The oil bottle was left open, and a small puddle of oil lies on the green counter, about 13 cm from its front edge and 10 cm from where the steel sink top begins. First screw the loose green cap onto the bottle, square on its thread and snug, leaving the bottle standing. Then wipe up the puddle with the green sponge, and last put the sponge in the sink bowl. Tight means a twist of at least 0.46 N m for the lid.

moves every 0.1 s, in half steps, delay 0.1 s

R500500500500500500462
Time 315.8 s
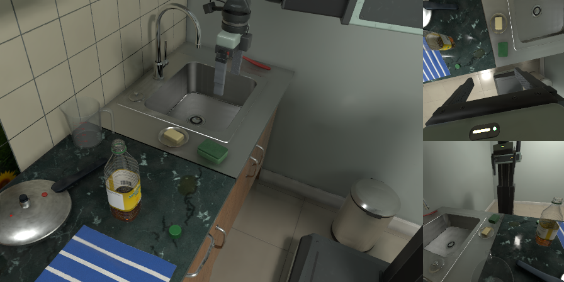C542 R522627450500600500541500591110e547559445

R492500484500486500500
R481500460500464500500
R466500432500440500500
R455500410500420500500
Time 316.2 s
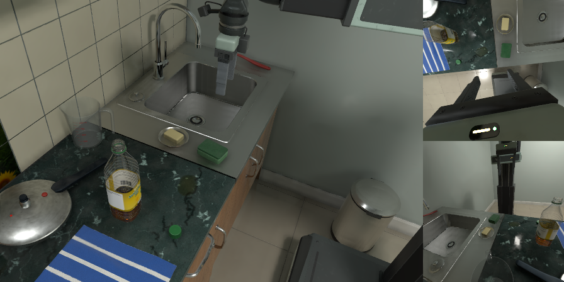C542 R520627444500600500525500597072e545559442

R449500398500410500500
R449500394500408500500
R449500394500408500500
R450500395498408501500
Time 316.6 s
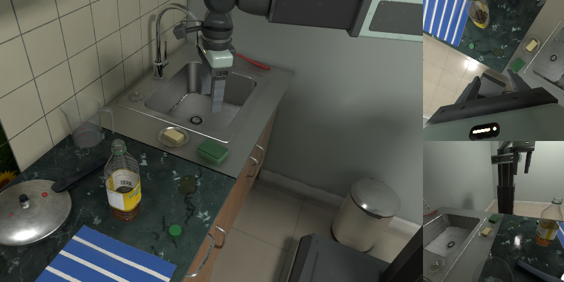C542 R509627423501600501462500592072e535559425

R449500398498406501500
R449500398498406501500
R453500402500416500500
R460500415500426500500
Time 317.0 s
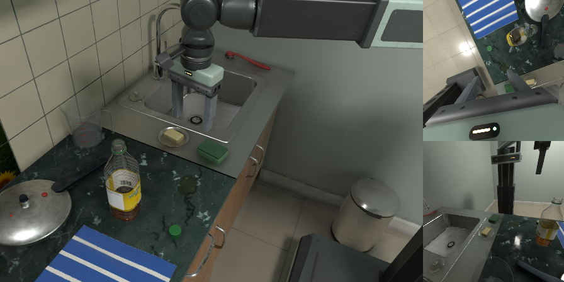C542 R499627401500600500413500548072e525559407

R467500434498440501500
R475500452498456501500
R485500472498474501500
hold
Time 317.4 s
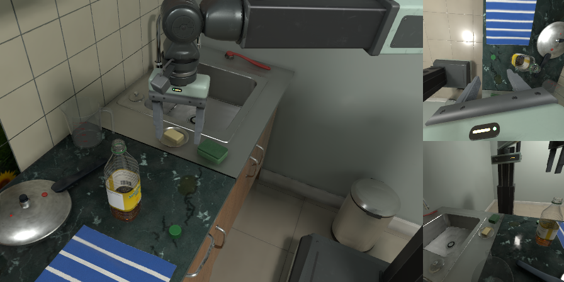C542 R493627389500600501401500511072e517559394

hold
hold
R500500500
hold
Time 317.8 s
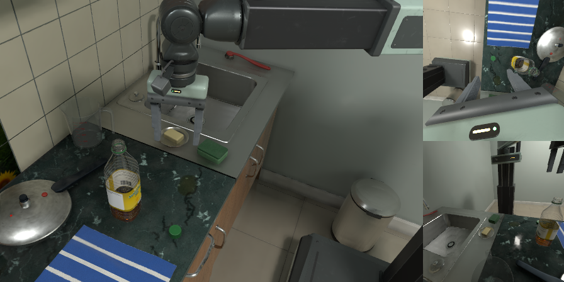C542 R492627388500600500400500509072e517559393

hold
hold
hold
hold
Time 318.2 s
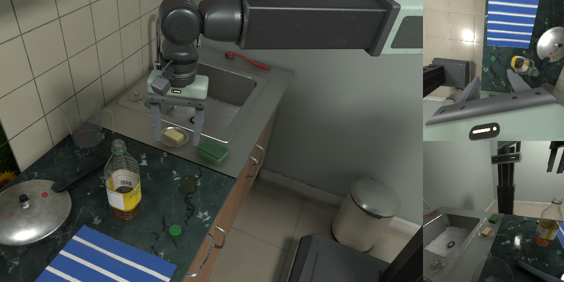C542 R492627388500600500400500509072e517559393

R500504500
R500512500e502512499
R500520500e502520499
R500528500e502528499
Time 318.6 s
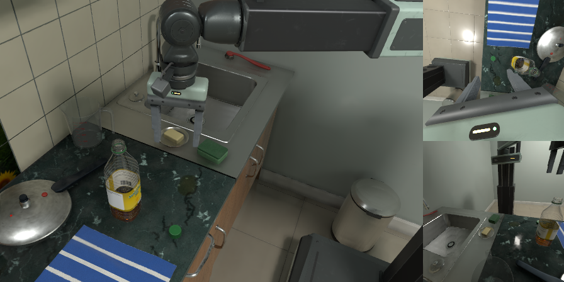C542 R492628388500600500400500509072e517561393

R500536500e502536499
R500544500e502542499
R500550500e502546499
R500556500e502546499
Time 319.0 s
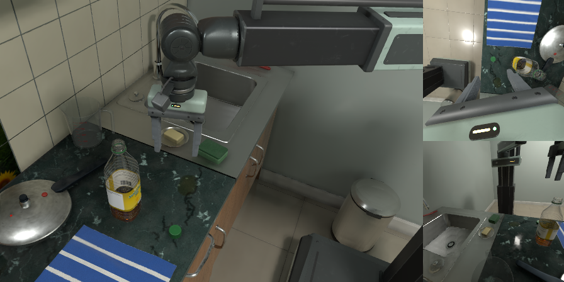C542 R492636388500600500400500509072e517568393

R500558500e502546499
R500558500e502546499
R500560500e502546499
R500558500e502546499
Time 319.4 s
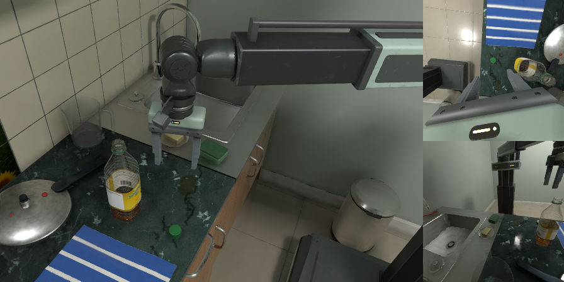C542 R492646388500600500400500509072e517578393

R500560500e502546499
R500560500e502546499
R500560500e502546499
R502560499e502546499
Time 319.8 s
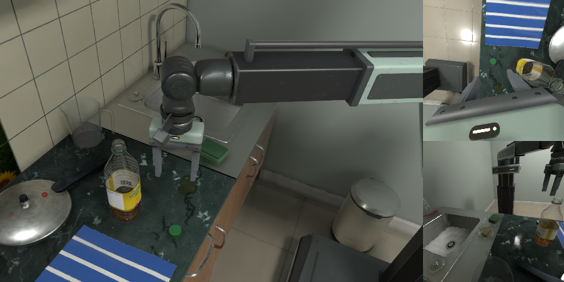C542 R492656388500600500400500509072e517588393

R502560499e502546499
R500560500e502546499
R500558500e500546500
R500558500e500546500
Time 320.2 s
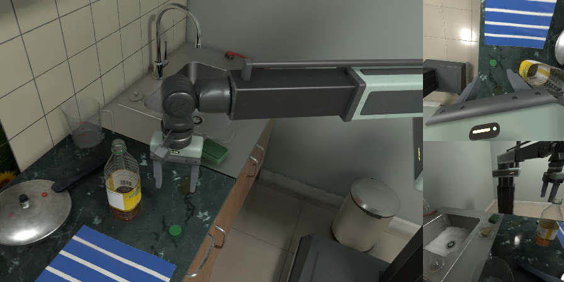C542 R492666388500600500400500509072e517598393

R500558500e500546500
R500558500e500546500
R500560500e500546500
R500560500e500546500
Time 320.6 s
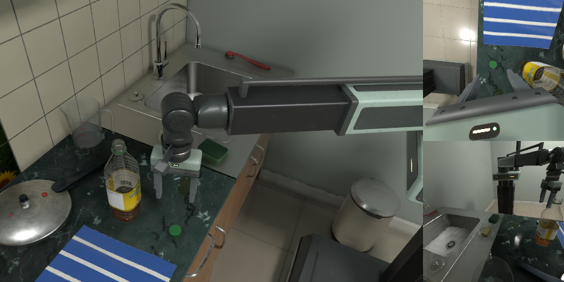C542 R492676388500600500400500509072e517608393

R500558500e500546500
R500560500e500546500
R500560500e500546500
R500558500e500546500
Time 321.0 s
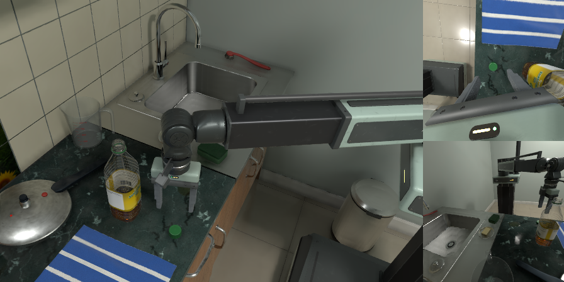C542 R492686388500600500400500509072e517618393

R500560500e500546500
R500558500e500546500
R500558500e500546500
R500556500e502546499
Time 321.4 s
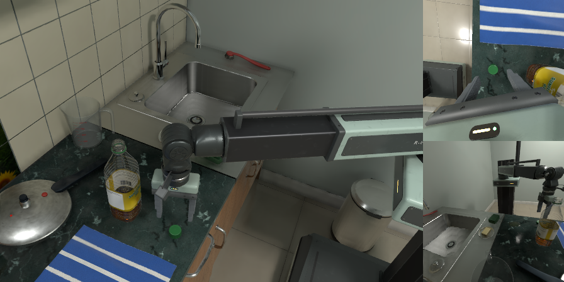C542 R492696388500600500400500509072e517628393

R500552500e502546499
R500544500e502544499
R500534500e502534499
R501520502e502522499
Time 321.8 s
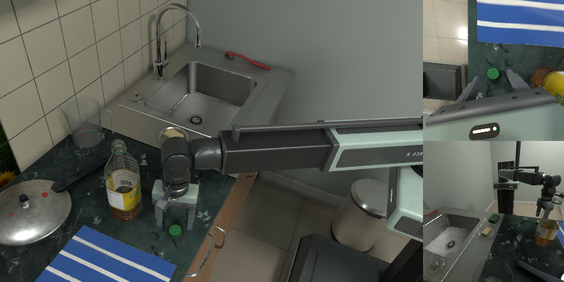C542 R492706388500600500400500509072e517638393

R501510502e502510499
R500502500
hold
hold
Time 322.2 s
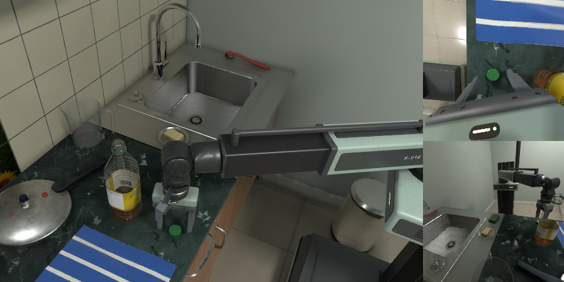C542 R492708388500600500400500509072e517641393

hold
hold
hold
hold
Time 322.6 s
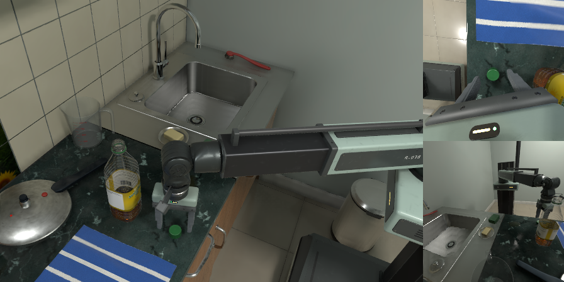C542 R492707388500600500400500509072e517640393

R500504500
R500518500e502518499
R500530500e502532499
R500536500e502536499
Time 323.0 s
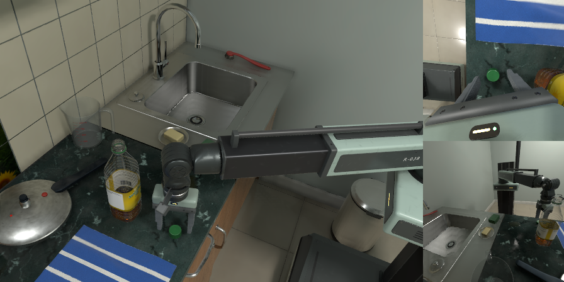C542 R492710388500600500400500509072e517642393

R500526500e502526499
hold
hold
hold
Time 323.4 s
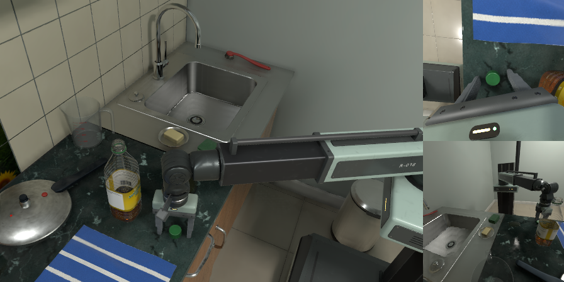C542 R492714388500600500400500509072e517647393

hold
R503500501
R503500501500500500460
R503500501500500500460
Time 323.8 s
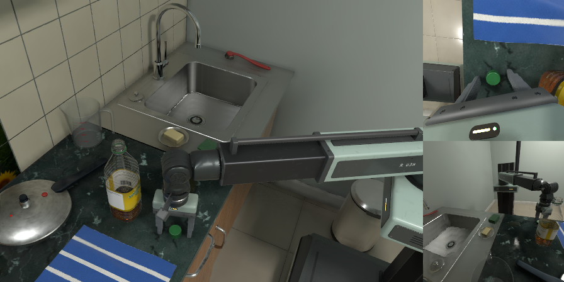C542 R493714388500600500400500509072e517647393

R500500500500500500460
hold
R500500500
R502500499500500500460
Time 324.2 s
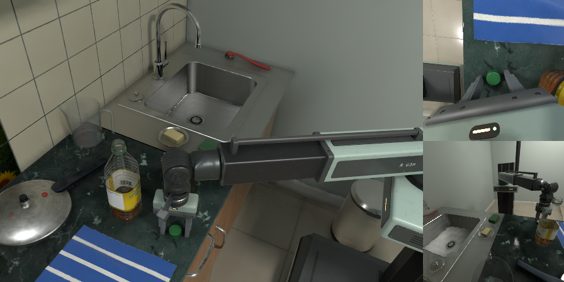C542 R493714388500600500400500509042e517647393

R500500500500500500465
R500500500
hold
hold
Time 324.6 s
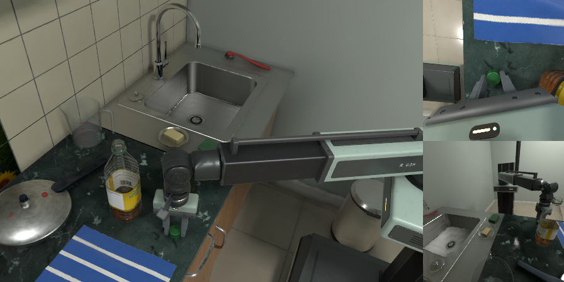C542 R493714388500600500400500509036e517647393

R500498500
R500492500
R500484500e502484499
R500474500e502474499
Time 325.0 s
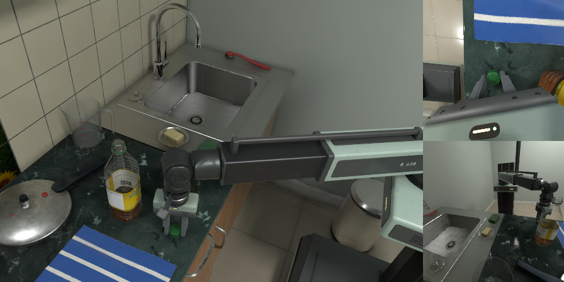C542 R493713388500600500400500509036e517646393

R500466500e502466499
R500456500e502460499
R500448500e502456499
R500442500e502454499
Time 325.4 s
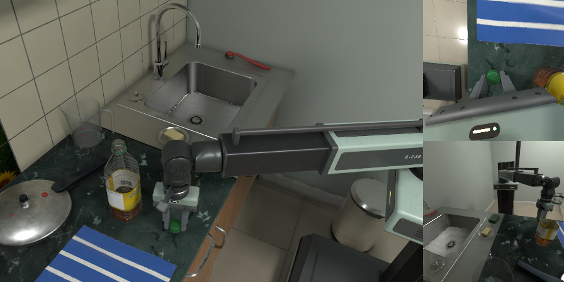C542 R493706388500600500400500509036e517640393

R500440500e502454499
R500440500e502454499
R500438500e502454499
R500440500e502454499
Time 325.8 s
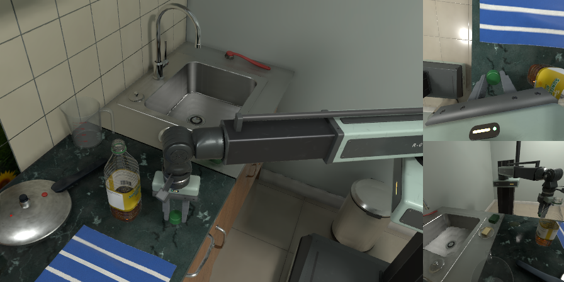C542 R493696388500600500400500509036e517630393

R500440500e502454499
R500442500e502454499
R500442500e502454499
R500442500e502454499
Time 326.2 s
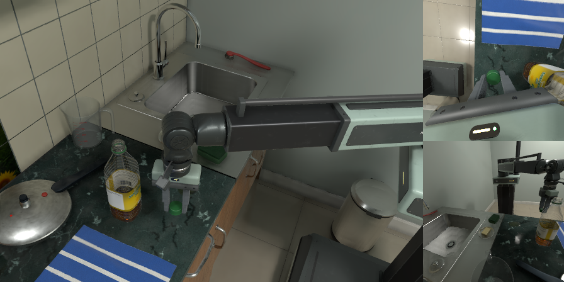C542 R493686388500600500400500509035e517620393

R500442500e502454499
R500442500e502454499
R500442500e502454499
R500442500e502454499
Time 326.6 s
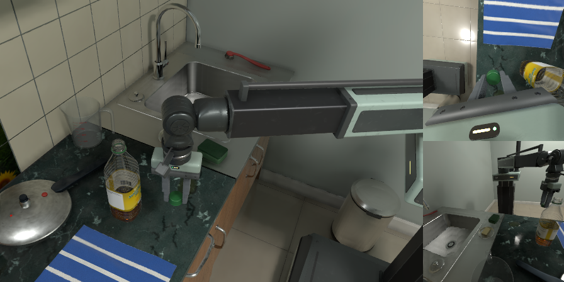C542 R493676388500600500400500509035e517610393

R500438500e502454499
R501440502e502454499
R501442502e502454499
R500440500e502454499
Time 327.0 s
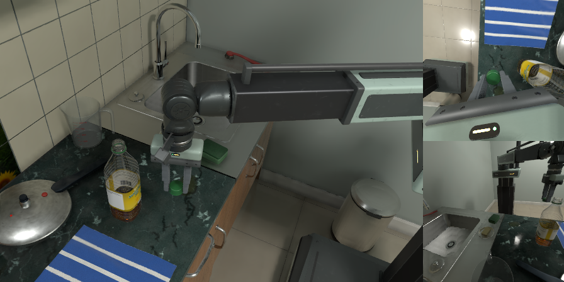C542 R493666388500600500400500509035e517600393

R500442500e502454499
R500440500e502454499
R500440500e502454499
R500440500e502454499
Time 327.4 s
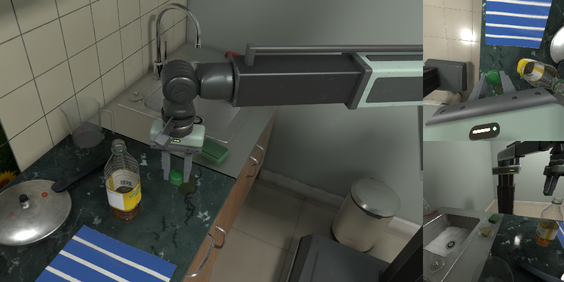C542 R493656388500600500400500509035e517590393

R500442500e502454499
R500446500e502454499
R500452500e502454499
R500464500e502464499
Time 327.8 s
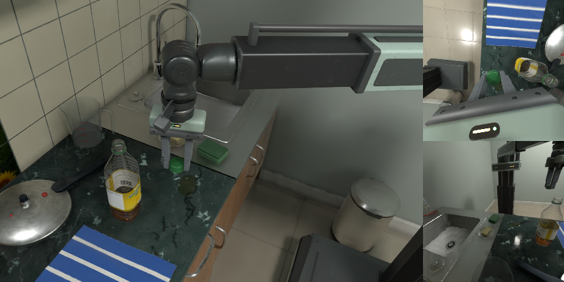C542 R493646388500600500400500509035e517580393

R502478499e502480499
hold
R500498500
hold
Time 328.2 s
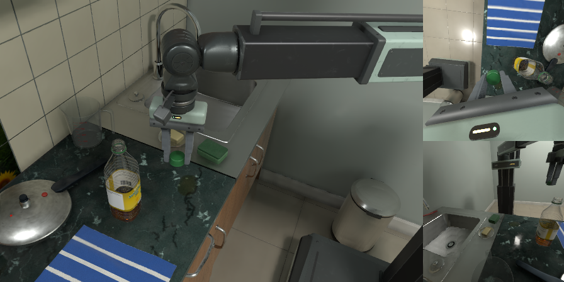C542 R493642388500600500400500509035e517574393

hold
R476498510500484500500
R449498524500468500500
R424500535500454500500
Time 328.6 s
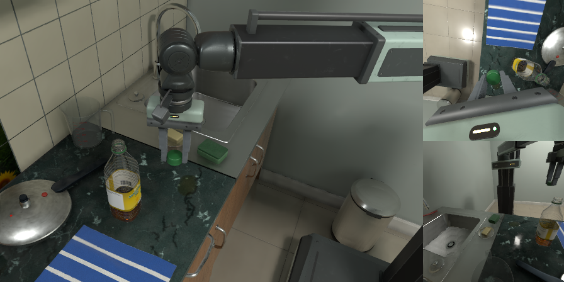C542 R490641389500600500400500502035e516575393

R409502541501444502500
R403500544501438502500
R403500544501440502500
R413500541500446500500
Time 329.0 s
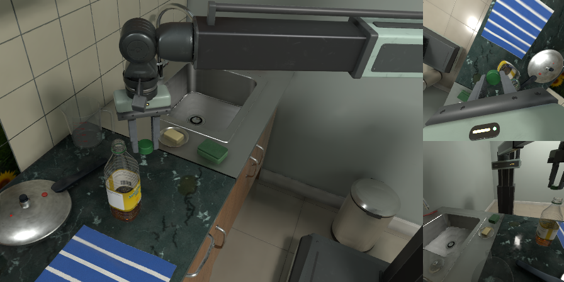C542 R471642398500600500407500462035e498575400

R427500534501454502500
R446500526501464502500
R462498518501476502500
R481498510500486500500
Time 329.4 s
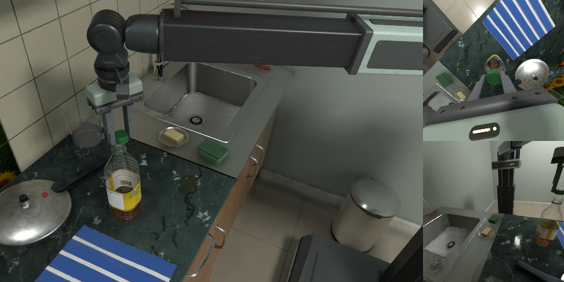C542 R457642404500600500423500436035e483575406

hold
hold
hold
hold
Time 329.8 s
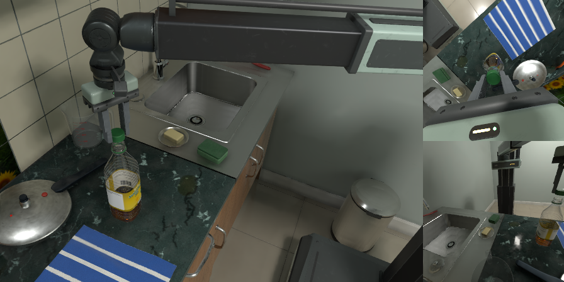C542 R455642405500600500426500433035e480575407

hold
hold
hold
hold
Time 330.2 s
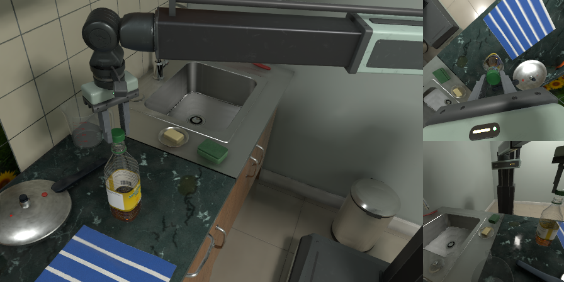C542 R455642405500600500426500433035e480575407

R500502500
R500504500
R500506500
R500506500
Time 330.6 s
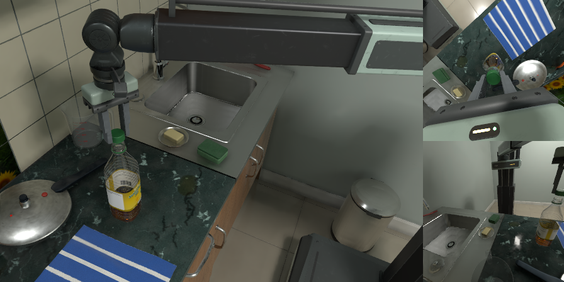C542 R455642405500600500426500433035e480575407

R500506500
R500508500
R500508500
R500510500
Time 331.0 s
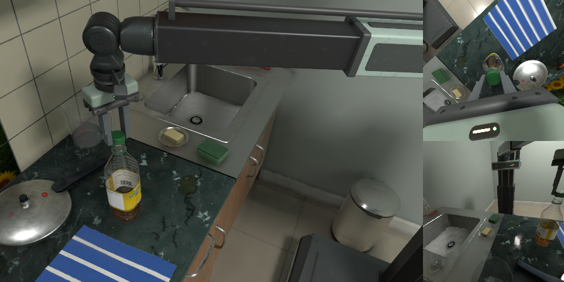C542 R455644405500600500426500433035e480576407

R500510500
R500510500
R500510500
R500510500
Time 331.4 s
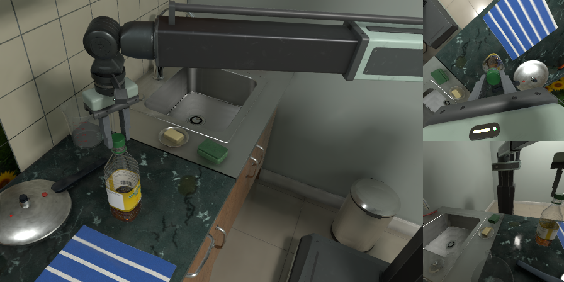C542 R455646405500600500426500433035e480579407

R499512498
R495516498498500501500
R491506500499500498500e501498502
R491506500499500498500e501498502
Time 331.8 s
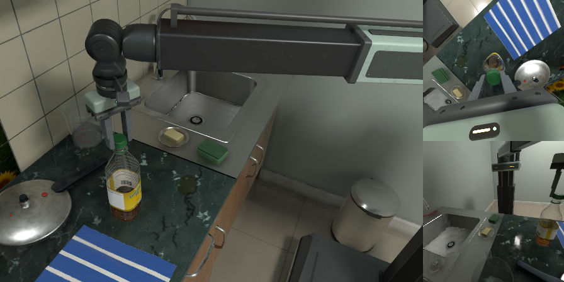C542 R456647405500600502426502433036e480580406

hold
hold
hold
R498500501498500501500
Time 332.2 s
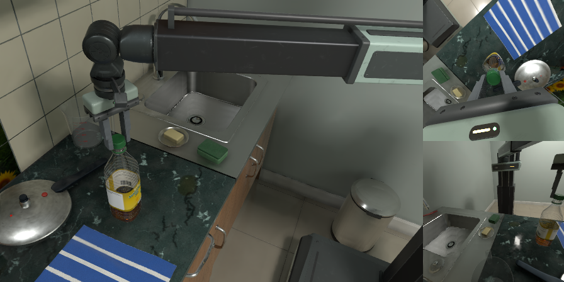C542 R455647405501600502426502433036e479580406

R502488499e503490501
R502484499e502486499
R500488500e499486498
R500494500
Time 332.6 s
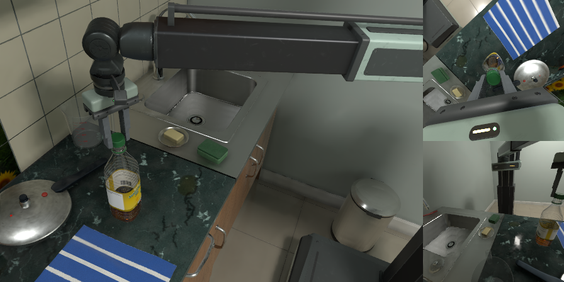C542 R455646405501600502426502433036e480579406

hold
hold
hold
hold
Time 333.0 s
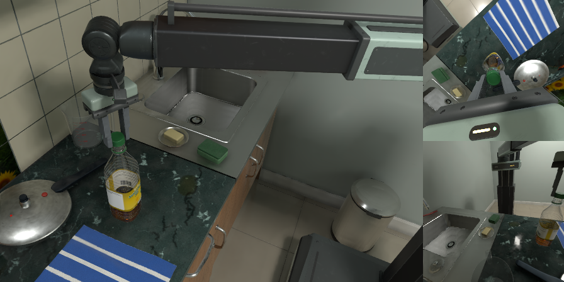C542 R455645405501600502426502433036e480578406

R501500502498500501500
R502500504496500502500
hold
hold
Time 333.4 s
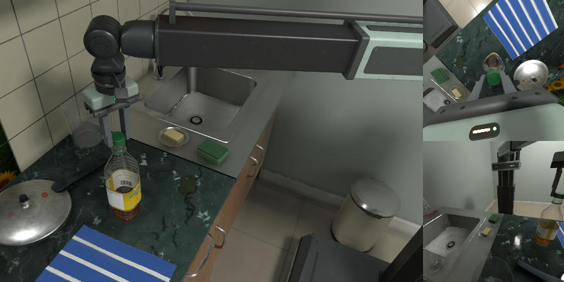C542 R455645405500600500426500433036e480578407

hold
hold
hold
hold
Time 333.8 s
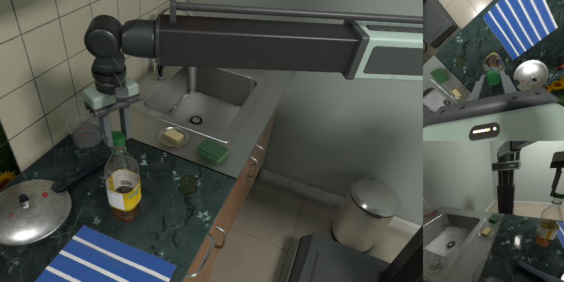C542 R455645405500600500426500433036e480578408

hold
R502500499
R502502499
R500506500
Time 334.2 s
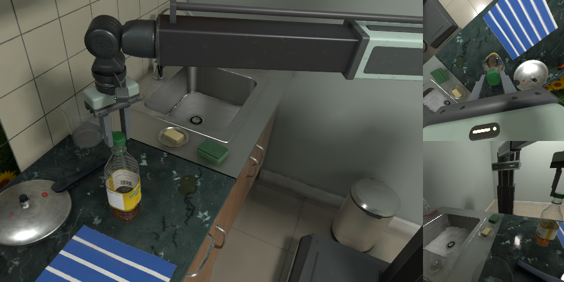C542 R455645405500600500426500433036e481578408

R500508500
R500508500
R500510500
R500508500
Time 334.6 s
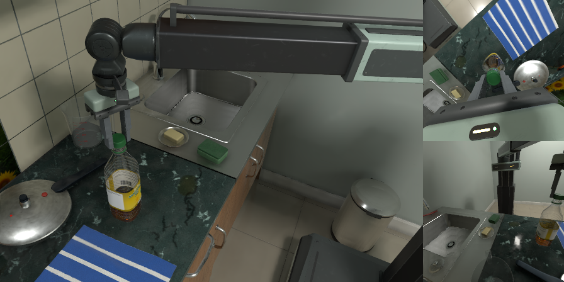C542 R455647405500600500426500433036e481580408

R500508500
R500508500
R500508500
R500506500
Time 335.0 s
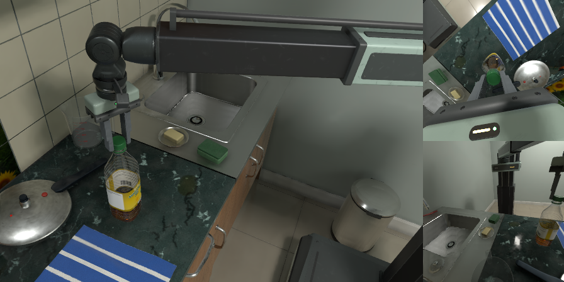C542 R455649405500600500426500433036e481582407

R500500500
hold
hold
hold
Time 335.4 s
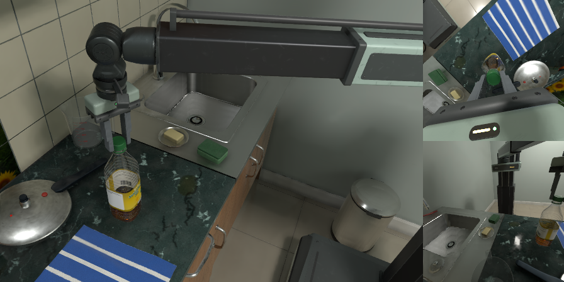C542 R455649405500600500426500433036e481582408

hold
hold
R500502500
R500504500
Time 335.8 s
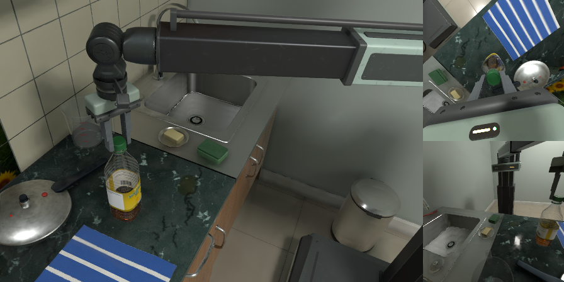C542 R455649405500600500426500433036e481582407

R498506501
hold
hold
hold
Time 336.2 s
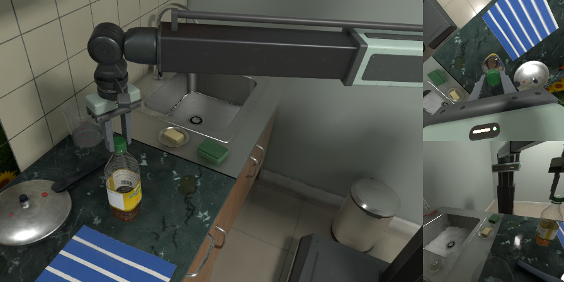C542 R456649405499600499426499433035e481582408

hold
R498504501502546499500
R496504502502592499500
R496504502502612499500
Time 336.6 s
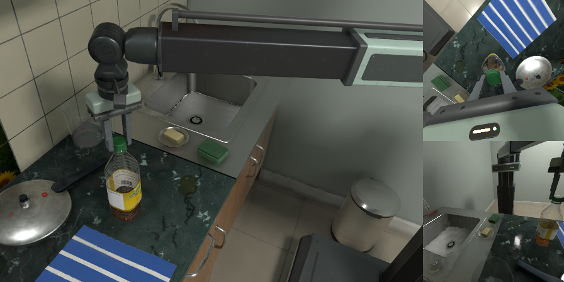C542 R456649405499600499414499450035e481582408

R498502501501614497500
R497502499501616497500
R497502499501616497500
R498502501500616500500
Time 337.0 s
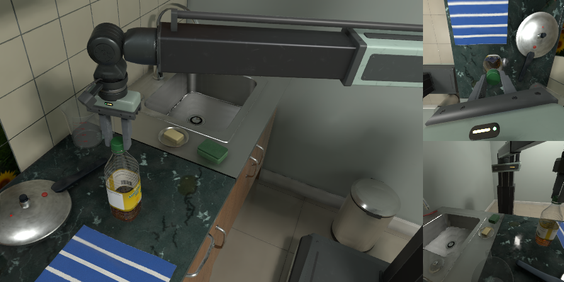C542 R455649405499600500404499529035e481582408

R500502500500616500500
R497502499500614500500
R497502499500614500500
R497502499498616501500
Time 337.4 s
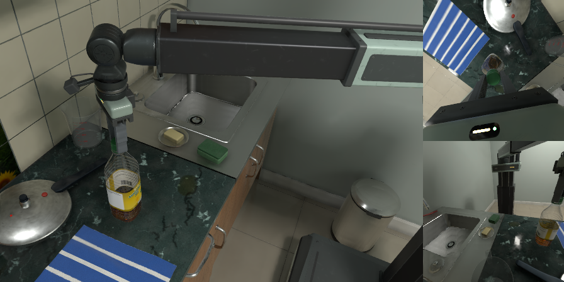C542 R456649405500600501456499590035e481582407

R497500499498616501500
R497500499498616501500
R500500500498616501500
R500500500499616503500
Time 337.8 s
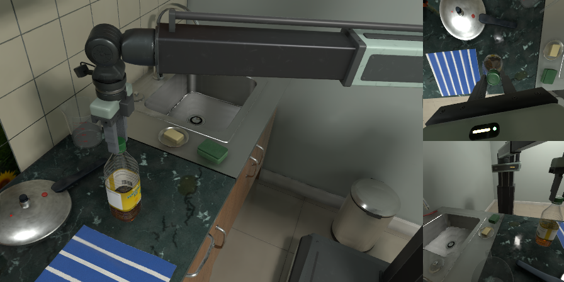C542 R455649405500600501537499593035e480582407

R500500500499614503500
R499500498499612503500
R499500498499614503500
R497500499499614503500
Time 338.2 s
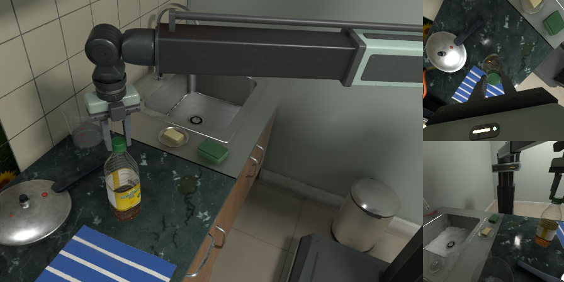C542 R455649405500600501593499537035e480582407

R497500499499606503500
R498500501499568503500
R500500500499528503500
hold
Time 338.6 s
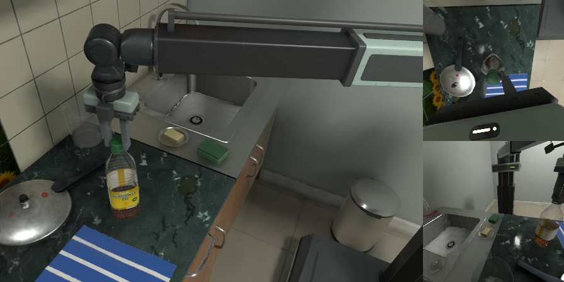C542 R455649405501600501597500477035e480582407

hold
hold
hold
R500502500
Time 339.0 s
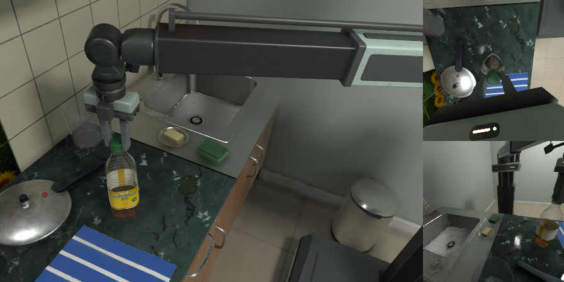C542 R455649405500600501597500476035e480582407

R500504500
R500506500
R497508499
hold
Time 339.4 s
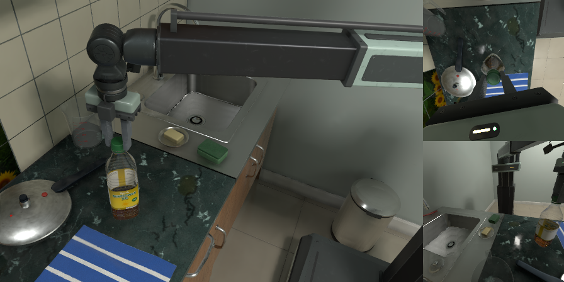C542 R456649405499600500597501476035e480583408

hold
R493506499
hold
hold
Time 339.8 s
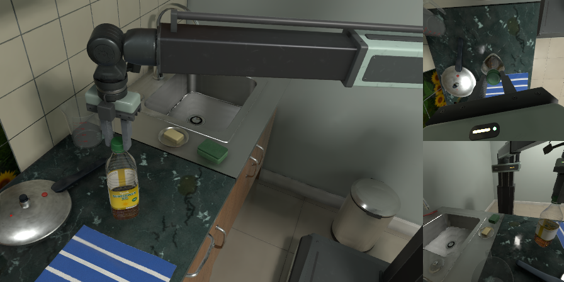C542 R455649406500600500597500476035e480583408

hold
hold
R496506500500516500500
R496506500500534500500
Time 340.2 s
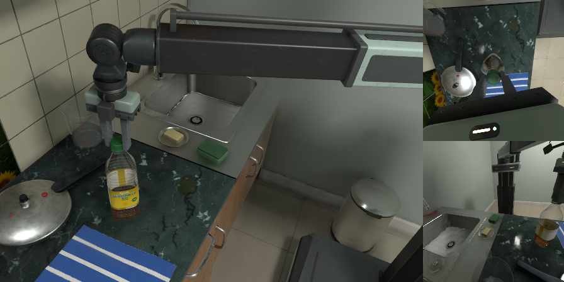C542 R455649406500600500597500475035e480583408

R496506500500558500500
R495506498500570500500
R495506498500558500500
R497504499502534499500
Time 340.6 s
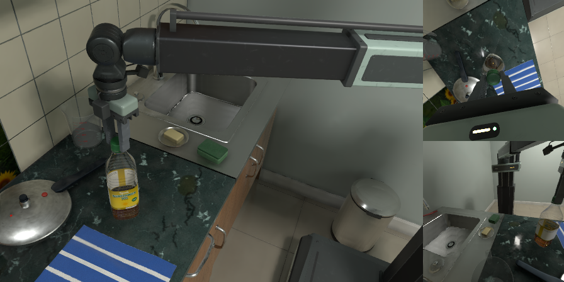C542 R455650406499600500579500438035e480583408

R497504499502516499500
hold
hold
hold
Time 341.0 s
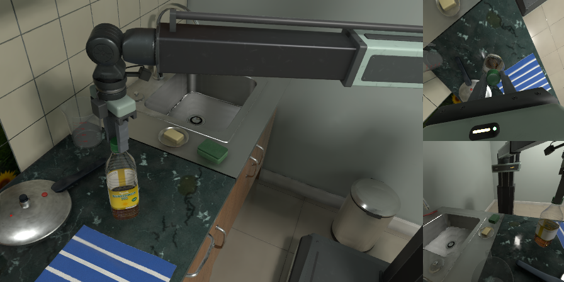C542 R455650406499600500572500431035e480583408

R497506499
hold
R497508499
hold
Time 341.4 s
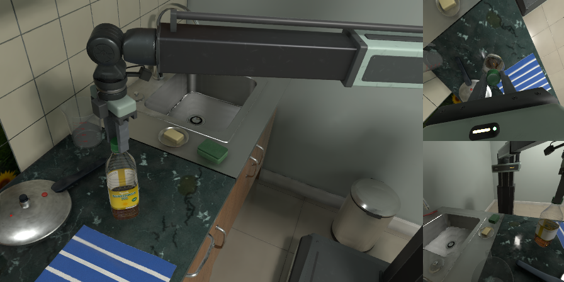C542 R455650406499600500572500431035e480583408

hold
hold
R493508499500500500500
hold
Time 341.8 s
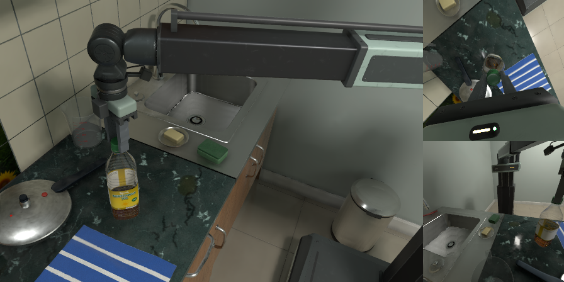C542 R455650406499600500572501431035e480583408

hold
hold
hold
R493506499500512500500
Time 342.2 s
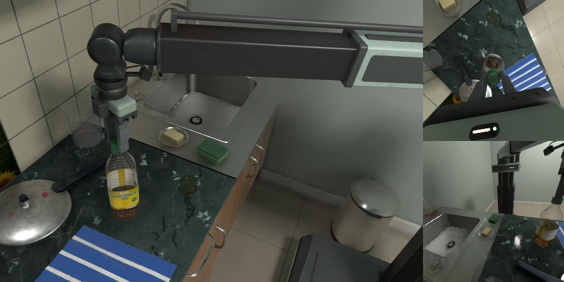C542 R455650406499600499572500431035e480584408

R493506499499522498500
R493508499500494500500
hold
R493506499500506500500
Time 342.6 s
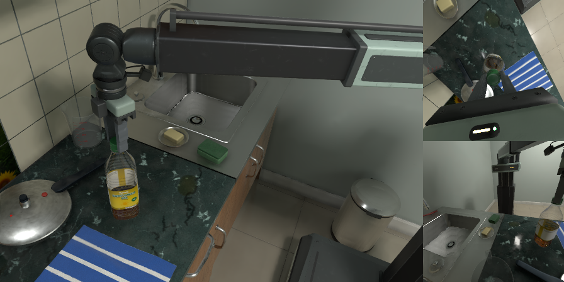C542 R455650406499600499571500430035e479583409

R491506500499514498500
hold
hold
hold
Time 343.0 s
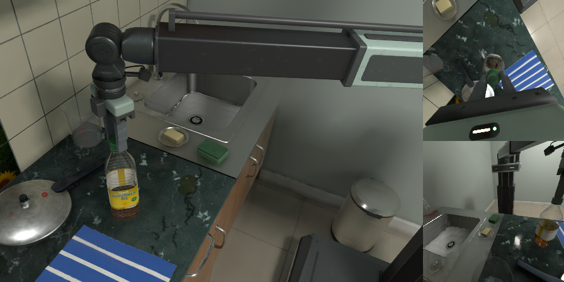C542 R454650406499600499567500426035e479583409

hold
hold
hold
hold
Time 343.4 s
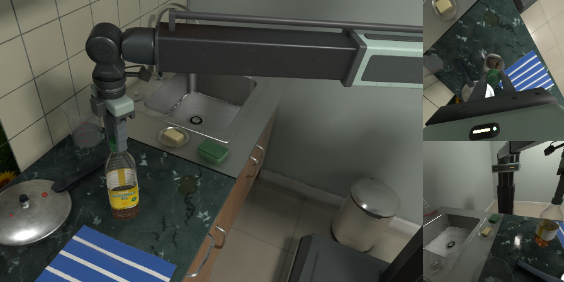C542 R454650406499600499567500426035e479583409

hold
hold
hold
hold
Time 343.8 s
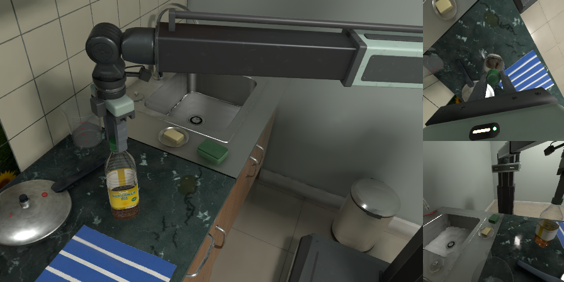C542 R454650406499600499567500426035e479583409

hold
R495506498500512500500
R495506498500522500500
R495506498500520500500
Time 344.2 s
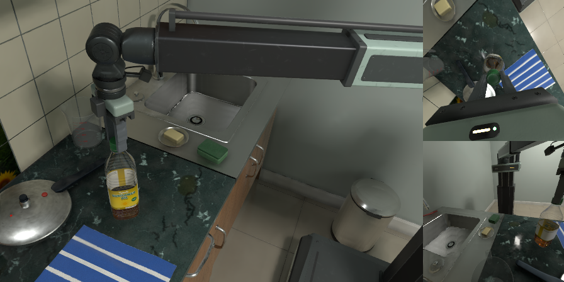C542 R454650406499600499563500422035e479583409

R495506498500514500500
hold
hold
hold
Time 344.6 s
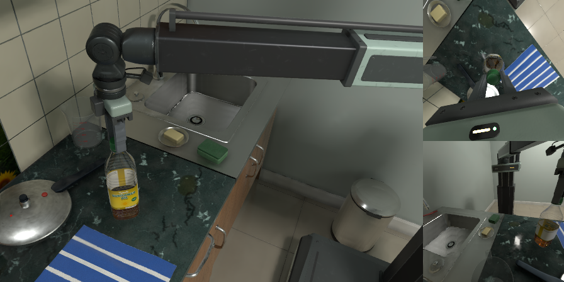C542 R454650406499600499556500417035e479583409

R495504498
R495502498
hold
hold
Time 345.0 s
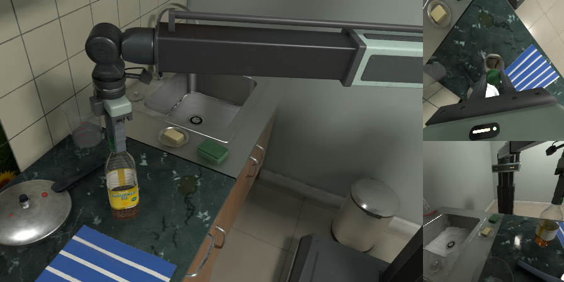C542 R454650406499600499556500417035e479583409

hold
R497502499500474500500
R500502500500446500500
R500502500500432500500
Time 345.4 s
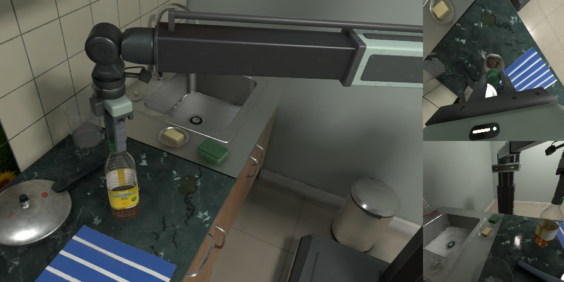C542 R454650406499600499566500424035e479583409

R499502498500434500500
R497502499502458499500
hold
R497502499500496500500
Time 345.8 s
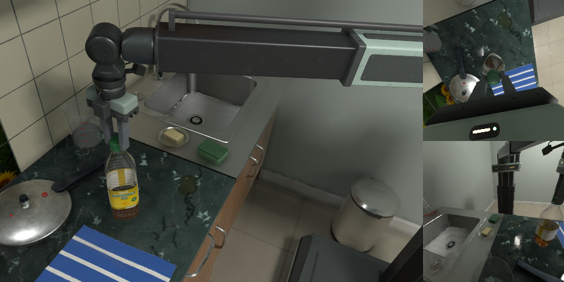C542 R454650406500600499588500453035e479583409

hold
hold
R497502499500500500500
hold
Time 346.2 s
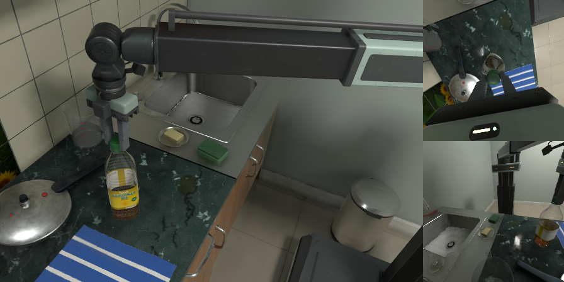C542 R454650406500600499588500453035e479583409

hold
hold
R497502499500500500511
hold
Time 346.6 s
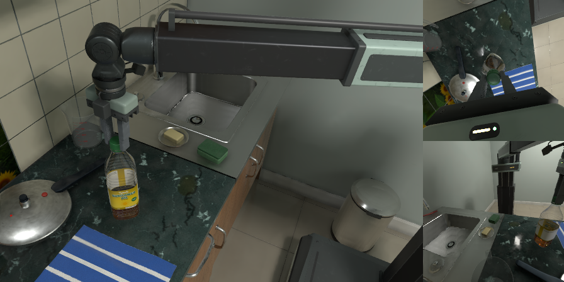C542 R454650406500600499588500453035e479583409

hold
hold
hold
hold
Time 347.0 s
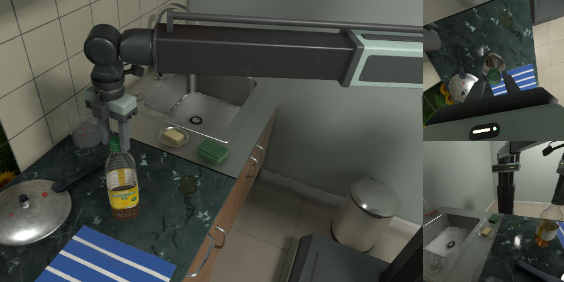C542 R454650406500600499588500453046e479583409

hold
hold
hold
hold
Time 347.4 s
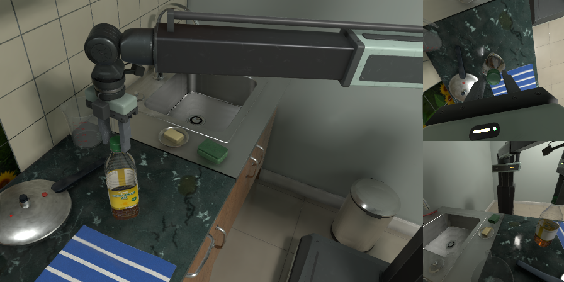C542 R454650406500600499588500453046e479583409

R500492500e500492500
R500480500e500480500
R500470500e500470500
R500472500e500472500
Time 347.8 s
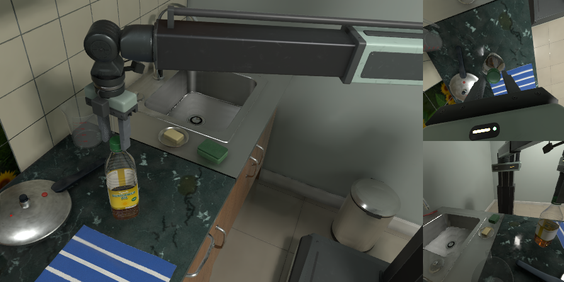C542 R454647406500600499588500453046e479581409

R500484500e500484500
hold
hold
R503500501502500499478
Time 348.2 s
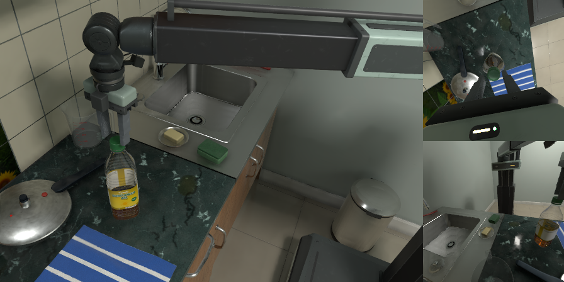C542 R454645406500600499588500453046e479578409

R505500502
R504500503502500499500
R501500502
hold
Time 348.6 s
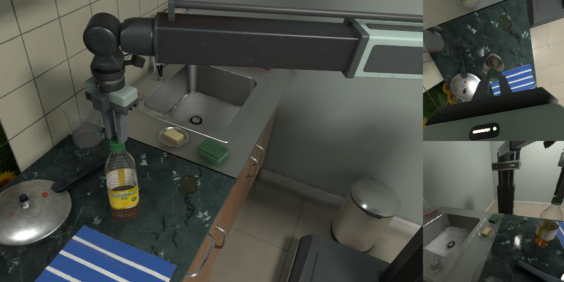C542 R455645407500600500588500453024e480578409

hold
hold
hold
hold
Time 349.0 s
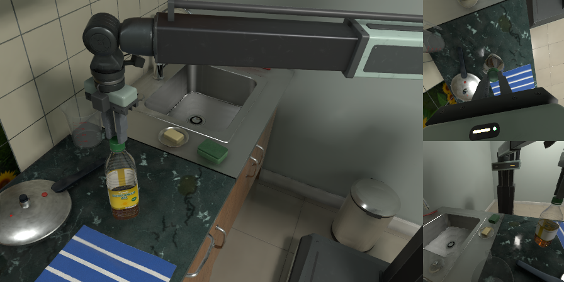C542 R455645407500600500588500453024e479578409

R500502500
R500504500
R500506500
R500506500
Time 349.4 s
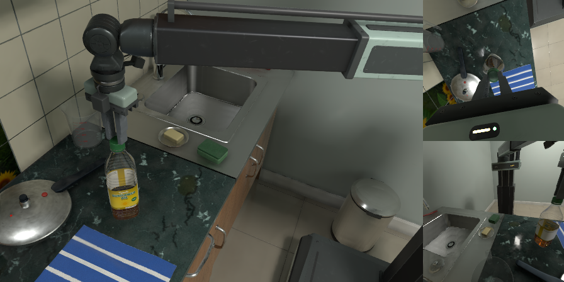C542 R455645406500600500588500453024e479578409

R500506500
hold
hold
hold
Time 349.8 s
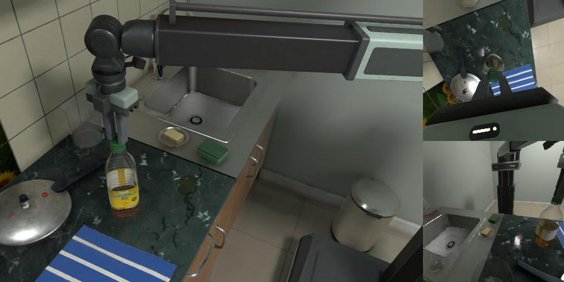C542 R455646406500600500588500453024e479579409

R497504499
R496504500
hold
hold
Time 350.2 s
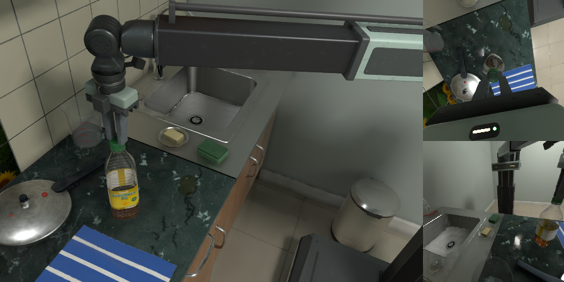C542 R455646406500600500588500453024e479579409

hold
hold
hold
R497506499
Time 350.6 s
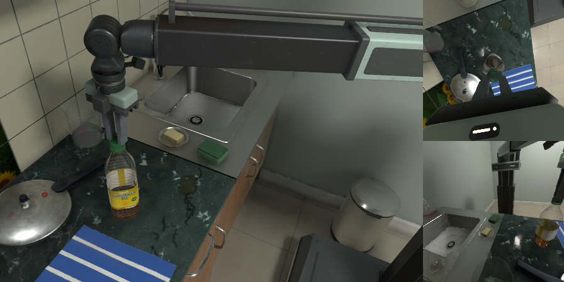C542 R455646406500600500588500453024e479579409

hold
hold
hold
R496506500500514500500
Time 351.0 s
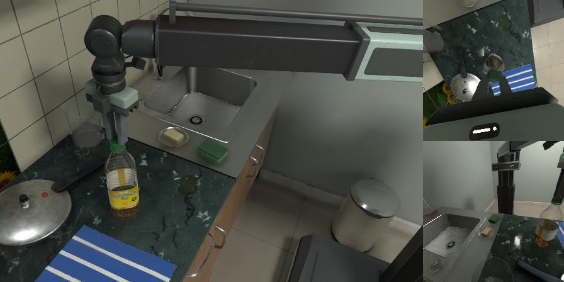C542 R455646406500600500588500453024e479579409

R494506501500526500500
R494506501501524497500
R496506500501514497500
hold
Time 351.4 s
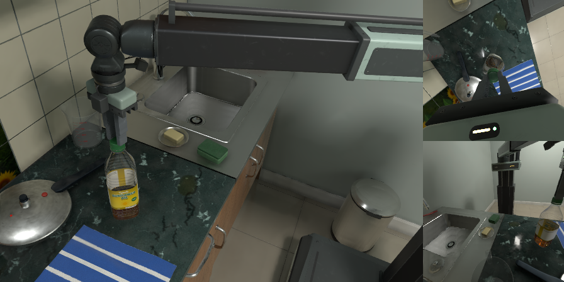C542 R455646406500600500581500442024e479579409

R496506500500502500500
hold
hold
hold
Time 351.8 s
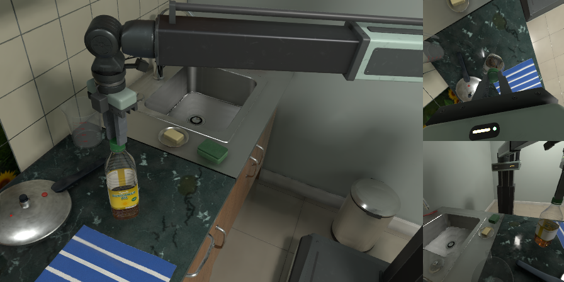C542 R455646406500600500580500440024e479579409

hold
hold
hold
hold
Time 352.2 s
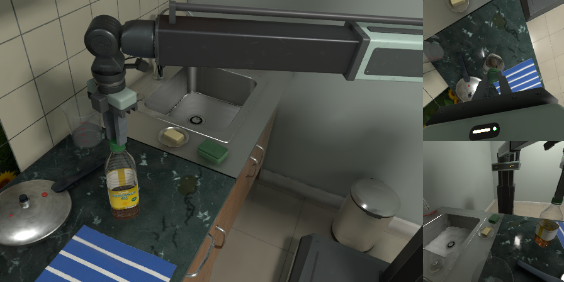C542 R455646406500600500580500440024e479579409

R494506501502508499500
R494506501502516499500
R494506501500516500500
R494506501500512500500
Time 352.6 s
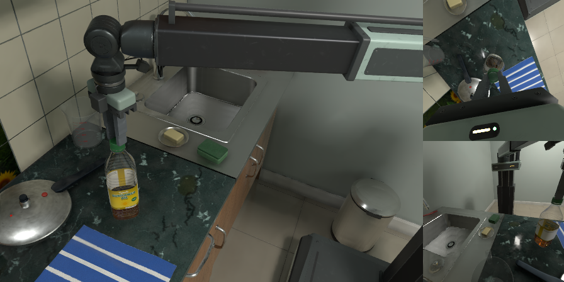C542 R455646406500600500576500435024e479579409

hold
hold
hold
hold
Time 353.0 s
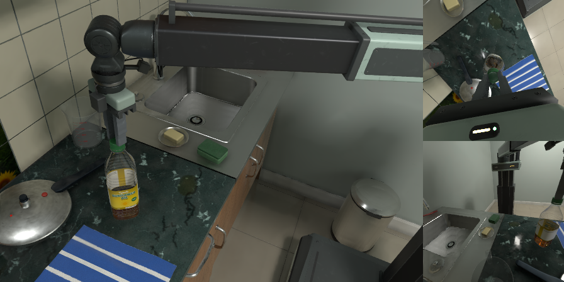C542 R455646406500600500574500432024e479579409

hold
hold
hold
R494508501500510500500
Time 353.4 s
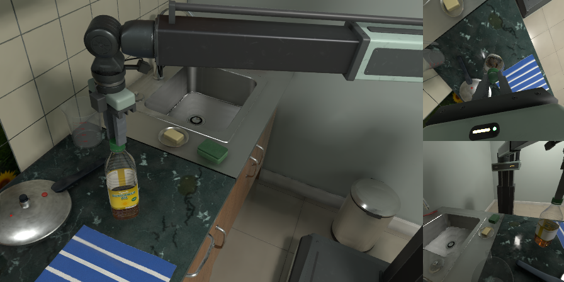C542 R455646406500600500574500432024e479579409

R494508501500516500500
R494506501502516499500
R494506501501512497500
hold
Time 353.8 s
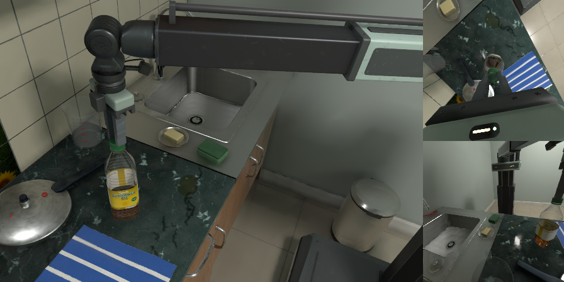C542 R455646406500600500567500426024e479580409

hold
hold
R494502501
R494494501e502490499
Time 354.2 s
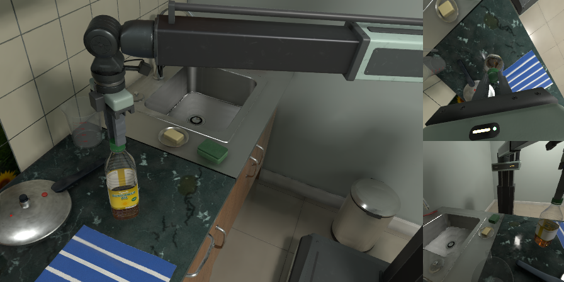C542 R455646406500600500566500425024e479580409

R494492501e502488499
hold
hold
hold
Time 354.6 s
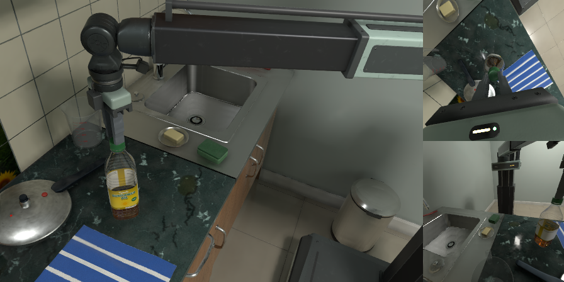C542 R454645407501600500566500425024e478578409

hold
hold
R502498499500484500524
R502500499500464500500
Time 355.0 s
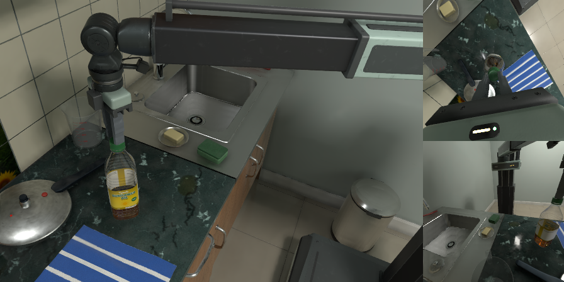C542 R454645407501600500567500426024e478578409

R504500498501446502500
R504500500501436502500
R503500501500438500500
R502500499500448500500
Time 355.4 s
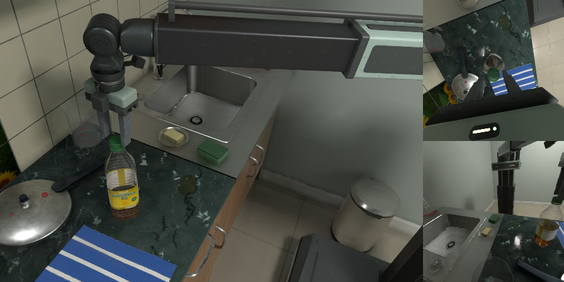C542 R454645406499600500590501457048e480578408

R502500499500460500500
R502500499500472500500
R500500500500486500500
R500500500
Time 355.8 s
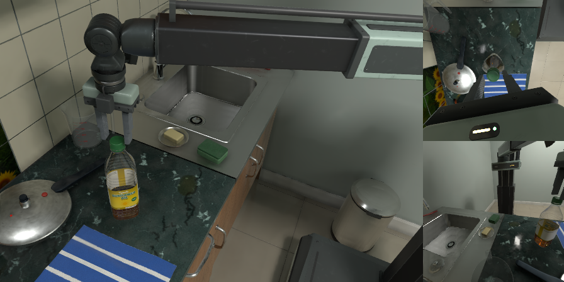C542 R455645406499600500598501482048e480578408

hold
hold
R500504500
R500514500e498514501
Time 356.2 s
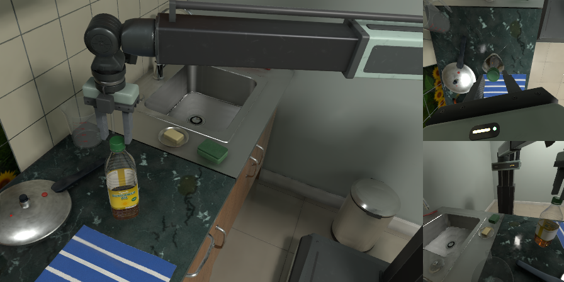C542 R455645406499600500599501483048e480578408

R500524500e498526501
R500526500e498526501
hold
hold
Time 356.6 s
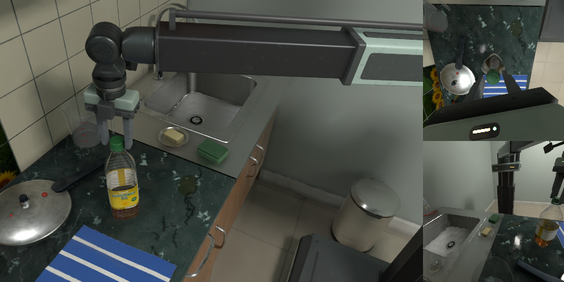C542 R455649406499600500598501483048e480582408

hold
hold
hold
R500500500500500500460
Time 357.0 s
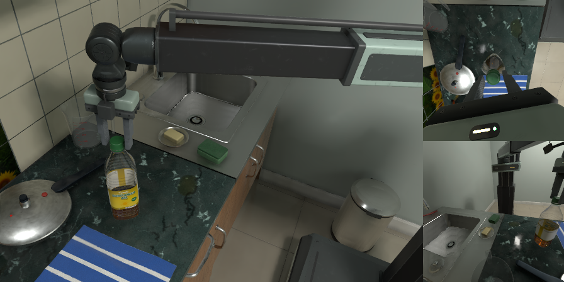C542 R455649406499600500598501483048e480582408

R500500500500500500460
R500500500500500500460
hold
R503500501500500500490
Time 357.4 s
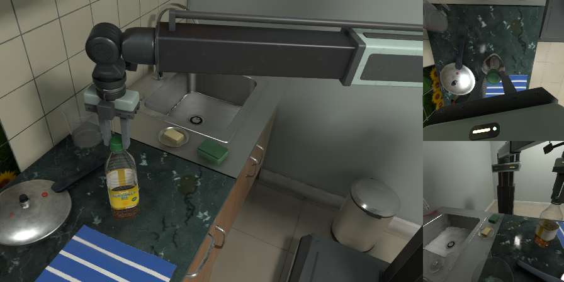C542 R455649406499600500598501483036e480582408

R503500501500500500490
R500500500500500500490
hold
hold
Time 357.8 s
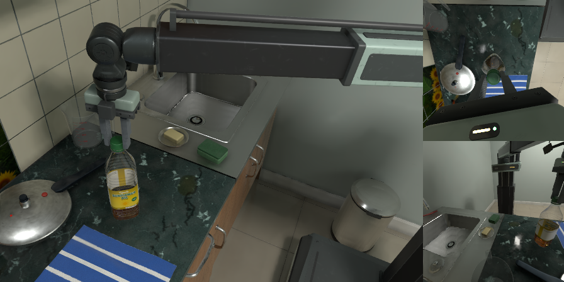C542 R455649406499600500598501483036e480582408

hold
hold
hold
hold
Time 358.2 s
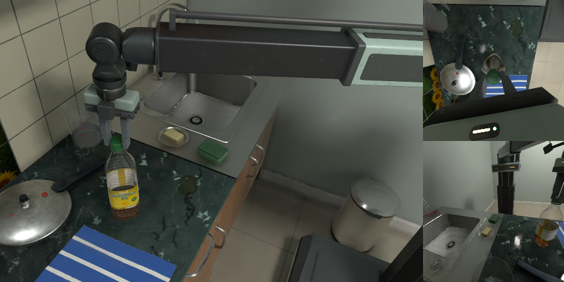C542 R455649406499600500598501483036e480582408

R500502500
R500504500
R500506500
hold
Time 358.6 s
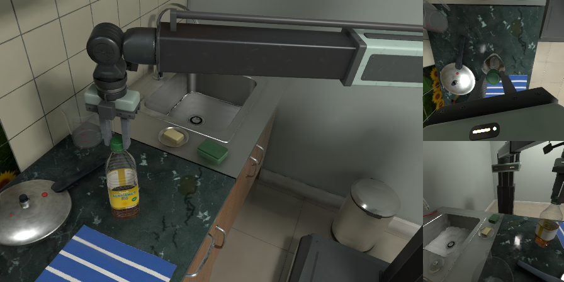C542 R455649406499600500598501483036e480583408

hold
hold
R496506500499514498500
R493506499499534498500
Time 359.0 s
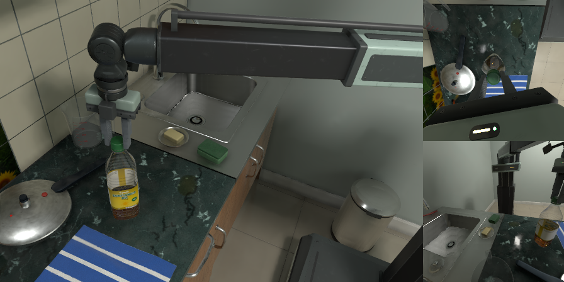C542 R455649406498600500598502482036e480583408

R493506499499562498500
R496506500499580498500
R497506499499568498500
R497506499499544498500
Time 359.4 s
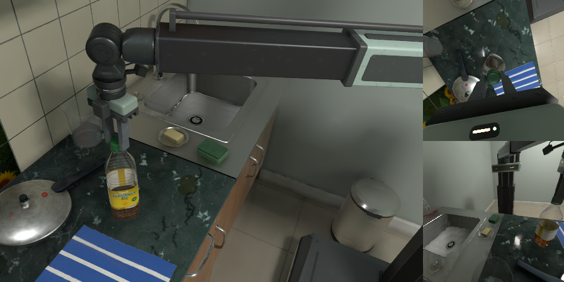C542 R455649406499600500581501441036e479583408

R496506500499522498500
hold
hold
R496506497
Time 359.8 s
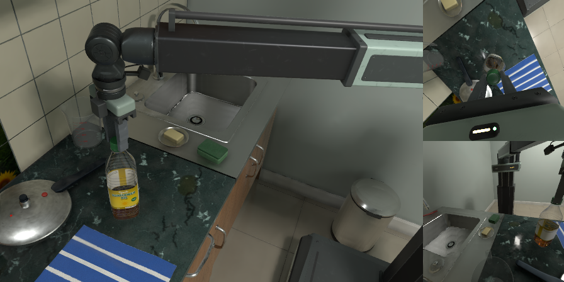C542 R455649406500600501573501431036e479583408

hold
hold
R496508497
hold
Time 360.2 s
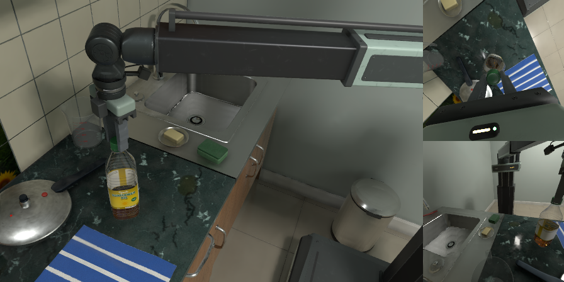C542 R455649406500600501572501431036e479583408

hold
R493506499499500498500
R493508499
R493508499500500500500
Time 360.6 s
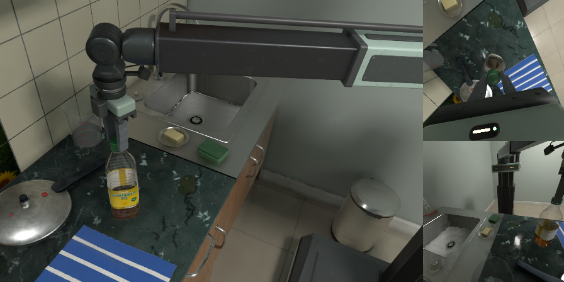C542 R455649407499600501572501431036e479583408

hold
hold
R493508499500516500500
R493508499500500500500
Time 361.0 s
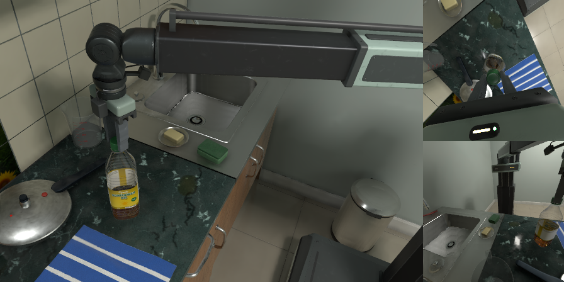C542 R455649407499600501572501431036e479583408

hold
hold
hold
hold
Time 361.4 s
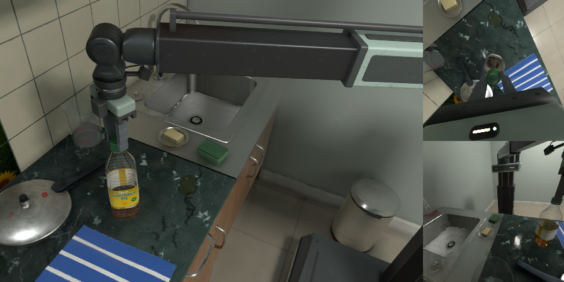C542 R455649407499600501572501430036e479583408

hold
R493506499
hold
hold
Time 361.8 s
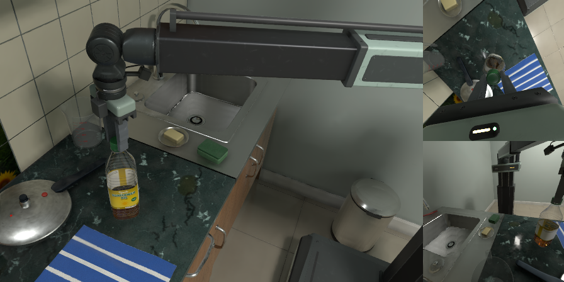C542 R455649407499600501572501430036e479583408

hold
R493506499499514498500
R493506499499528498500
R493506499499530498500
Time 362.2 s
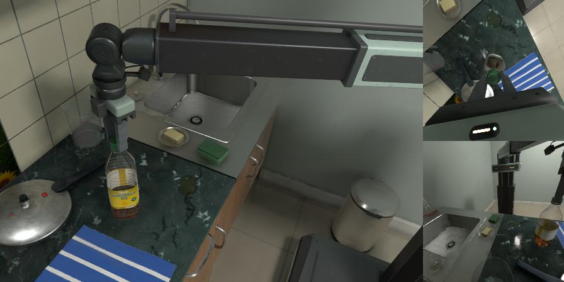C542 R454649407499600501568501427036e479583408

R493506499499524498500
hold
R494506501500508500500
hold
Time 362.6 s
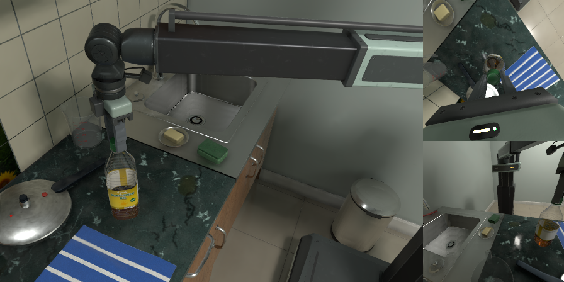C542 R454649406499600501559501419036e479583408

hold
R494504501
R494502501
R494498501
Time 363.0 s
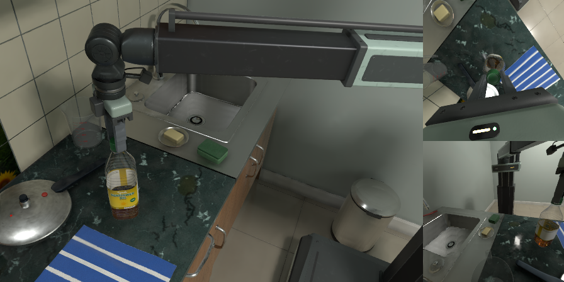C542 R454649406499600501558501419036e479583408

hold
hold
hold
R500498500500484500500
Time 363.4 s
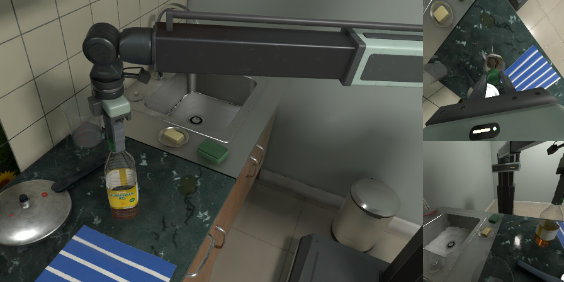C542 R454649406500600501557501418036e479582408

R503498501500464500500
R503498501500434500500
R502498499500410500500
R502498499499398498500
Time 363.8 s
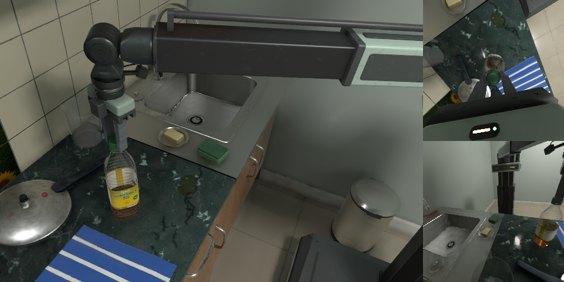C542 R454649407500600501582501442036e479582408

R502498499499400498500
R503498501500424500500
R500498500500452500500
R500498500502476499500
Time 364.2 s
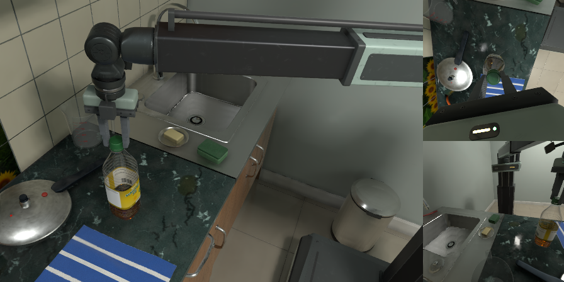C542 R454649407499600500600501500036e480582408

hold
R502498499500500500500
hold
R501498502500500500540
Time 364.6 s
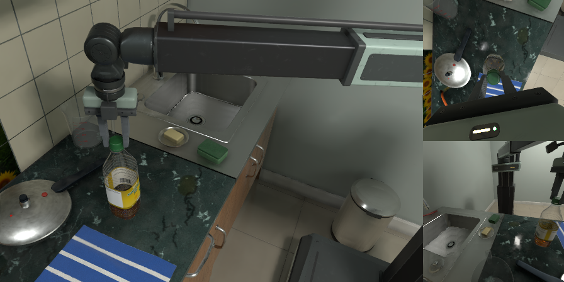C542 R454649406499600501600501507036e480582408

R500498500500500500540
R500498500500500500540
R500500500500500500540
R501500502500500500540
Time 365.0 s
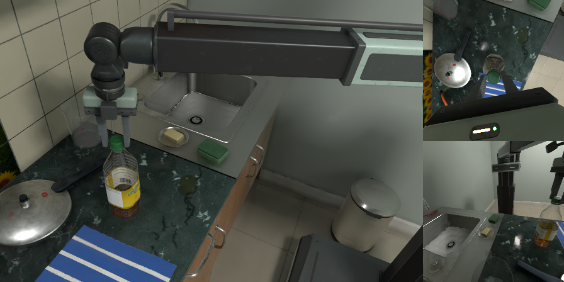C542 R454649406499600501600501507056e480582408

R500500500500500500518
hold
hold
hold
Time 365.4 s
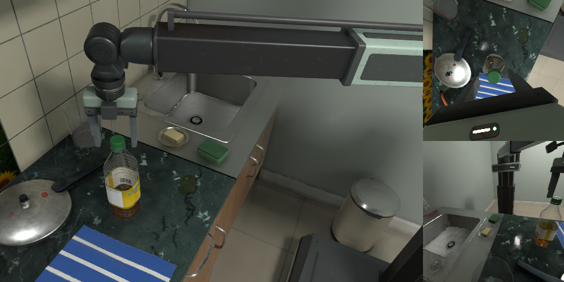C542 R454649406499600501600501507087e479582408

hold
hold
hold
R501494502
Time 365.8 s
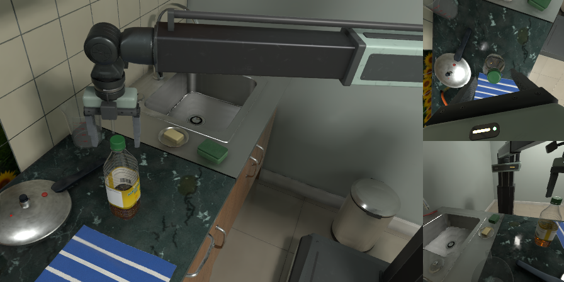C542 R454649406499600501600501507090e479582408

R500482500e500482500
R500468500e500468500
R502462499e500462500
R502468499e500468500
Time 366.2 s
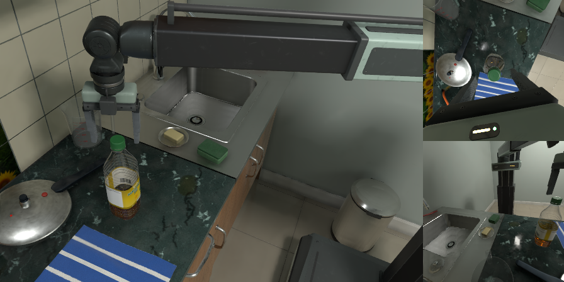C542 R454645406499600501600501507090e479579408

R500484500
hold
hold
hold
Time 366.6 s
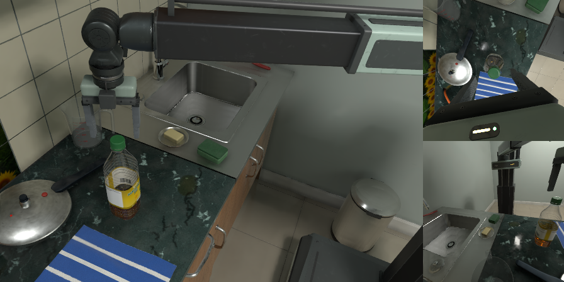C542 R454642406499600501600501507090e480575408

R505498504
R524498524500492500500
R546500546500482500500
R573500570499474498500
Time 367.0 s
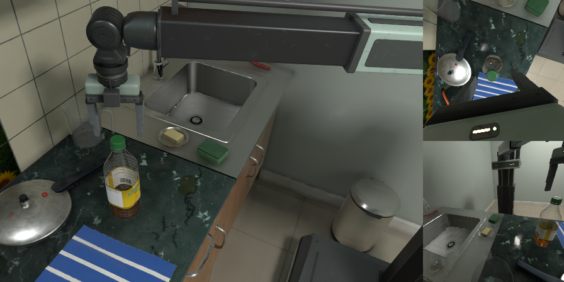C542 R457642410499600501599501511090e481575410

R588500582499468498500
R595498590500464500500
R596498592502464499500
R597500594501464497500
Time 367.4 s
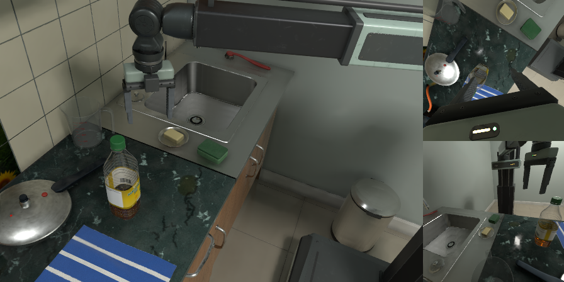C542 R475642427499600500594501534090e498575425

R597500594501464497500
R596500592501464497500
R596498592501464497500
R596500592501464497500
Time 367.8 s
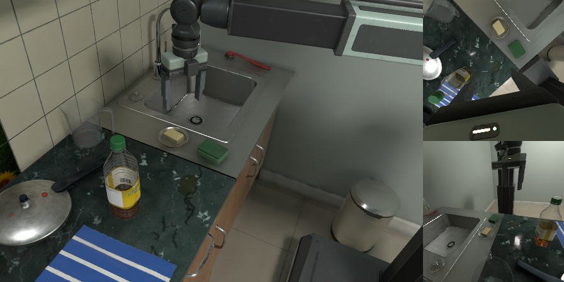C542 R495642446499600500582501557090e518575441

R595500590499466498500
R583500581499470498500
R570500569502474499500
R552500552502480499500
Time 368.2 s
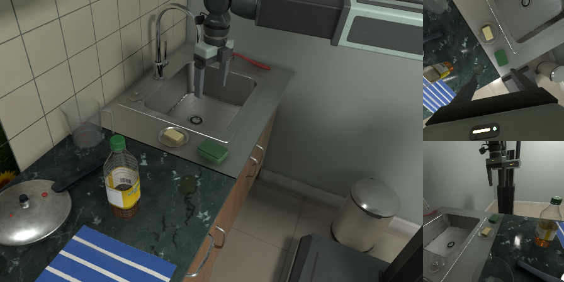C542 R513642464500600499566501575090e536575457

R539500536502486499500
R519500519501492497500
R505500506
hold
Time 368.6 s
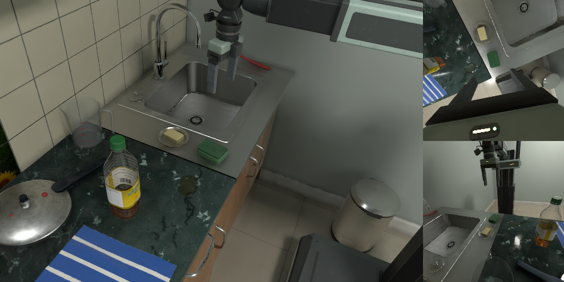C542 R520642471500600499559500581090e544575464

R500500500
hold
R500506500
R500514500e502514499
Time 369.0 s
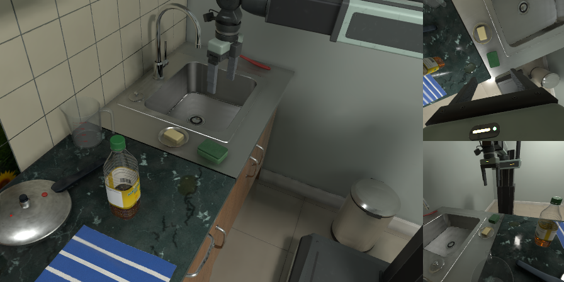C542 R520642471500600500559500581090e544575464

R500524500e502524499
R500532500e502534499
R500542500e502540499
R500552500e502546499
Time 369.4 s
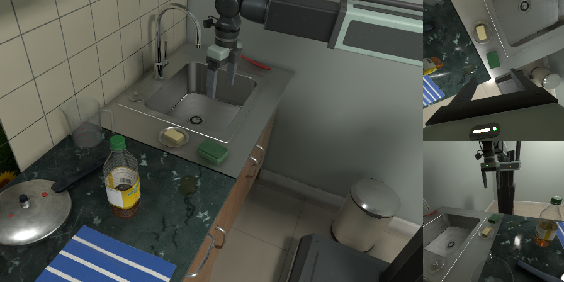C542 R520647471500600500559500581090e544579464

R500560500e502546499
R500558500e502546499
R500560500e502546499
R500558500e502546499
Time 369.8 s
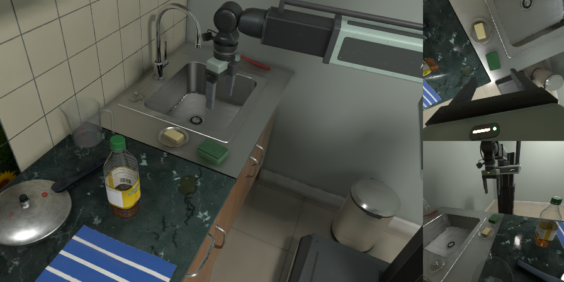C542 R520658471500600500559500581090e544589464

R500560500e502546499
R500560500e502546499
R500560500e502546499
R500560500e502546499
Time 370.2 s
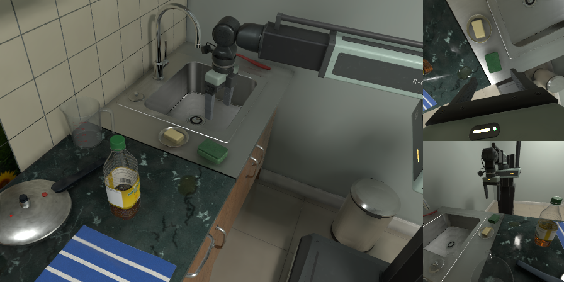C542 R520668471500600500559500581090e544599464

R500558500e502546499
R500558500e502546499
R500558500e502546499
R500560500e502546499
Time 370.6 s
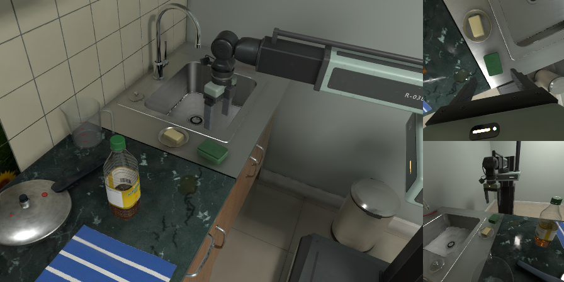C542 R520678471500600500559500581090e544609464

R500558500e502546499
R500558500e502546499
R500558500e502546499
R502558499e502546499
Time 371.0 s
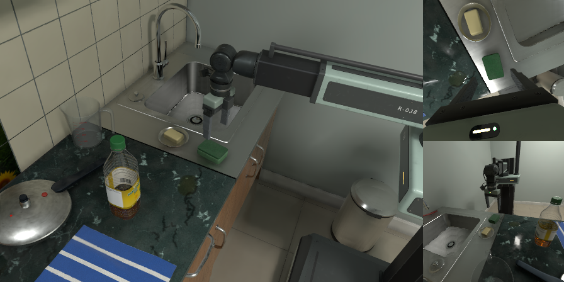C542 R520688471500600500559500581090e544619464

R502558499e502546499
R500558500e502546499
R498556501e500546500
R500548500e500546500
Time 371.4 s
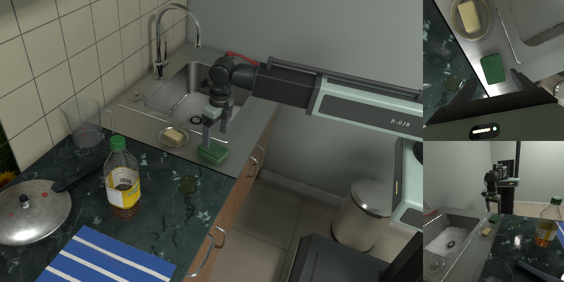C542 R520698471500600500559500581090e544629464

R500536500e502536499
R500520500e502520499
hold
hold
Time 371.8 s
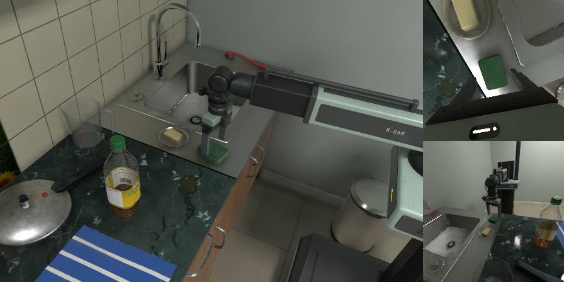C542 R520704471500600500559500581090e544637464

hold
R500506500
R500520500e502520499
R500534500e502534499
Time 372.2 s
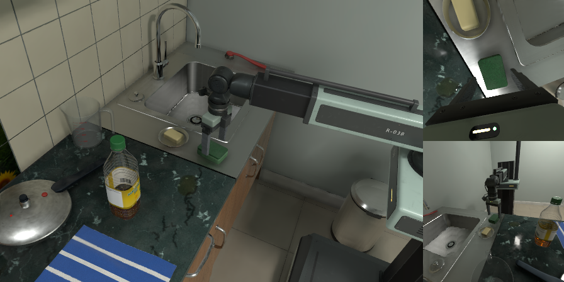C542 R520705471500600500559500581090e544637464

R500540500e502540499
R500534500e502534499
R500518500
hold
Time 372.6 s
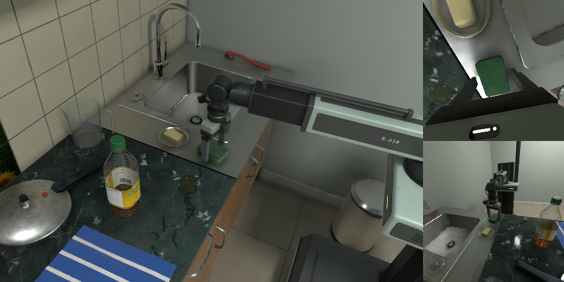C542 R520712471500600500559500581090e544644464

hold
R500498500500500500460
R500498500500500500460
R500500500500500500460
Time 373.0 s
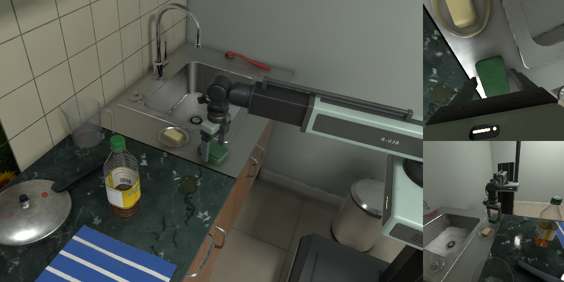C542 R520712471500600500559500581090e544645464

hold
R500500500500500500484
hold
hold
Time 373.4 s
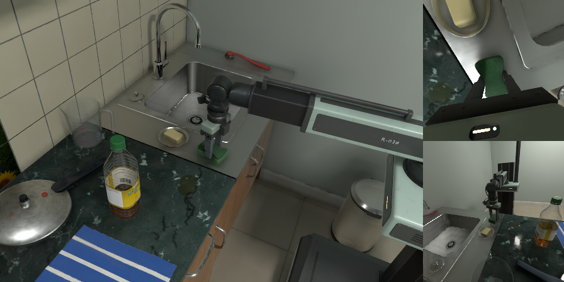C542 R520712471500600500559500581046e544645464

hold
R500496500
R500486500e502486499
R501474502e502474499
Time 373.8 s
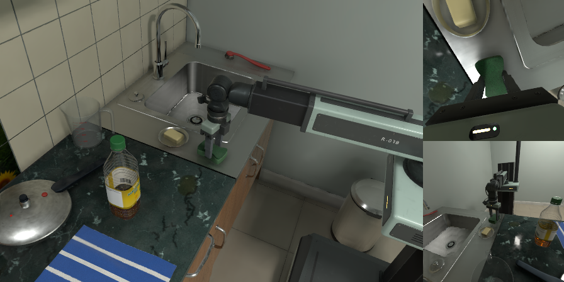C542 R520712471500600500559500581046e544645464

R501470502e502472499
R500480500e502480499
hold
hold
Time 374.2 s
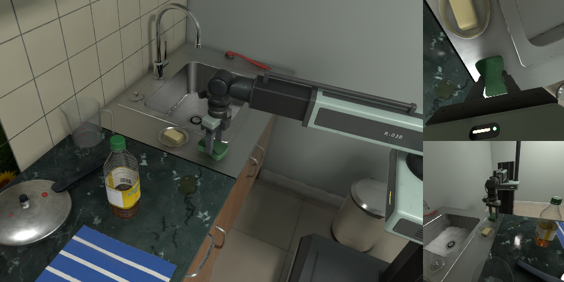C542 R520707471500600500559500581046e544640464

hold
hold
R490500476
R478500450501498502500
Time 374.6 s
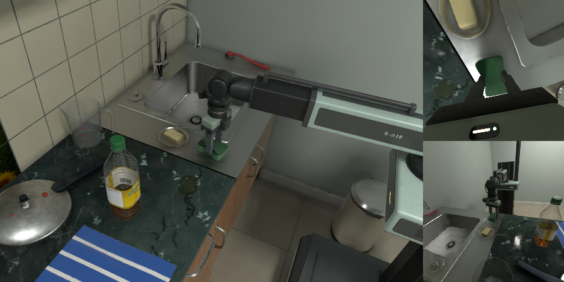C542 R520707471500600500559500581046e544640464

R467500425
R461500412500498500500
R462500414500498500500
R468500426
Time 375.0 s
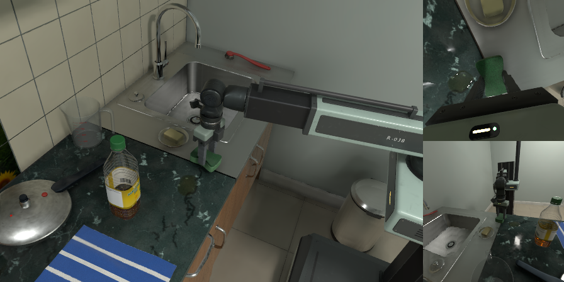C542 R513707455500600500558500581046e539640452

R476500445498498501500
R481500460
R490500481498498501500
hold
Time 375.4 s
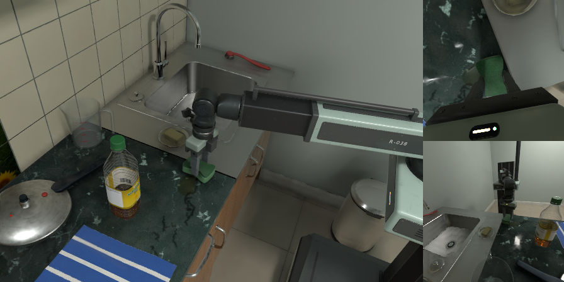C542 R508707444500600500557500582046e533640441

hold
hold
R502504499
R500516500e501516497
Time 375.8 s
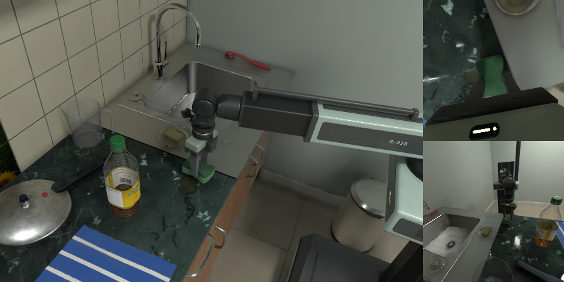C542 R508707444500600500557500582046e533640441

R499530498e499530498
R500532500e499532498
R500522500e501522497
hold
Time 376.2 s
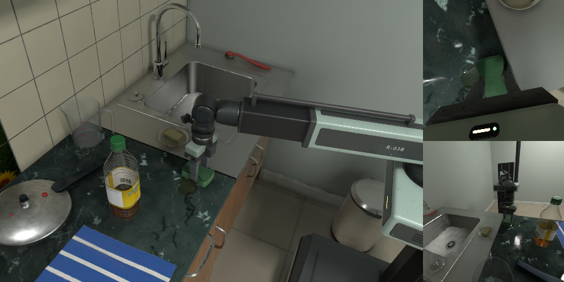C542 R508712444500600500557500582046e533645441

hold
hold
hold
R493500490
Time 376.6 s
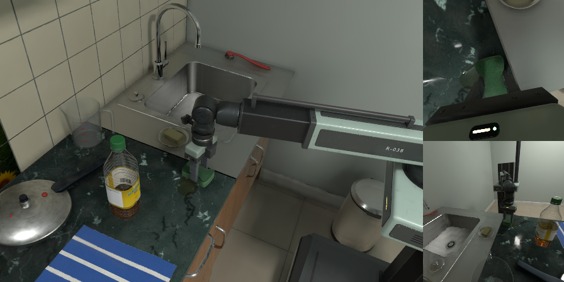C542 R508713444500600500557500582046e533646441

R487500480
R479500468
R473500462
R470500459
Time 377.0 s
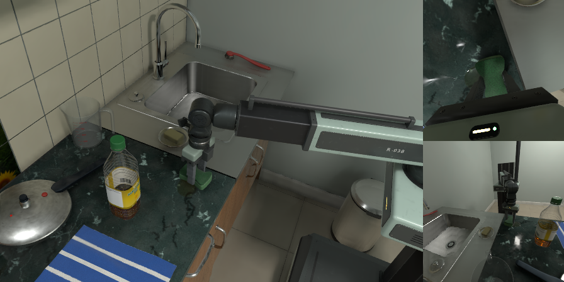C542 R505713439500600500557500582046e531646438

R469500458
R469500458
R469500458
R469500458
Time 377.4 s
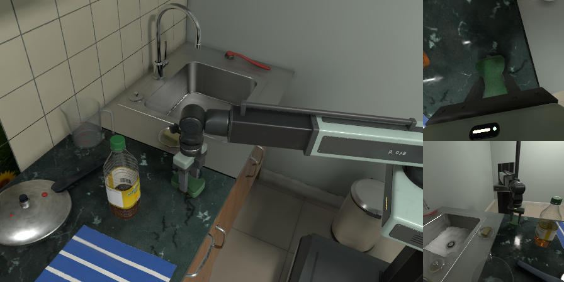C542 R499713431500600500557500582046e525646431

R470500459
R469500471
R469500489
R488500511
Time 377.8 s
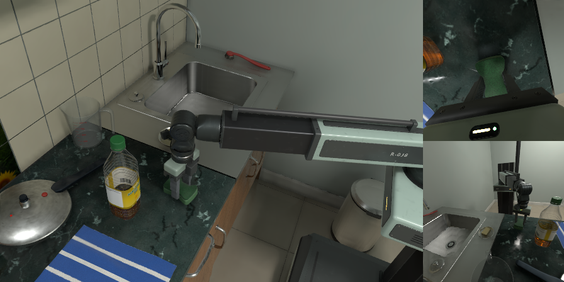C542 R494713425500600500557500582046e519646424

R509500529
R522500543
R528500544
R529500543502500499500
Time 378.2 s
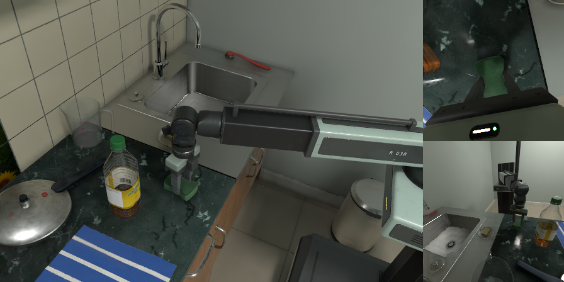C542 R495713430500600499557501582046e520646429

R529500543
R529500543
R529500543
R530500545
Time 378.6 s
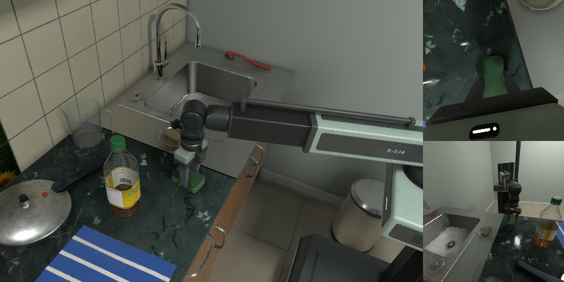C542 R501713438500600500557500582046e526646436

R529500543
R527500538
R522500534
R516500526
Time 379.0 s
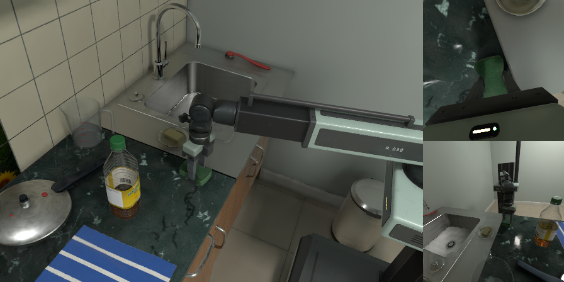C542 R506713446500600500557500582046e531646442

R513500520
hold
hold
hold
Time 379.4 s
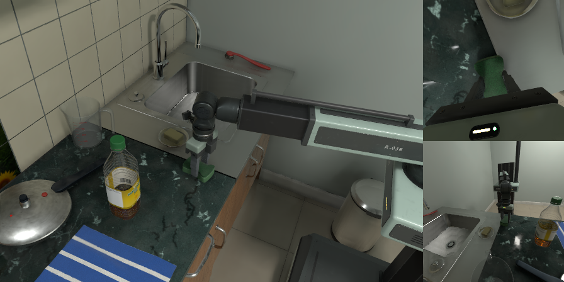C542 R508713449500600500557500582046e533646445

R502498504
R502488504e498488501
R501474502e498474501
R500458500e497462499
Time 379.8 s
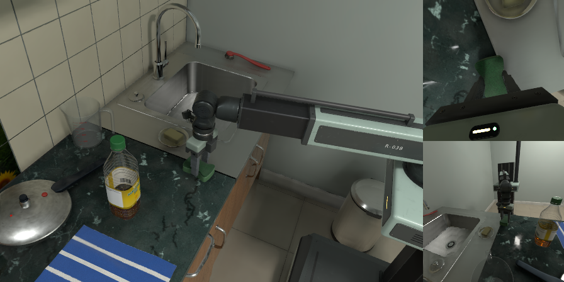C542 R509711449500600500557500582046e534645446

R500452500e497454499
R500456500e498456501
R500472500e498472501
hold
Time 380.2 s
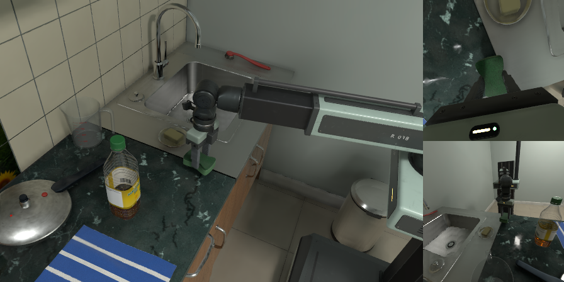C542 R509703449500600500557500582046e533636445

hold
hold
hold
R503500532
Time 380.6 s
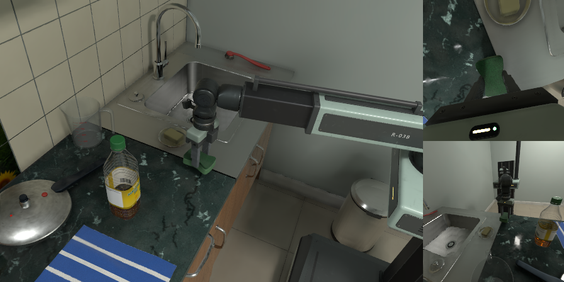C542 R509702449500600500557500582046e533635445

R504500568
R506500601
R508500618
R509500629
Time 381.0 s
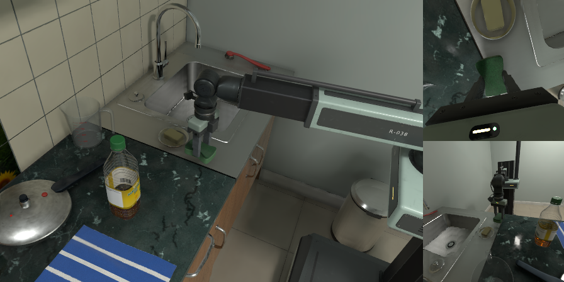C542 R509702465500600500557500582046e534635456

R508500631
R507500630
R509500629
R509500629
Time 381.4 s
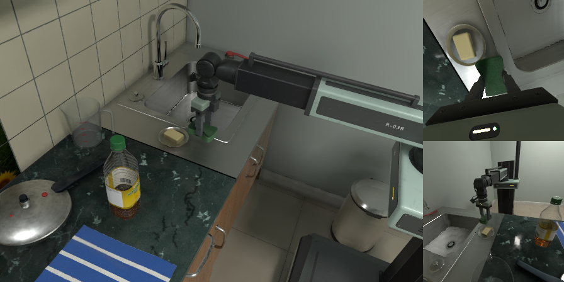C542 R511702492500600500557500582046e534635480

R510500630
R508500631
R508500627
R507500612
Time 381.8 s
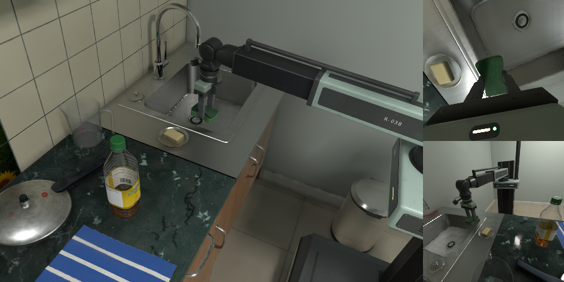C542 R512702519500600500557500582046e534635504

R505500597
R504500572
R505500552500500500500
R502500526
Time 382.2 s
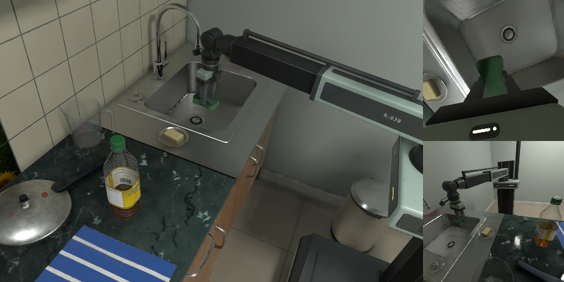C542 R513702538500600500557500582046e534635522

hold
hold
R500500500502500499500
hold
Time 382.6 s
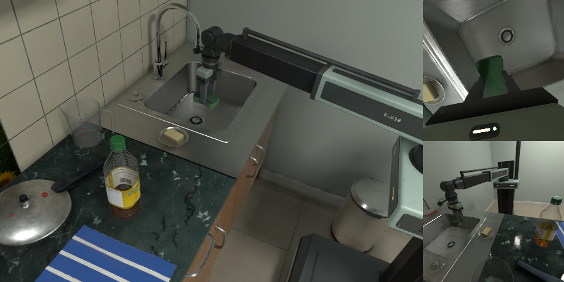C542 R514702540500600500557500582046e534635526

hold
hold
R500506500
R500516500e500516500
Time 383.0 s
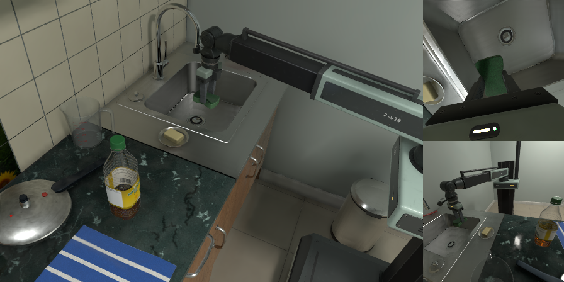C542 R514702540500600500557500582046e534635525

R500526500e500528500
R500536500e500536500
R500548500e500542500
R500558500e501546502
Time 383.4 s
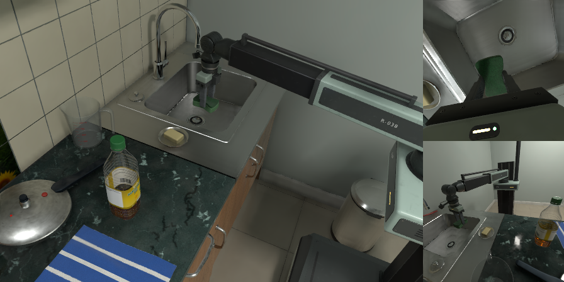C542 R514708540500600500557500582046e534640525

R500560500e501546502
R500558500e500546500
R500558500e500546500
R500558500e500546500
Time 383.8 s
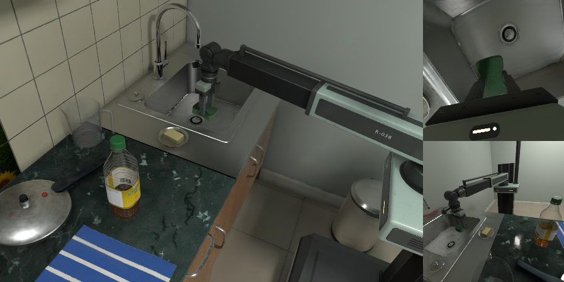C542 R514718540500600500557500582046e534650525

R500560500e500546500
R500560500e500546500
R500558500e500546500
R500560500e500546500
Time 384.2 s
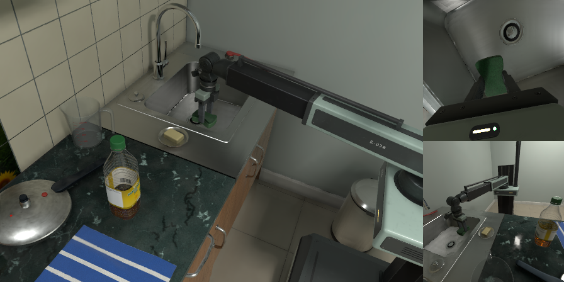C542 R514728540500600500557500582046e534660525

R500558500e500546500
R500558500e500546500
R500558500e500546500
R500558500e500546500
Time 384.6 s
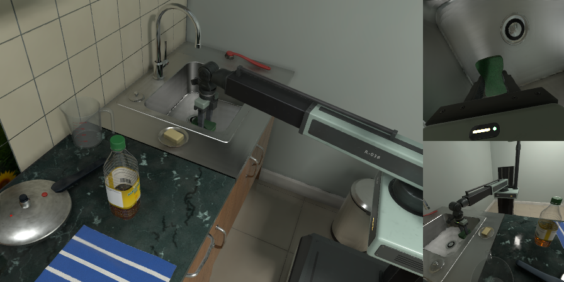C542 R514738540500600500557500582046e534670525

R500558500e500546500
R500556500e502546499
R500550500e502546499
R500540500e502540499
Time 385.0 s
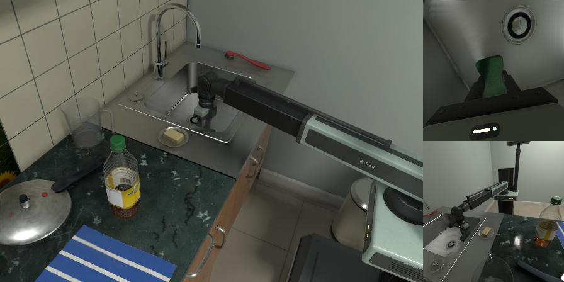C542 R513748540500600500557500582046e534680525

R502524499e502524499
hold
hold
hold
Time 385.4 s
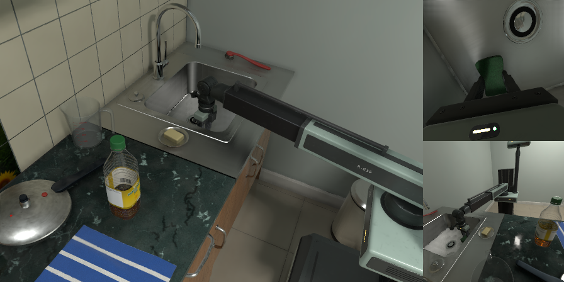C542 R514753540500600500557500582046e534686525

hold
hold
R500502500
hold
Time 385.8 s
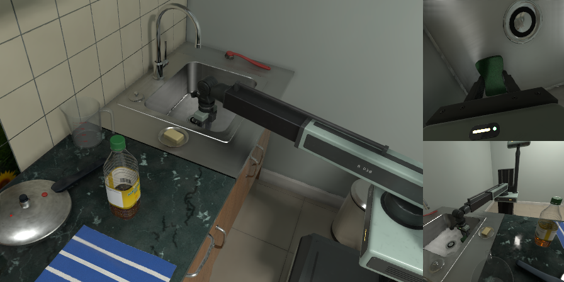C542 R514753540500600500557500582046e534686525

R500504500
R500506500
R500508500
R500508500
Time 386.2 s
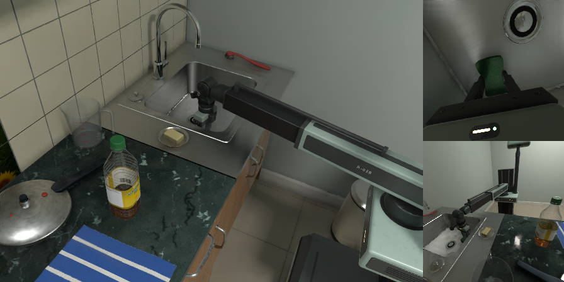C542 R514754540500600500557500582046e534687525

R500498500e500498500
hold
hold
hold
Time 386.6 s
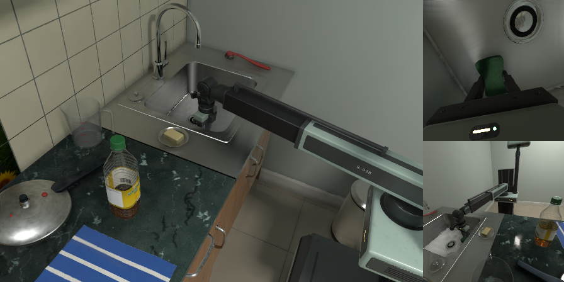C542 R514754540500600500557500582046e534687525

hold
R500500500500500500539
hold
hold
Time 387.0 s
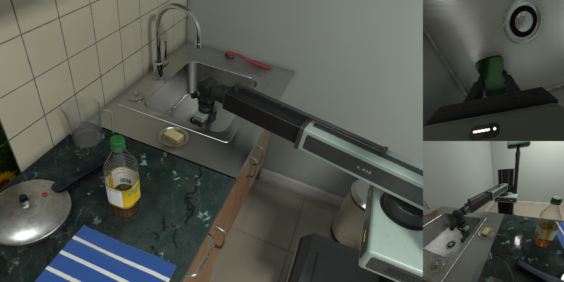C542 R514754540500600500557500582046e534687525

hold
hold
hold
hold
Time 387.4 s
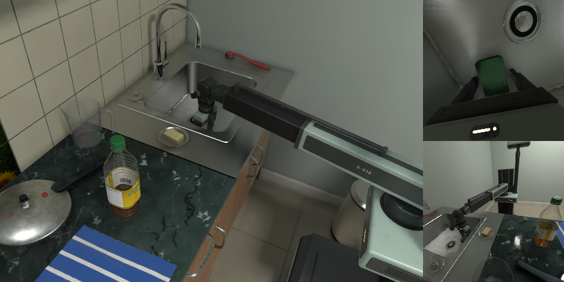C542 R514754540500600500557500582085e534687525

hold
R500498500
R500490500e500490500
R500478500e500478500
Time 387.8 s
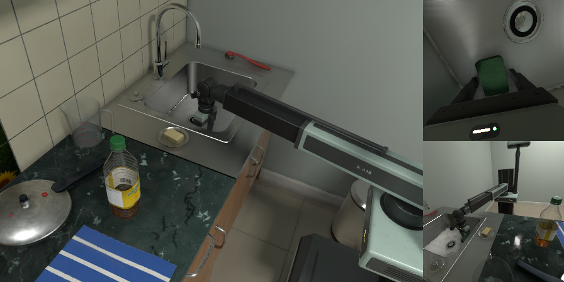C542 R514754540500600500557500582085e534687525

R500464500e500466500
R500452500e500458500
R500444500e500454500
R500438500e500454500
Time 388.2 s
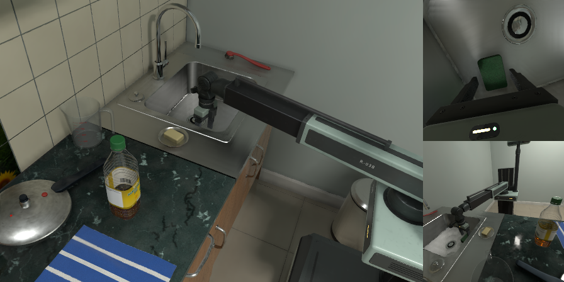C542 R514746540500600500557500582085e534680525

R500442500e500454500
R500440500e500454500
R500442500e500454500
R500440500e500454500
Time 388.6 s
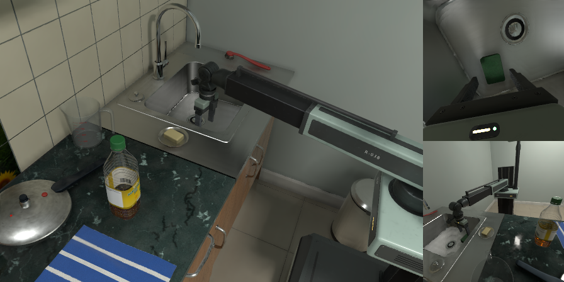C542 R514736540500600500557500582085e534670525

R500440500e500454500
R500440500e500454500
R500442500e500454500
R502440499e502454499
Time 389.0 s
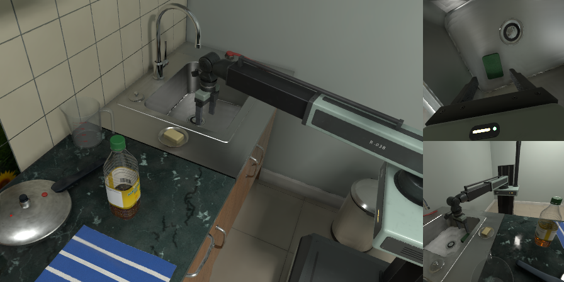C542 R514726540500600500557500582085e534660525

R502440499e502454499
R500440500e500454500
R500442500e500454500
R500444500e500454500
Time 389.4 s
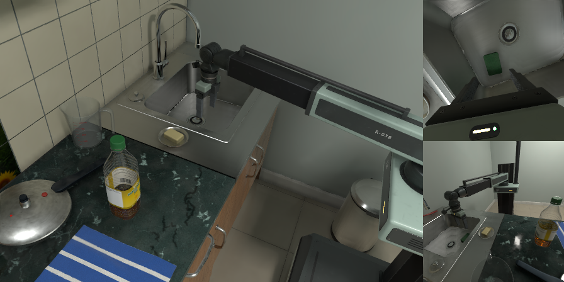C542 R514716540500600500557500582085e534650525

R500452500e500454500
R500464500e500464500
R500482500e500482500
hold
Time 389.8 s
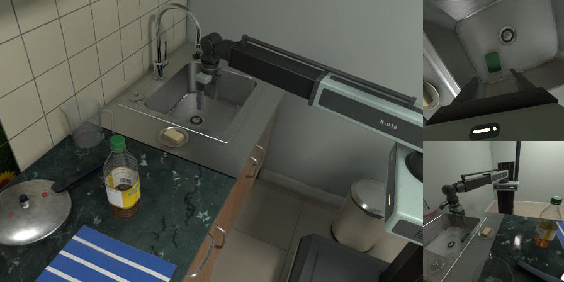C542 R514708540500600500557500582085e534641525

hold
hold
hold
hold
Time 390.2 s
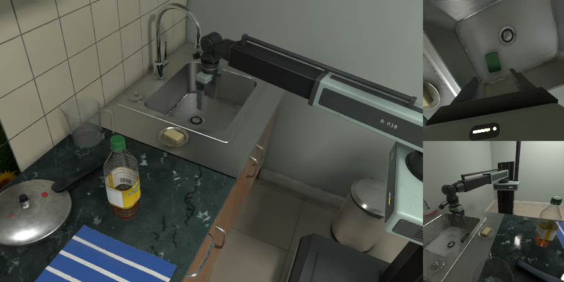C542 R514708540500600500557500582085e534641525

hold
hold
hold
hold
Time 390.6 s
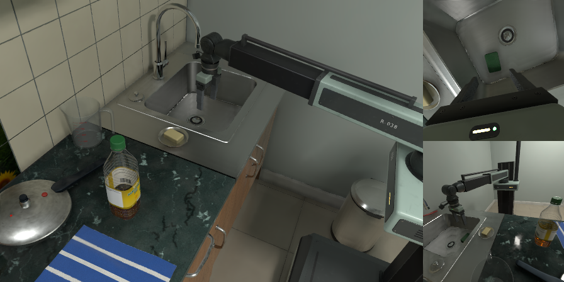C542 R514708540500600500557500582085e534641525

hold
hold
hold
hold
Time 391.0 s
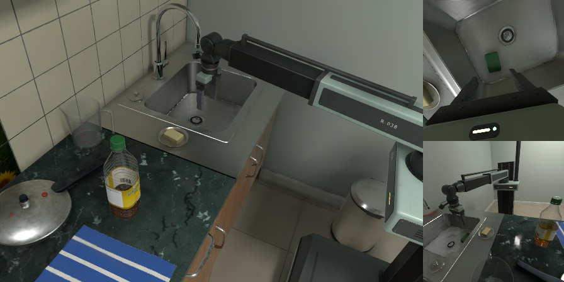C542 R514708540500600500557500582085e534641525

hold
hold
hold
hold
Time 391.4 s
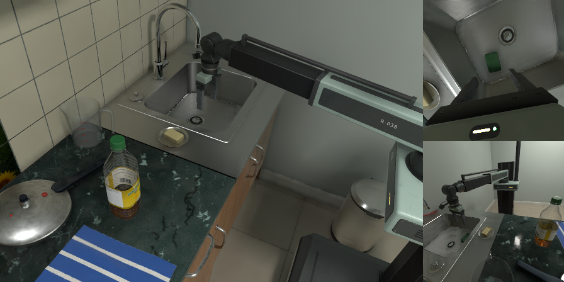C542 R514708540500600500557500582085e534641525

done
